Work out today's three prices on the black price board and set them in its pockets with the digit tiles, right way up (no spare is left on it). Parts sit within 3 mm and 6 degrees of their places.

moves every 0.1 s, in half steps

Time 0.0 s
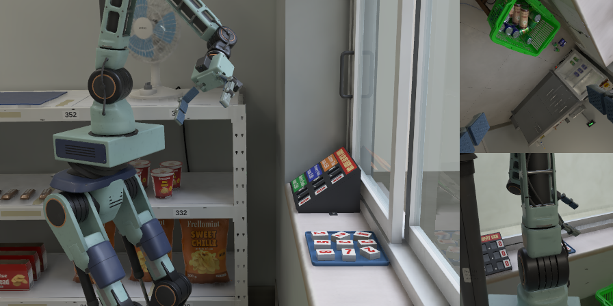C514 R479566641479559422579463451138e430468713

hold
B500499502
B501495507
B502490513
B503485519
B503480525
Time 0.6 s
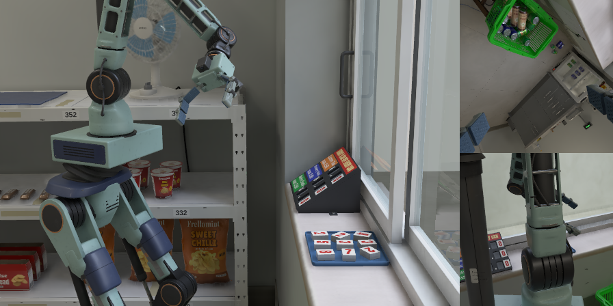C514 R481566640482559421581463454138e429468710

B504476532
B505472536
B506469540
B507467543
B507466546
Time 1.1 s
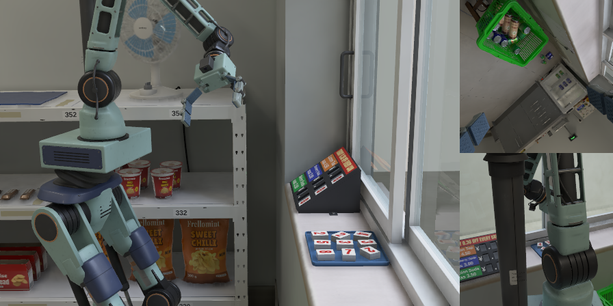C514 R486566637493559419586463466138e425468698

B507465547
B507464548
B507464548
B507464547
B507466544
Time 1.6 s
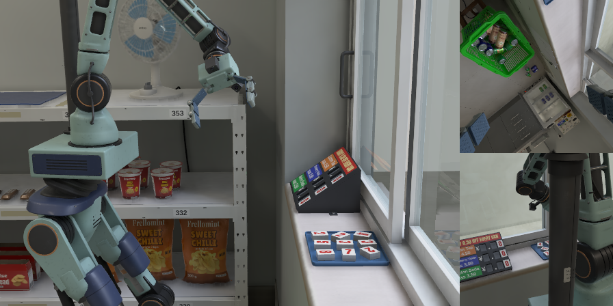C514 R494566634508559420591463482138e423468683

B506469541
B506472538
B505475533
B504479528
B503484522
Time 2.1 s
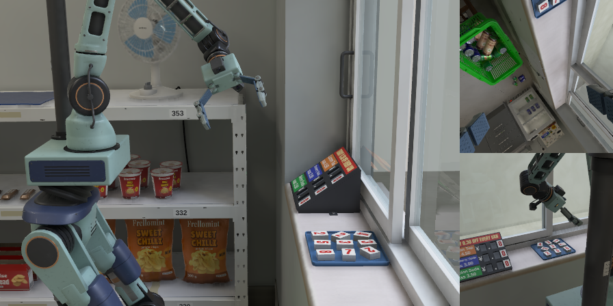C514 R501566632518559421593463494138e424468672

B502488515
B501493509
hold
hold
hold
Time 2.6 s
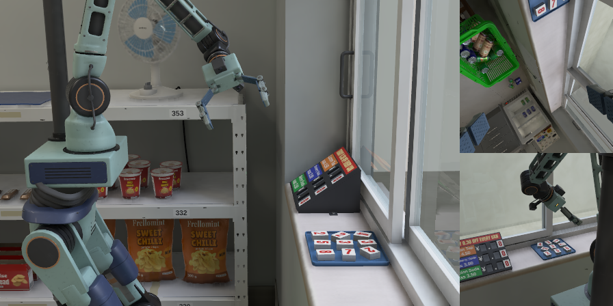C514 R503566632521559422593463497138e424468669

hold
R507506500501498503460
R518516502503494507460
R538538503509488513460
R561560505512482519460
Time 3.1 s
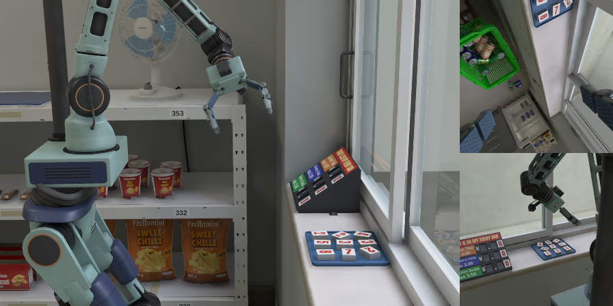C514 R507571632521562425595468501119e428469670

R576574508514476523460
R583582508516472524460
R583582508516468524460
R585582509517466522472
R586584510518466521500
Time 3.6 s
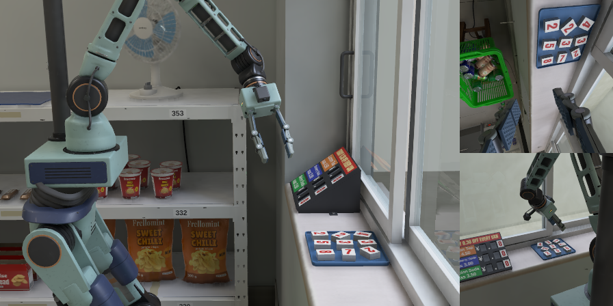C514 R529592634522577440597489523048e450478670

R586584507516466520500
R586584507515464517500
R585582509516462515500
R583584508515462514500
R581584504514466511500
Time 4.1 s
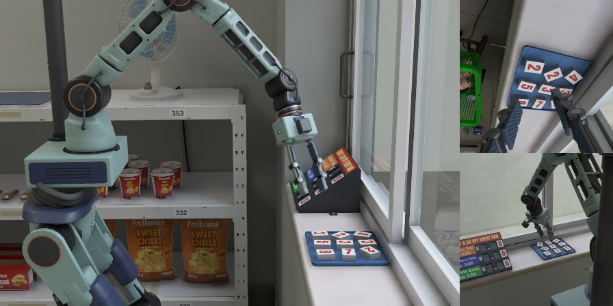C514 R552615636524588460585500552048e471494660

R562574499510474506500
R544560495508482503500
R524536496
R509516496
R503504499
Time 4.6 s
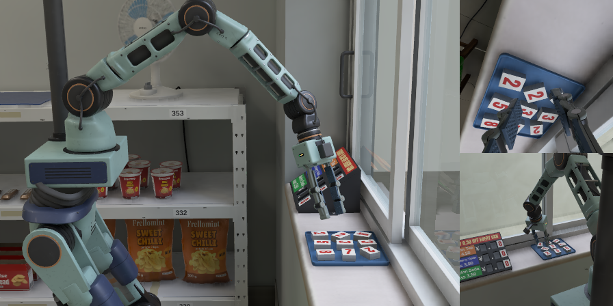C514 R562629636525591468578500563048e480506653

hold
hold
hold
R502504494
R505510489
R507516485
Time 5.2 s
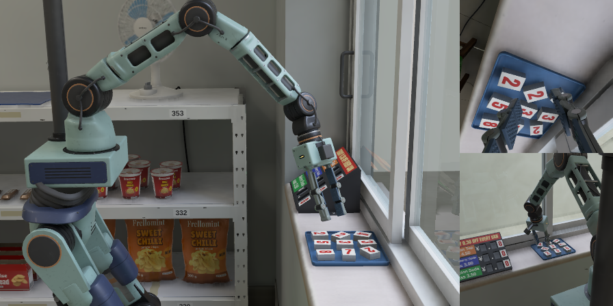C514 R563630634526591468578500563048e480507652

R508518484
R508524484499500502500
R509528486
R509528489
R506526490
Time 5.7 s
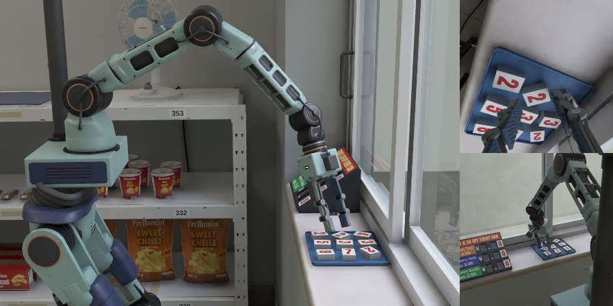C514 R565637631525591468578501563048e484513650

R505520492
R503512495
R503504499
hold
hold
hold
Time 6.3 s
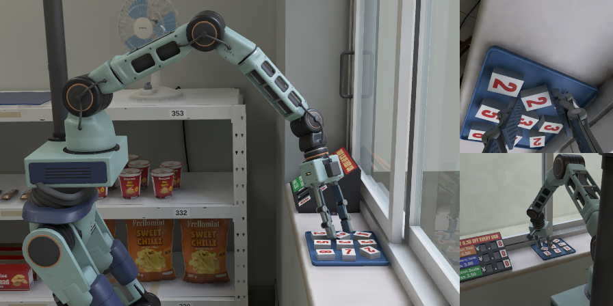C514 R566640630525591468578501563048e485516650

R500500500500500500484
hold
hold
hold
hold
hold
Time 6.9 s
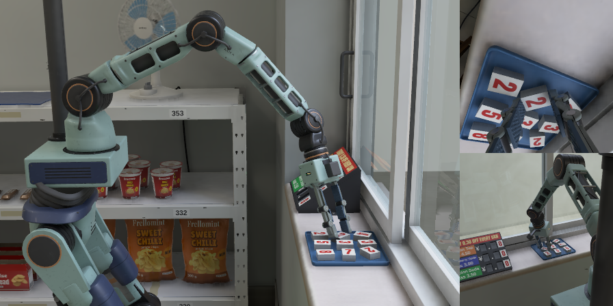C514 R566640630525591468578501563039e485516650

R500494500500500500490
R500482500
R500464504501500498500
R499448513502502497500
R494446539502510494500
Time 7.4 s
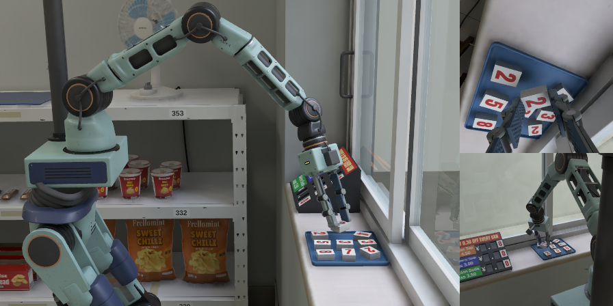C514 R566631632527591468579498562039e482510650

R489454573501518487500
R484464604502526482500
R483468620504530479500
R483472624505530477500
R482476626506530475500
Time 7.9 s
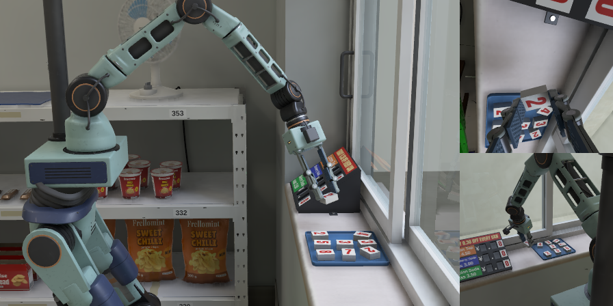C514 R561622661535586464589480540039e476500673

R482478626507530474500
R482482626509530475500
R482486626509530475500
R483490624509528475500
R484496622510526473500
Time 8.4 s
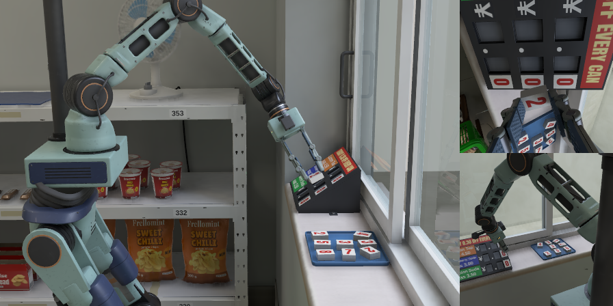C514 R557618695545580459589456513039e467500699

R487502617512526474500
R494512598509520478500
R505522567507514485500
R511524535505508492500
R511516512
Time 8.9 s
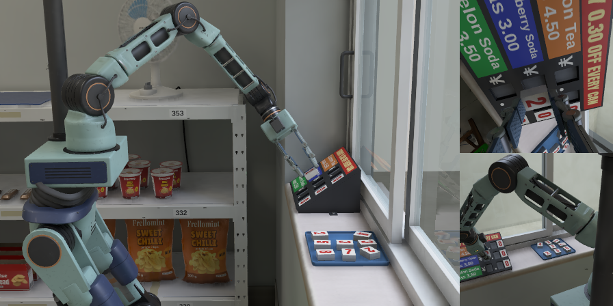C514 R557622714550575457582443497039e464510714

R506508502
hold
R500500500
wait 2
R506506499
R511514498500502500500
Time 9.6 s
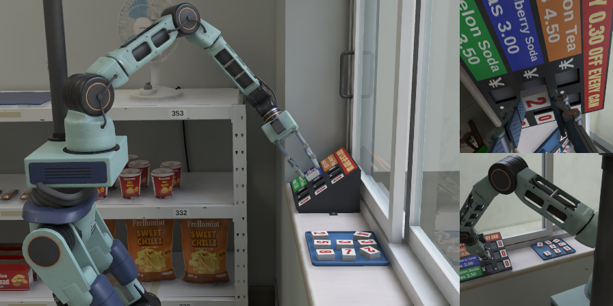C514 R558623715550575458582443497039e465511715

R513518499
R513516499
R510512499
R507510500
R504508500
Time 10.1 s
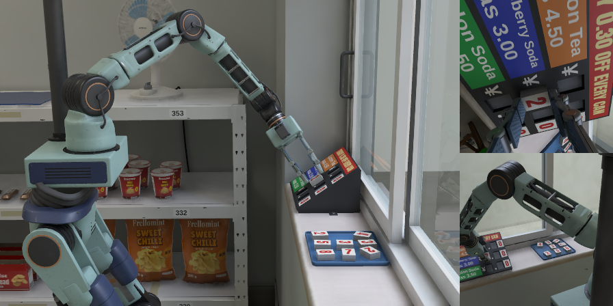C514 R561627714550575457582443496039e468515715

R504506500
R503504499
hold
hold
R500502500500500500510
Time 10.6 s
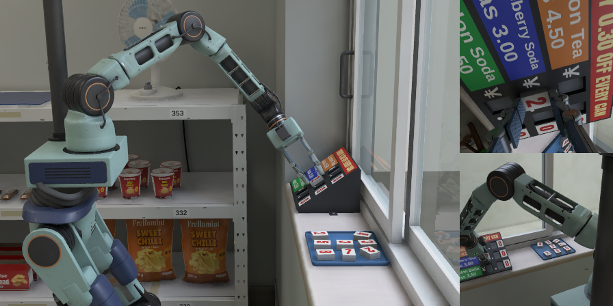C514 R561627714550575457582443496039e468516715

R500502500500500500509
hold
hold
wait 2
R495492504
R491484506
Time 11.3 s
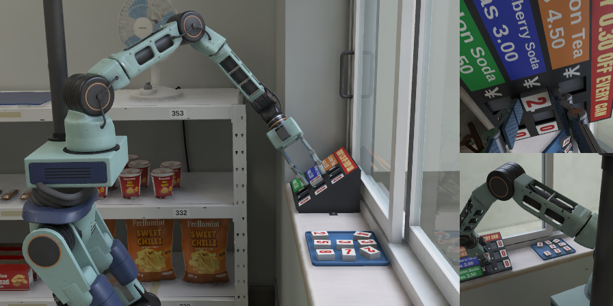C514 R561627714550575457582443496048e468516715

R485476505503502499500
R482474491507508497500
R488482452516516494500
R496496412525524490500
R501502382534530488500
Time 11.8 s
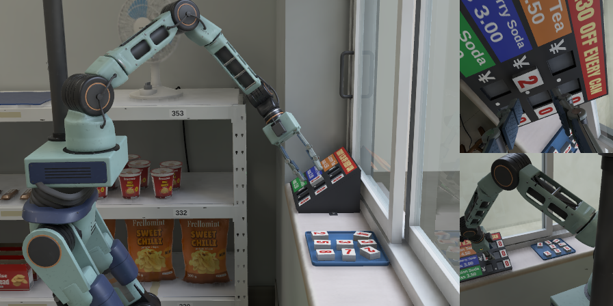C514 R558623705549577460578440480048e465507711

R501504375536534488500
R503504369535536489500
R504506367535538489500
R503506369537538490500
R502506371536536492500
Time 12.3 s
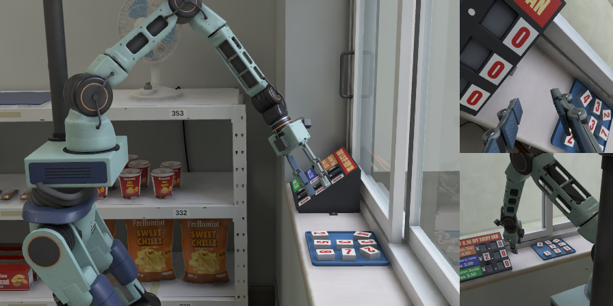C514 R558624670547584472557447437048e469499694

R502504371533536493500
R502504371533538493500
R502506373534538495500
R503504372534538495500
R503504369534538495500e490510340
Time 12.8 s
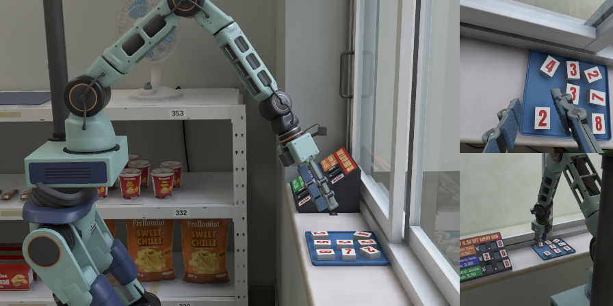C514 R559625636544588483526469408048e473496657

R502506371533540497500
R503510372532540499500
R503514379532536499500
R507522403524528499500
R512528436514518500500
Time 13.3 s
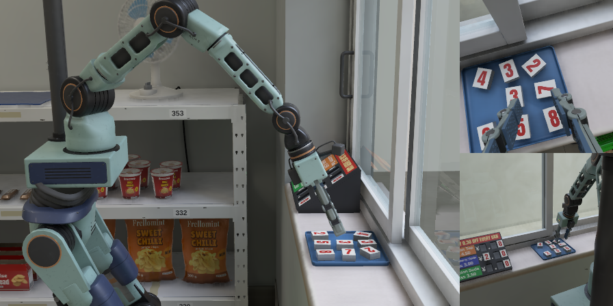C514 R560629604541591494493497400048e468506621

R511524471507510500500
R506516490
hold
hold
hold
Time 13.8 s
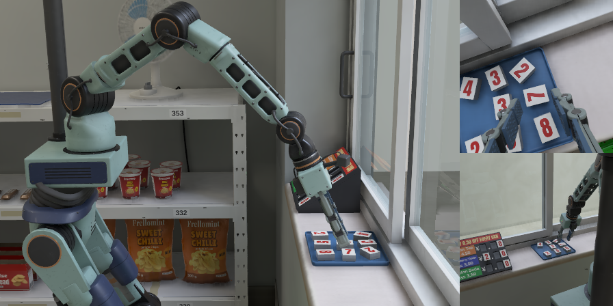C514 R562632600541591495488500401048e469511617

hold
R506512499
R512524500
R514532500
R514528500
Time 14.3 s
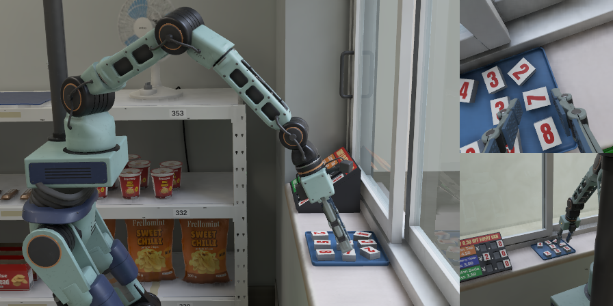C514 R564637600541591495488500401048e471515617

R510520499
R506512502
R502506501
hold
hold
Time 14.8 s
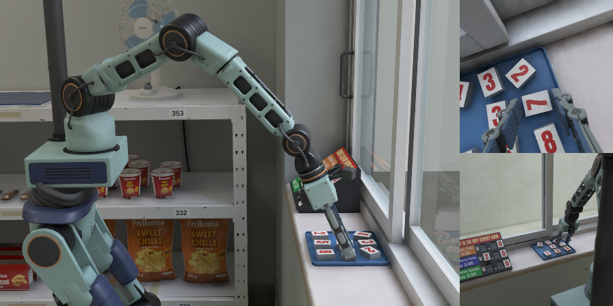C514 R566640600541591495488500401048e473518617

R500500500500500500484
hold
hold
hold
hold
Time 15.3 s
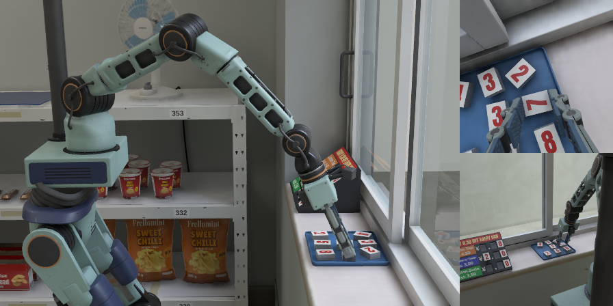C514 R566640600541591495488500401039e473518617

hold
R500498500500500500490
R500488500
R500474500
R495456508501504498500
R488448523503510495500
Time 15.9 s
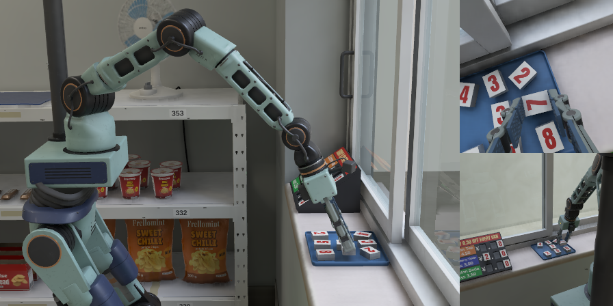C514 R565635601542591495487500401039e471514618

R470458554505520489500
R450478582506532483500
R442486603509542478500
R439486611512546474500
R444486611513546475500
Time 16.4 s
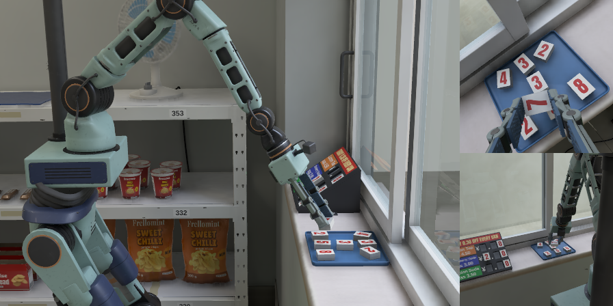C514 R552627623555583486458513410039e470495646

R451486611515546476500
R462488608517544477500
R471488609517544480500
R483488612518544483500
R495490613519542486500
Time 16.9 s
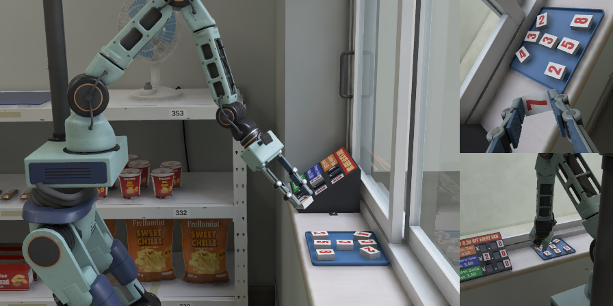C514 R543623653562573473430537438039e466491680

R505492608519540488500
R513490603519538488500e472516596
R519490597516536489500e478518572
R523492590514536492500e497516534
R528494586516536494500e512518510
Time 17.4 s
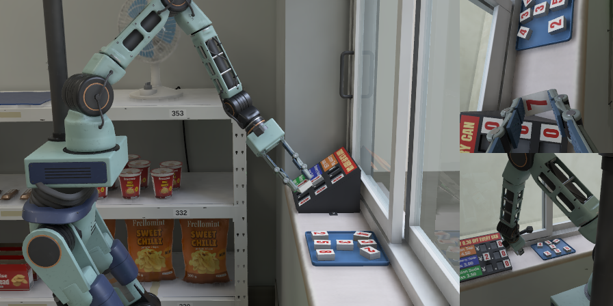C514 R547620680558572463419551473039e461495701

R534496588518538495500
R540502590516536494500
R538514567512528496500
R531522536508516495500
R521516516504506498500
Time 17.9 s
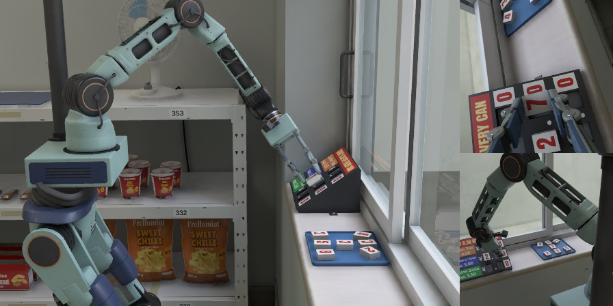C514 R557622699550575455417556502039e469506704

R508508505
R503504499
hold
hold
R503504502
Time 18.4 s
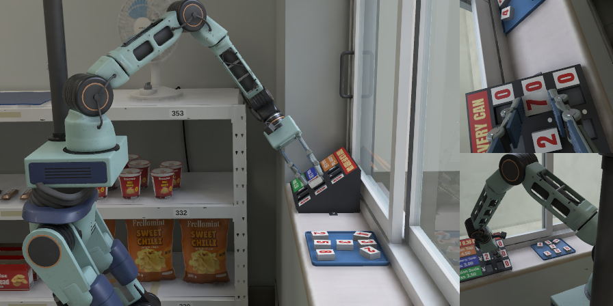C514 R558624700550575456418556503039e470507704

R507508504501500498500
R510512504
R509512501
R507510500
R507508500
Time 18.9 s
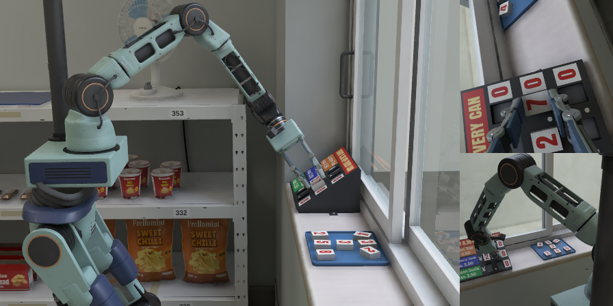C514 R560627700550575456418557503039e471510705

R504508500
R504508500
hold
hold
R500500500502500501510
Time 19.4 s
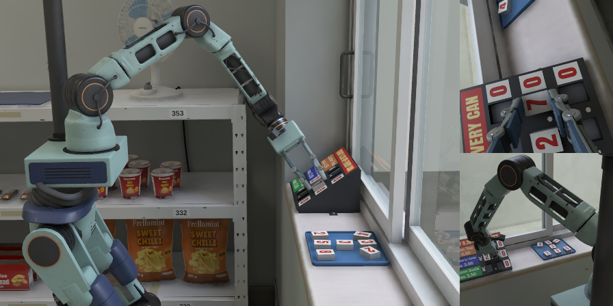C514 R561628701550575456418557503039e472511705

R500500500502500501509
R501500498500500500500
hold
R500500500
hold
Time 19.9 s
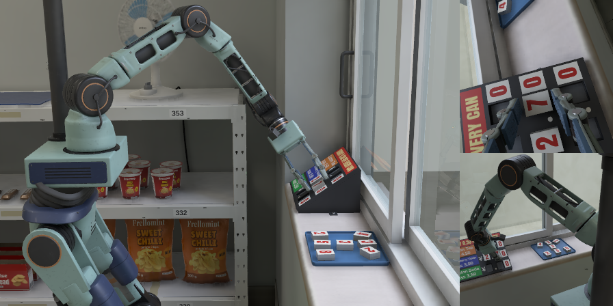C514 R561628700550575456418557503048e472511705

hold
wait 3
R495494504
R491486506
R485474505498496503500
R486470491496490507490
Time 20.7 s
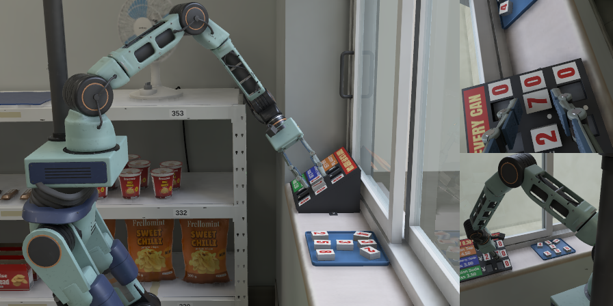C514 R559625701550575457417556502048e471509704

R503474454492478516500
R518486416488464526500
R526492388486456529500e518472412
R531496377485450531500e519478403
R531500377485446531500
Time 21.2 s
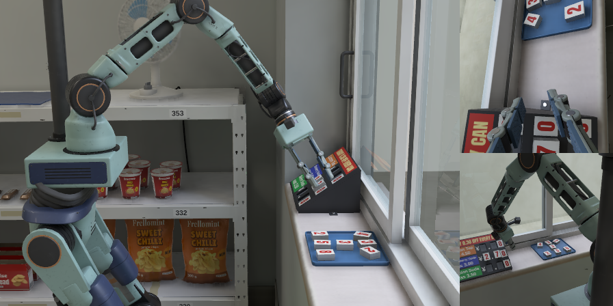C514 R563621679546581465412536467038e473501685

R531506373483444530500
R530512374485444528500
R530518374486444526500
R531524377488444523500
R531532384489446521500
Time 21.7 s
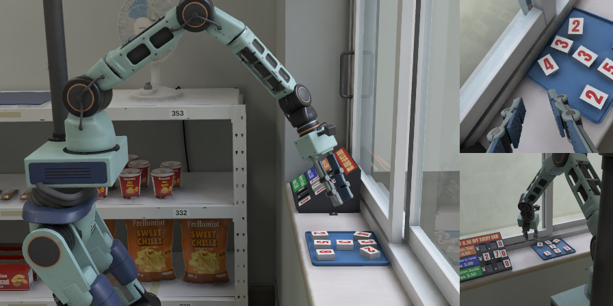C514 R572624645540588476436508423038e479505651

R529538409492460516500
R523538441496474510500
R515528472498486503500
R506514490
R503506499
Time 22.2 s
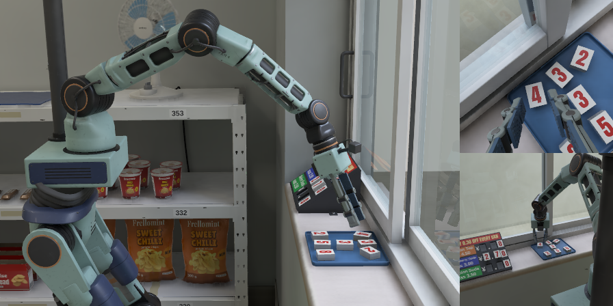C514 R577632631538591481455501411038e481516635

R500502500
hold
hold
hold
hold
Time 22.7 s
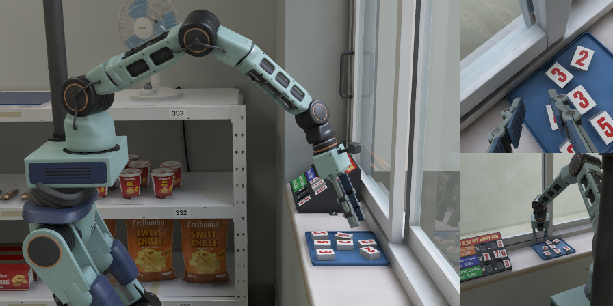C514 R577632631538591481454500411038e481516635

hold
R490498501500496500500
R476496501501488503500
R448490500500474504500e468462472
R419484501501460506500e445446456
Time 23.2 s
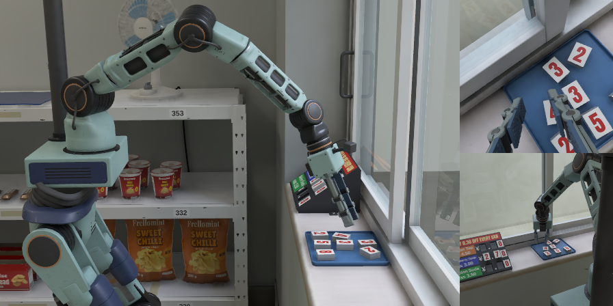C514 R571631631538591484464499407038e478512632

R404484503502450504500e431448437
R402490502502448504500e427462428
R430504503502458504500e449486442
R462516504502474501500e475506461
R488520504502488501500e495514478
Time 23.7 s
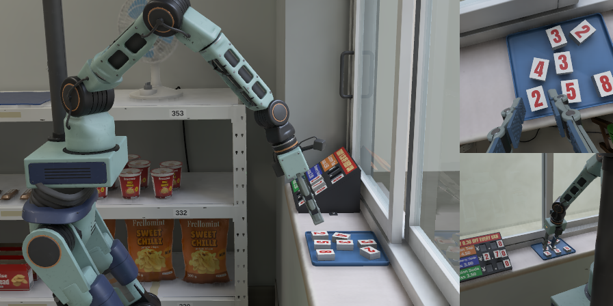C514 R551630632540592500501500400038e464504619

R497514501e504512490
R503506499e505506496
Re501502498
hold
hold
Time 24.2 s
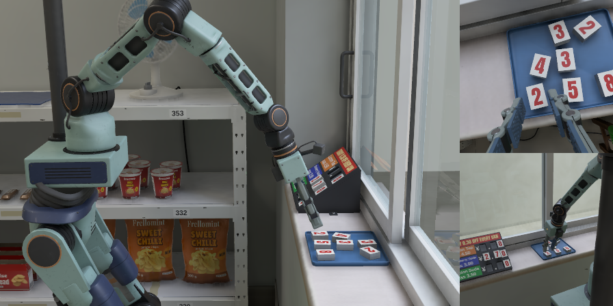C514 R551632632539592501503500400038e464505618

R504512500501500503500
R509524501
R512530500
R512524500
R507518500
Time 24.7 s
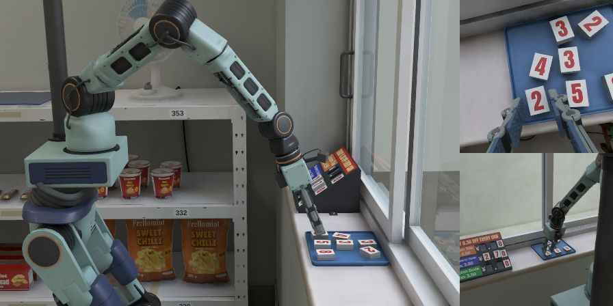C514 R553638632538593502503501400038e467510617

R504512500
R502508501
R500502500
hold
hold
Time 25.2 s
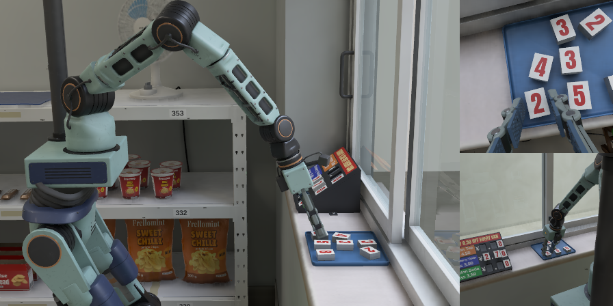C514 R554640632538593502503501400038e469511617

R500500500500500500484
hold
hold
hold
hold
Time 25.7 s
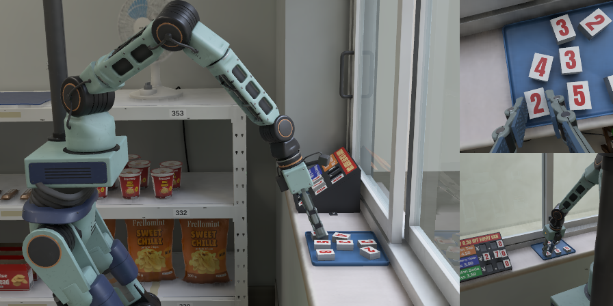C514 R554640632538593502503501400029e469511617

hold
R500498500500500500490
R500488500
R500474500
R500458507499500502500e485476505
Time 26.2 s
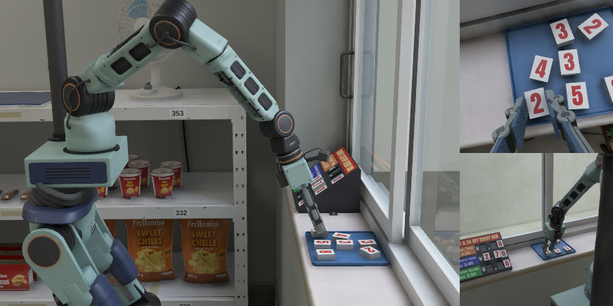C514 R554636632538593501503500400029e467510617

R501450517496502502500
R502460537491504504500
R503478559486504503500
R508488574481506500500
R512484581478508493500
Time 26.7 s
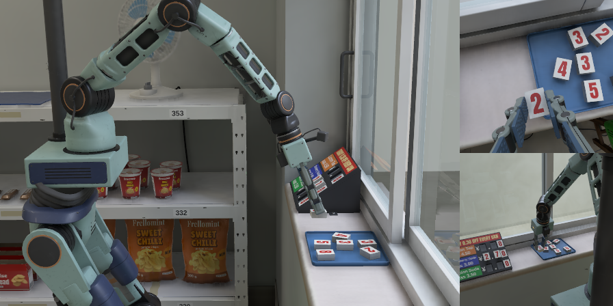C514 R555628646537592489499489401029e470501633

R517478585480508483500
R520476584483506475500
R524472589489504469500
R526468597494502465500
R526466604501498461500
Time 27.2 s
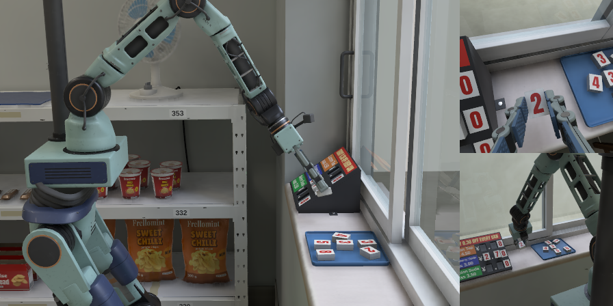C514 R561620670559578477490479403029e472495664

R526464609511494457500
R525466613521490456500e514516500
R525472610526488459500e523526486
R525490587522488469500
R524506556516490482500
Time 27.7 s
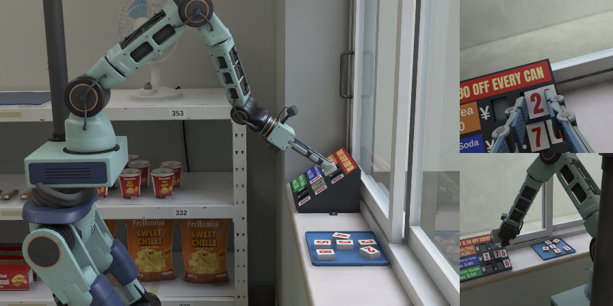C514 R567615697582556494495498400029e476500667

R518512523510494492500
R510510504
hold
R500502500
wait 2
R503506499
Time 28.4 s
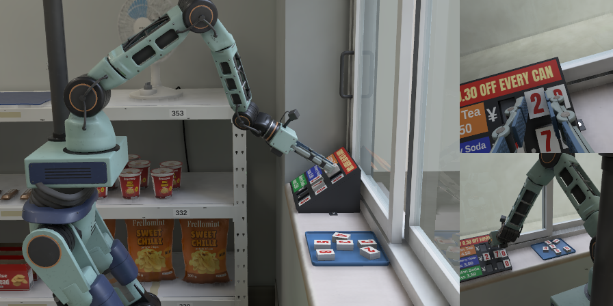C514 R569616699584555497496501400029e479504666

R504510498498500499500
R506510499
R506508499
R506508499
R507510500
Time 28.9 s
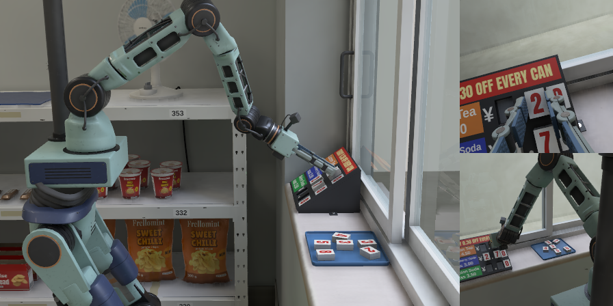C514 R570619698584554497496500400029e481506667

R507508500
R504506500
hold
hold
R501502498500500500510
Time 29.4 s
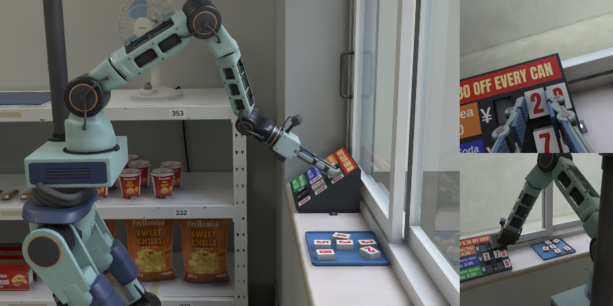C514 R571620698584554497496500400029e482508667

R501502498500500500509
hold
R500498500
hold
hold
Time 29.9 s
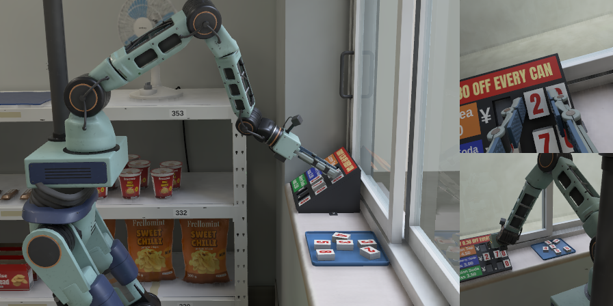C514 R572620698584554497496500400038e482508667

hold
R493496500
R484490499
R475482491501500503500
R472480477500500504490
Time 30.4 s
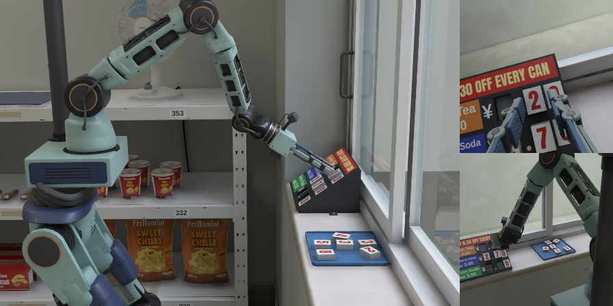C514 R567617697583555497496500400038e480505666

R484486447499498509500
R501494416498496515500e477470443
R513498390497494519500
R515502379499492521500
R514504374499492521500
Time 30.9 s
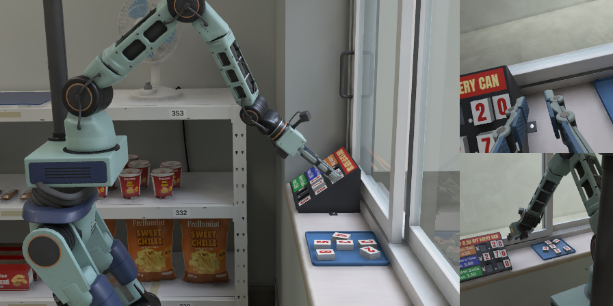C514 R569616671574567500502498400028e473497652

R513506375499494521500
R513510378497494519500
R516512378497492519500
R514516377499494521500
R513518375499494521500
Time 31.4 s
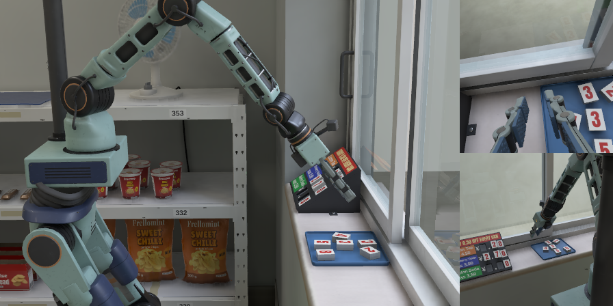C514 R572619637560580504509498400028e470499637

R513522378499492521500
R512524380500492519500
R514530381500492519500e525562461
R515534394501494517500e531572470
R519538425499496513500e528570478
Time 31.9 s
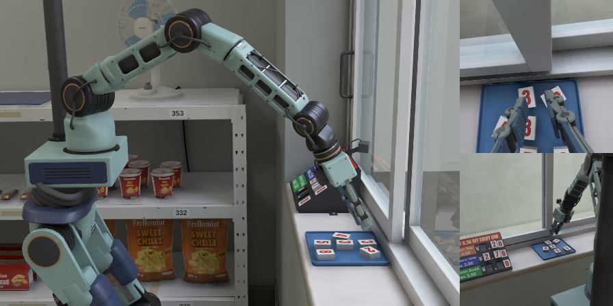C514 R576627606544589508516501401028e475514625

R518536452497498508500e524560484
R514526478e516538494
R508514495500500500500e507516500
hold
hold
hold
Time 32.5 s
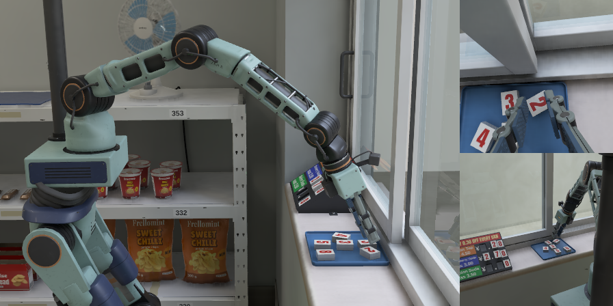C514 R579632602542590508517501401028e479524623

hold
R503516499499500497500
R504528500
R502528501
R502518501
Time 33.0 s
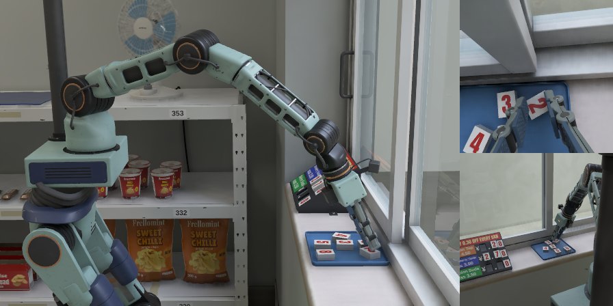C514 R579637602543590508517501401028e480526622

R500512500
R498508499
R498504499500506500500
R499504497500514500500
R501504498500524500500
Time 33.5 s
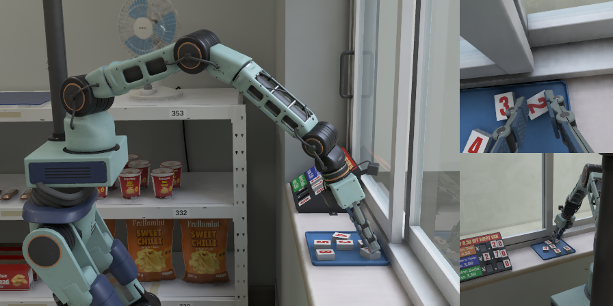C514 R580638602544590505510500401028e481526623

R501504498500532500500
R499504497500536500500
R499504497502536501500
R499504497501536503500
R499504497499536502500
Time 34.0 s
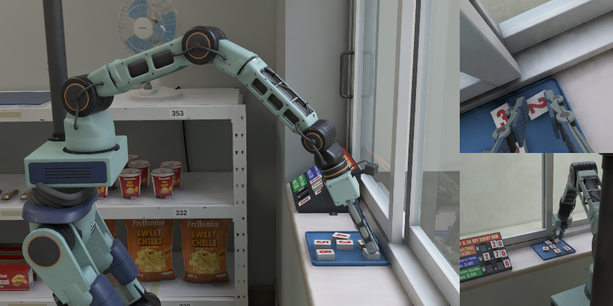C514 R580638601543590491478500403028e485524634

R501504498500528500500
R501504498500520500500
R499498497
R498492499500502500520
R496484500500492500500
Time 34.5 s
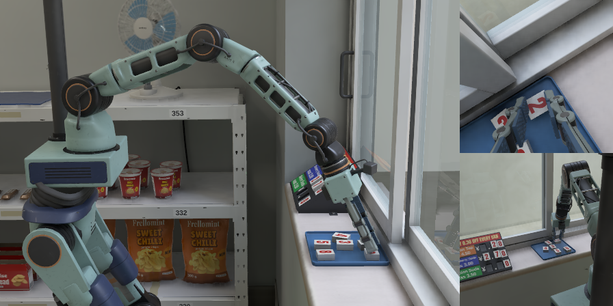C514 R580637601542590486467500406030e487523641

R491482499500484500500
R488484500500478500500
R487488499500474500500
R488490500500474500500
R490492501502478501500
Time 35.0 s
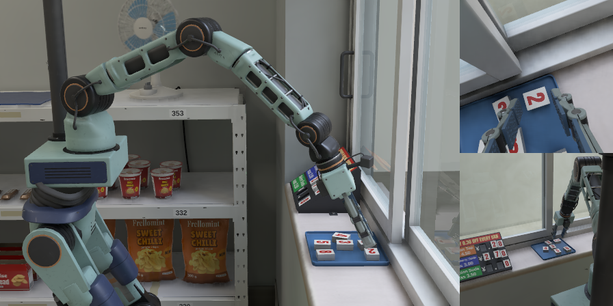C514 R577633601544590495488500401048e481518632

R494496501502488501500
R498498499
hold
hold
R504512500500498500500
R510524499
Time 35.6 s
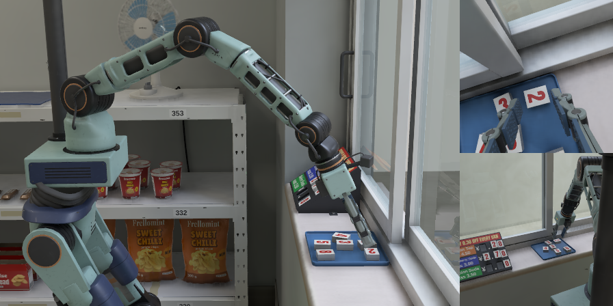C514 R576634601544590497492500400048e480519629

R513530499500498500500
R513524499
R509518501
R506512502
R503506499
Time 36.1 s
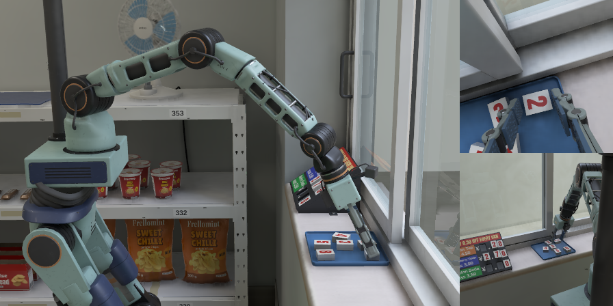C514 R579640601544590497493501400048e483525629

hold
hold
hold
R500500500500500500484
hold
hold
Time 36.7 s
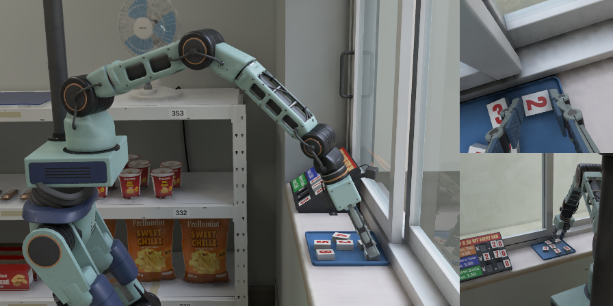C514 R579640600544590497493500400039e483525629

hold
hold
hold
R500494500500500500490
R500482500
R498466506500498500500
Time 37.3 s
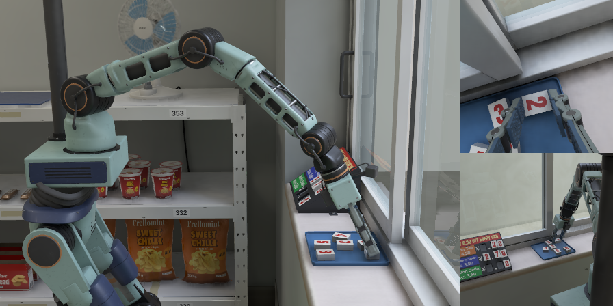C514 R579638600544590497493500400039e482524629

R495452516500492500500
R487454539496480500500
R472472570494464498500
R461490599492452495500
R457496612490444494500
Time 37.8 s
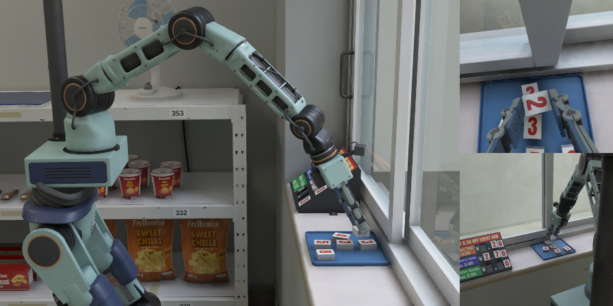C514 R574629615546589504518495402039e476512629

R456496621488440492500
R454496625488440490500
R452496624489440488500
R453496622488442485500
R455496623487442483500
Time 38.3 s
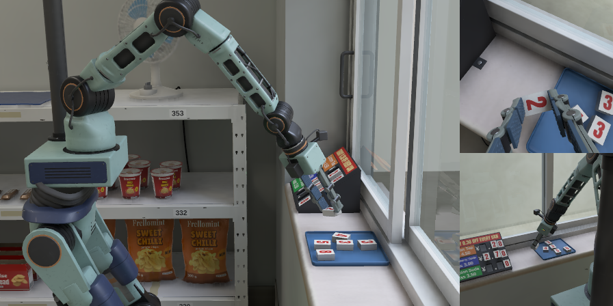C514 R561628648549585519565479427039e469504626

R455496623488442481500
R455498623487444480500
R454498625486444477500
R455498623487446475500
R459502616487448475500
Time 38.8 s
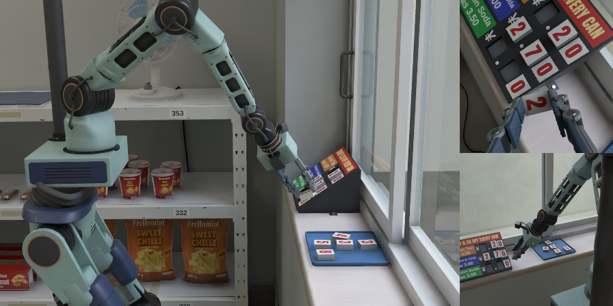C514 R549627682552578535585455473039e469502628

R472510596488458478500e523514527
R489520566492472483500e528522520
R501522536496484491500e524524511
R506516513e515518502
R506508502e506510499
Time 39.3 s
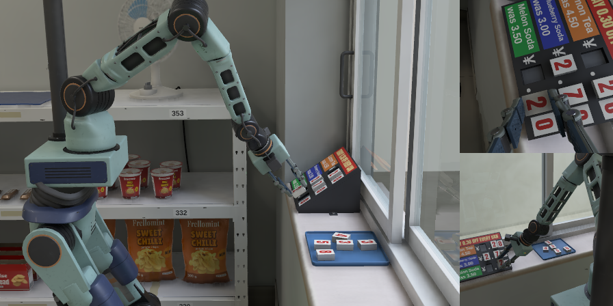C514 R546632698552574542582443497039e475507633

hold
hold
hold
R503506499
R506510499
R507512500
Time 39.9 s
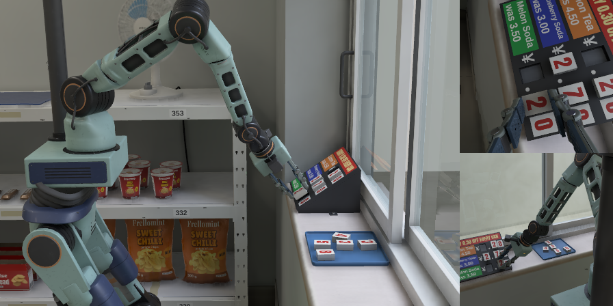C514 R547633698552574542582443497039e476508633

R507510500
R507508500
R506508499
R506508499
R504508500
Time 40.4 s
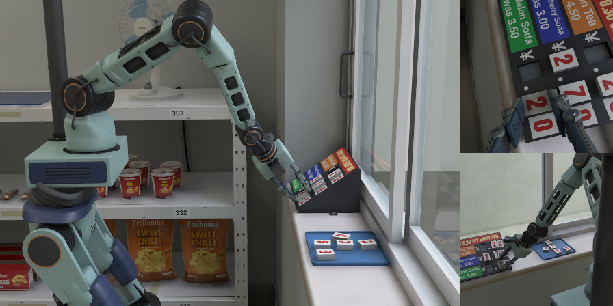C514 R548635698552574542582443497039e478511633

hold
hold
R500500500500500500510
R500500500500500500506
hold
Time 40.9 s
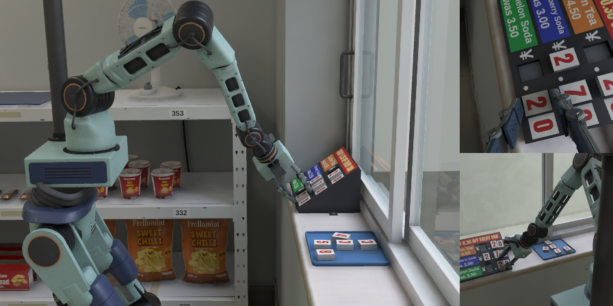C514 R549636698553574542582443497049e478511633

hold
hold
hold
R496494495
R490486489
R488478478499502502500
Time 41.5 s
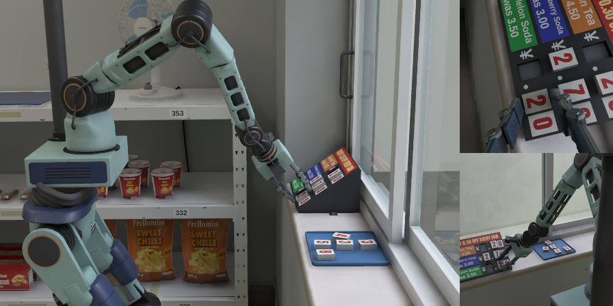C514 R548634697553574542582443497045e477510632

R490476460497504505503
R510488433494512513500
R530502405493520522500
R540508388495522527500
R542508375497526531500
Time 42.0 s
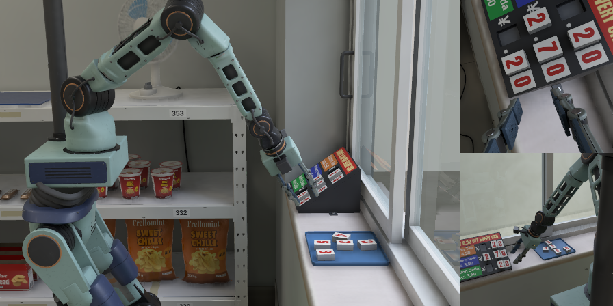C514 R552632676546583532589456488048e471506628

R538504370501526532500
R536498369504526531500e500528467
R530494370507526530500
R528488373511522528500
R523488377514520526500
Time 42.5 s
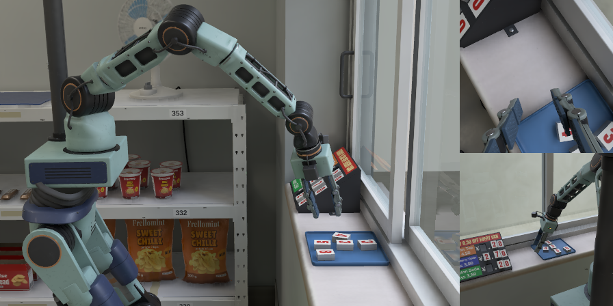C514 R561631641527592529592484465048e472515618

R522490386517518522500
R518502424514512516500
R512512458509508508500
R509514486
R506512499500502500500
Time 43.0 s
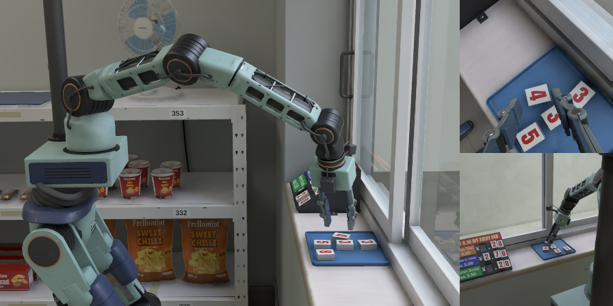C514 R565632623518591537589501455048e475530612

hold
hold
R500500500
hold
R502502501
R501512506
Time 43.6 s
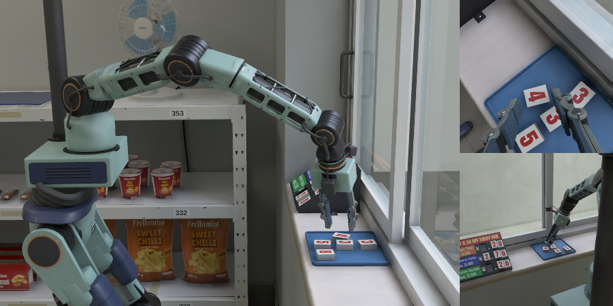C514 R566633623518591537589500455048e475531612

R504522509
R504528512500498500500
R507526511
R505520510
R503512507
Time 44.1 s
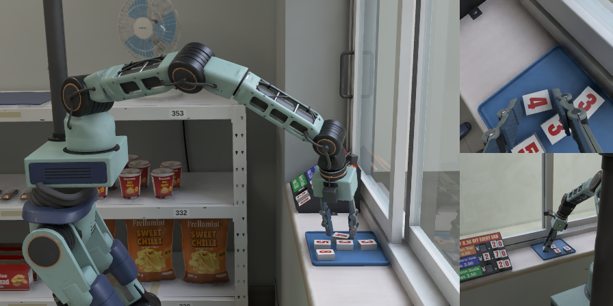C514 R567639626518591537590501456048e478535613

hold
hold
hold
R500500500500500500484
hold
hold
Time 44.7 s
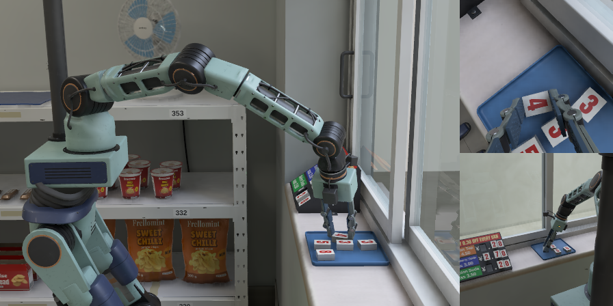C514 R567639626518591537590500455039e478535613

hold
hold
hold
R500494500500500500490
R500482500
R500464504499500497500
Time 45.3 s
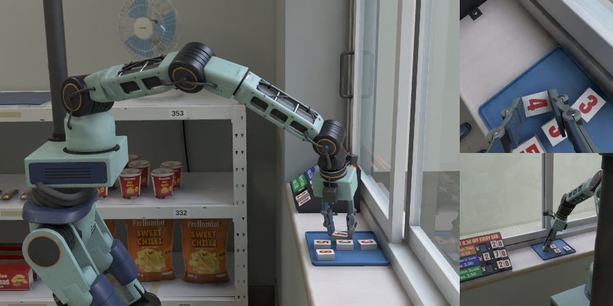C514 R567638626518591537590500455039e477534613

R501446513499498497500
R500442538500494493500
R499450575499488487500
R499458602497484479500
R500460616496482476500
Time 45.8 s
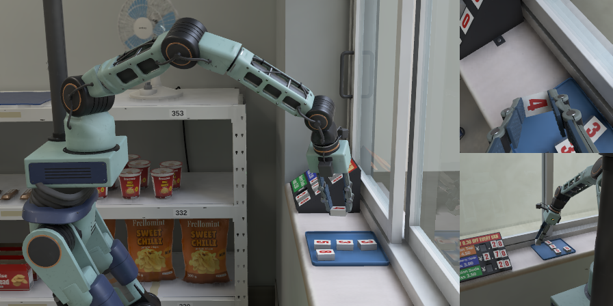C514 R567624641525589537592490462039e473519616

R498460622496482476500
R499462625496482476500
R499468625496482476500
R501472626496482476500
R499476625494484475500
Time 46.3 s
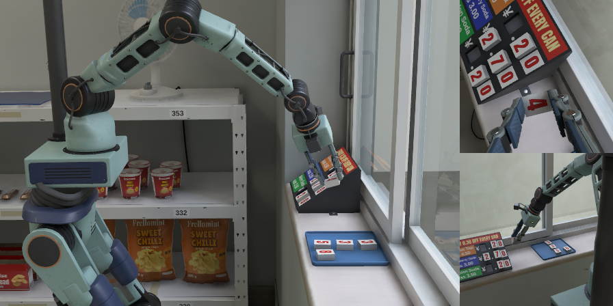C514 R567615675539584538592467479039e471506627

R499480625494484475500
R500484623493484474500
R504492616492484476500
R508502600493486481500
R514514568494492487500
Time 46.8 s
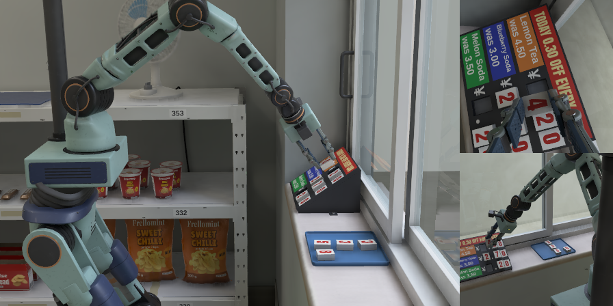C514 R568612707551577539584446495039e475501646

R515518533498496492500
R510516514
R507508500
hold
hold
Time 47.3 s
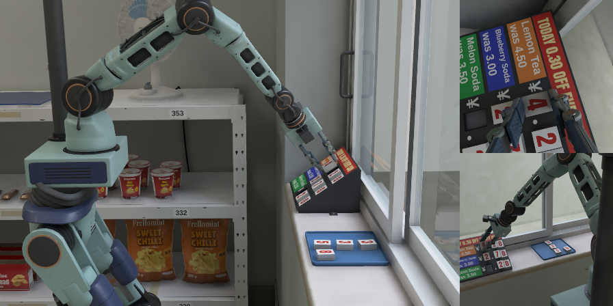C514 R570616711553575539582443497039e478504650

hold
R503504499
R506508499500498500500
R507510500
R507508500
R506508499
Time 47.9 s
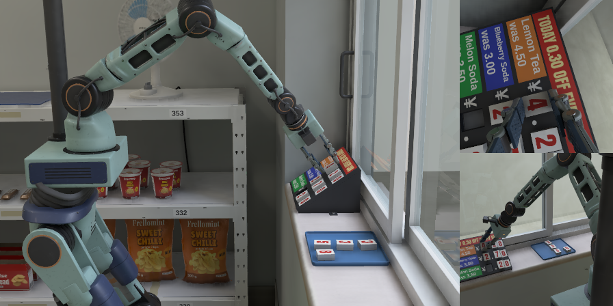C514 R572617711553575540582443498039e479506649

R506510499
R506508499
R504506500
hold
hold
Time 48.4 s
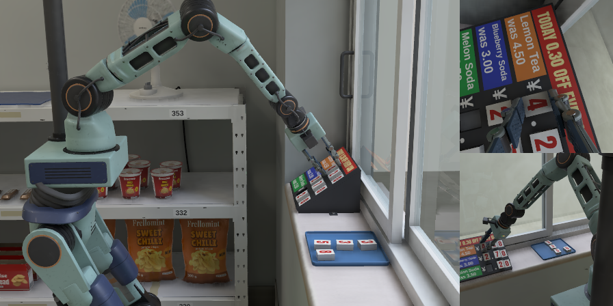C514 R573619711553575540582443498039e480508649

R500500500
hold
R500500500500500500510
R500500500500500500506
hold
hold
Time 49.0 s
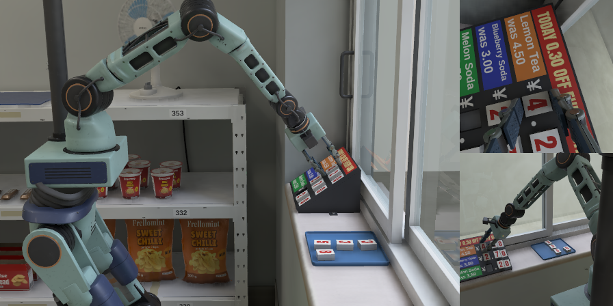C514 R573619711553575540582443498045e480508650

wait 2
R495494497
R489486491
R482478477501504503500
R479476458503512507493
R481488429509528515500
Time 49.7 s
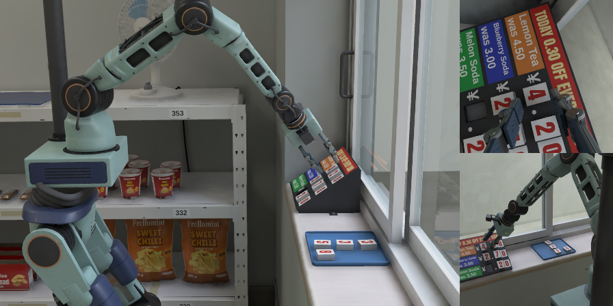C514 R569615706553576538583445494043e476503647

R487506402516544524500
R489516379518556528500
R488520369518564531500
R488518367518566528500
R489518368517568525500
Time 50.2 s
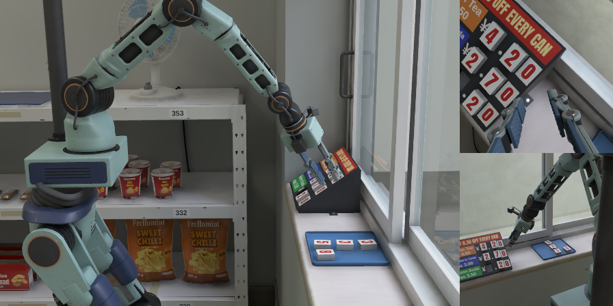C514 R566618674550583524577471443038e471498641

R489520365517570522500
R489518368516570520500
R489518365514570516500
R488520369513570513500
R491524373512570510500
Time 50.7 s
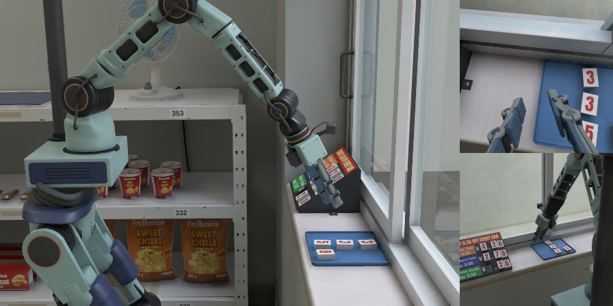C514 R562624637544589506526494404038e471498640

R495526381510564506500e522520514
R500532410507548504500e526528512
R506534442503530502500
R507526474500516500500
R505514492
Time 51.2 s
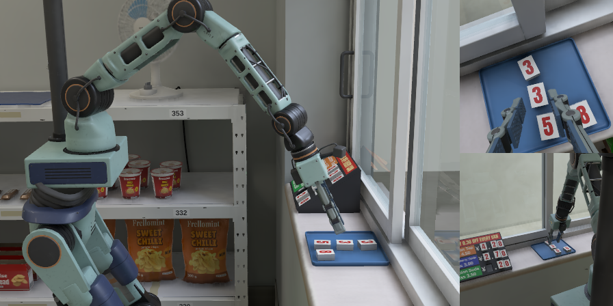C514 R563631616541591495487501401038e476505641

R503506502
hold
R500500500
hold
R500502500
R506512499502500501500
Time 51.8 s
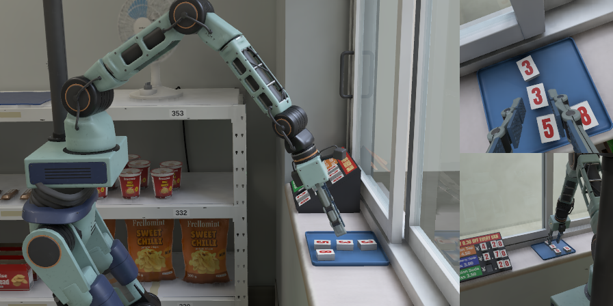C514 R563633616542591495487500401038e477506641

R510524499
R511530498
R511528498499500502500
R508522498
R506514502
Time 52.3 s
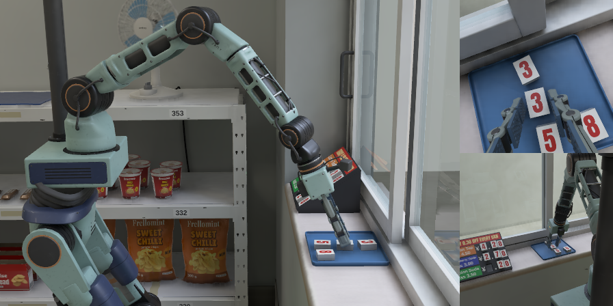C514 R566639616540591495487500401038e481512640

R502506501
hold
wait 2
R500500500500500500484
hold
hold
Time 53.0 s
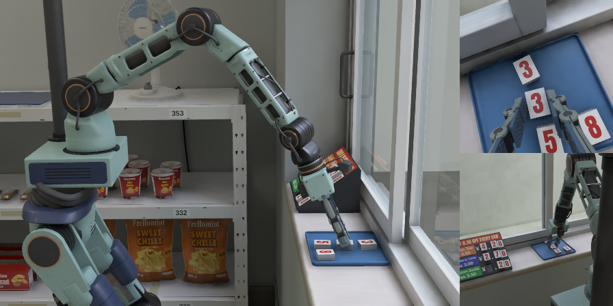C514 R566640616540591495487500401029e481513640

hold
hold
hold
R500494500500500500490
R500482500
R500466504501500498500
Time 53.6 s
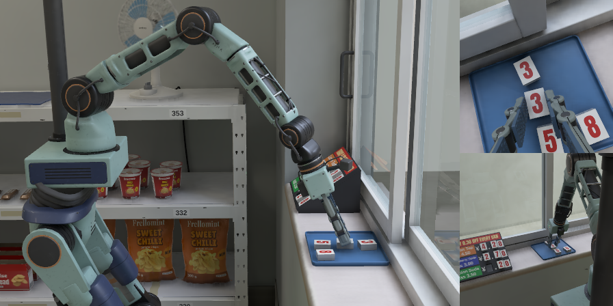C514 R566638616540591495487500401029e480512641

R496450514499500497500
R490450539500498493500
R482464574500496488500
R476480598499496483500
R473486613498498480500
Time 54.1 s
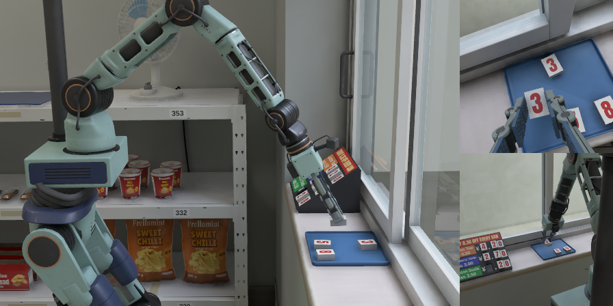C514 R563628631549587495489501401029e473500645

R471486621500498478500
R468488624500496478500
R468492624500496478500
R471496624500496478500
R471498624500496478500e515508543
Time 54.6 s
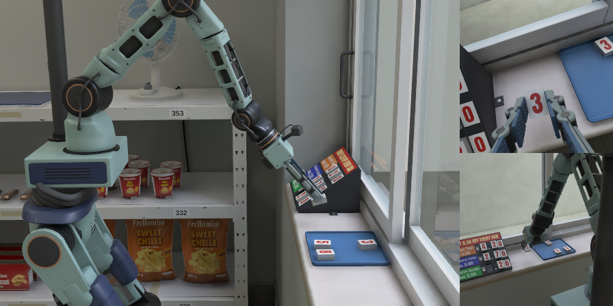C514 R554625664566575496492501400029e471495653

R468500624498496477500e522516552
R469504623498496477500e527526562
R471506621498496477500e529536573
R472510619497498479500e531544581
R474514616498498480500
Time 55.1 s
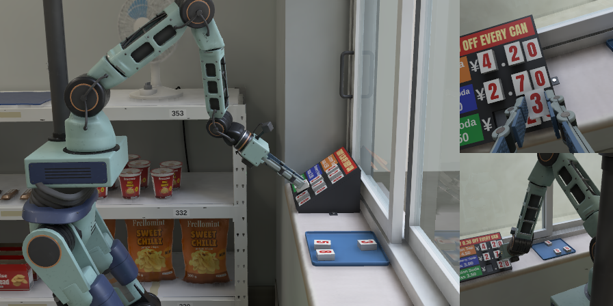C514 R546626697580560496495500400029e478503671

R484522596499498483500
R498528567499498487500
R506526535500498493500
R509518513
R506510502
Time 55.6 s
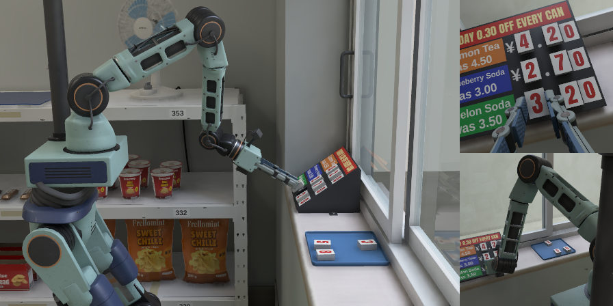C514 R545632713586551496496499400029e483515685

R503502499
hold
hold
R504504498
R507508497
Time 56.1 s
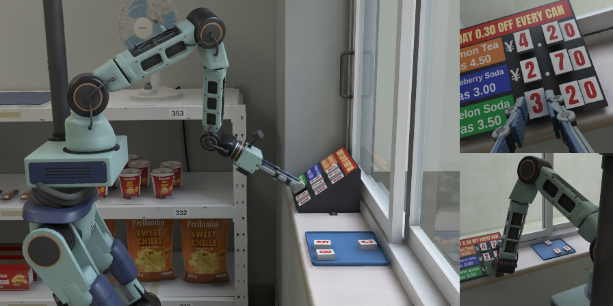C514 R546633713586551497496500400029e483515684

R508512498
R507512500
R507510500
R507508500
R506508499
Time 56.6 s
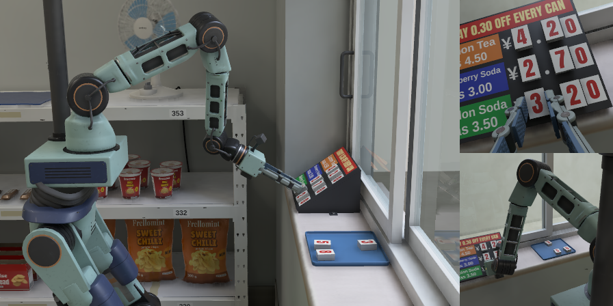C514 R548636713586551497496500400029e485518684

R503506499
R503504499
hold
R500500500
hold
R500500500500500500510
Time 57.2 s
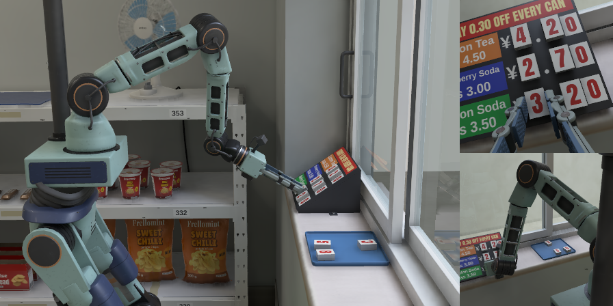C514 R548637713586552497496500400029e485519685

R500500500500500500509
hold
hold
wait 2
R493496500
R483488501499500502500
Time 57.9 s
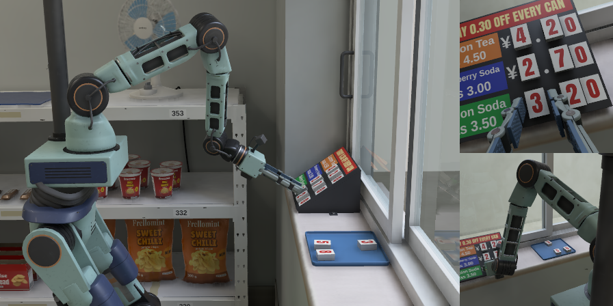C514 R547636713586552497496499400038e485518685

R473472502500500504500
R468454501502500508540
R478428500505498518540e450408459
R491402499506496528540e422378443
R498390496507496533540e399372450
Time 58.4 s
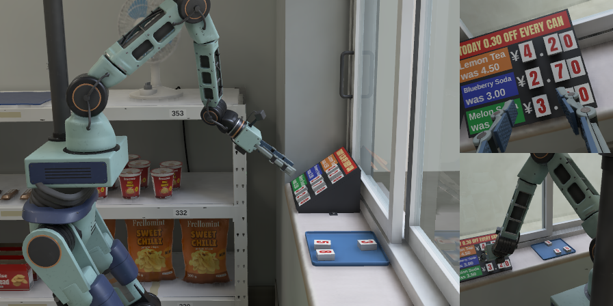C514 R542617712576565500498502400070e473498677

R497394501507496533540e394394466
R498426503507498523540
R501458506504498512540
R503484502501500506532
R503494499
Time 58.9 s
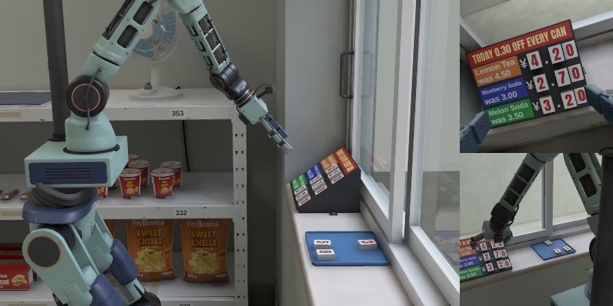C514 R541603713566575504499507400138e456482673

hold
hold
hold
hold
hold
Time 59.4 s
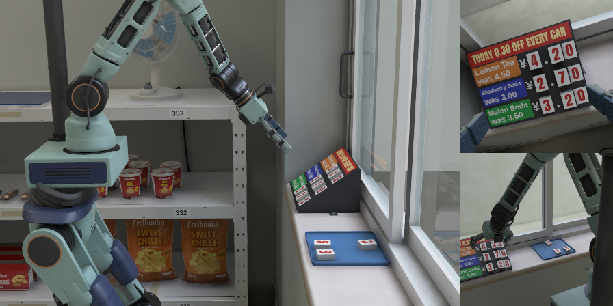C514 R541603713566575504499507400138e456482673

hold
hold
hold
hold
hold
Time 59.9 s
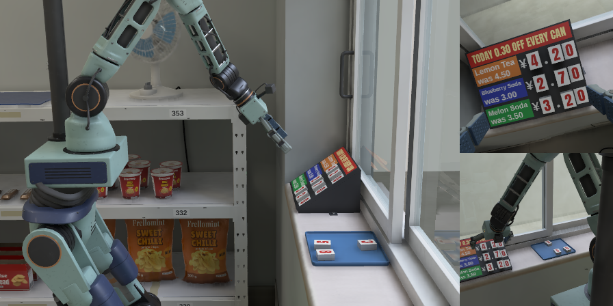C514 R541603713566575504499507400138e456482673

done
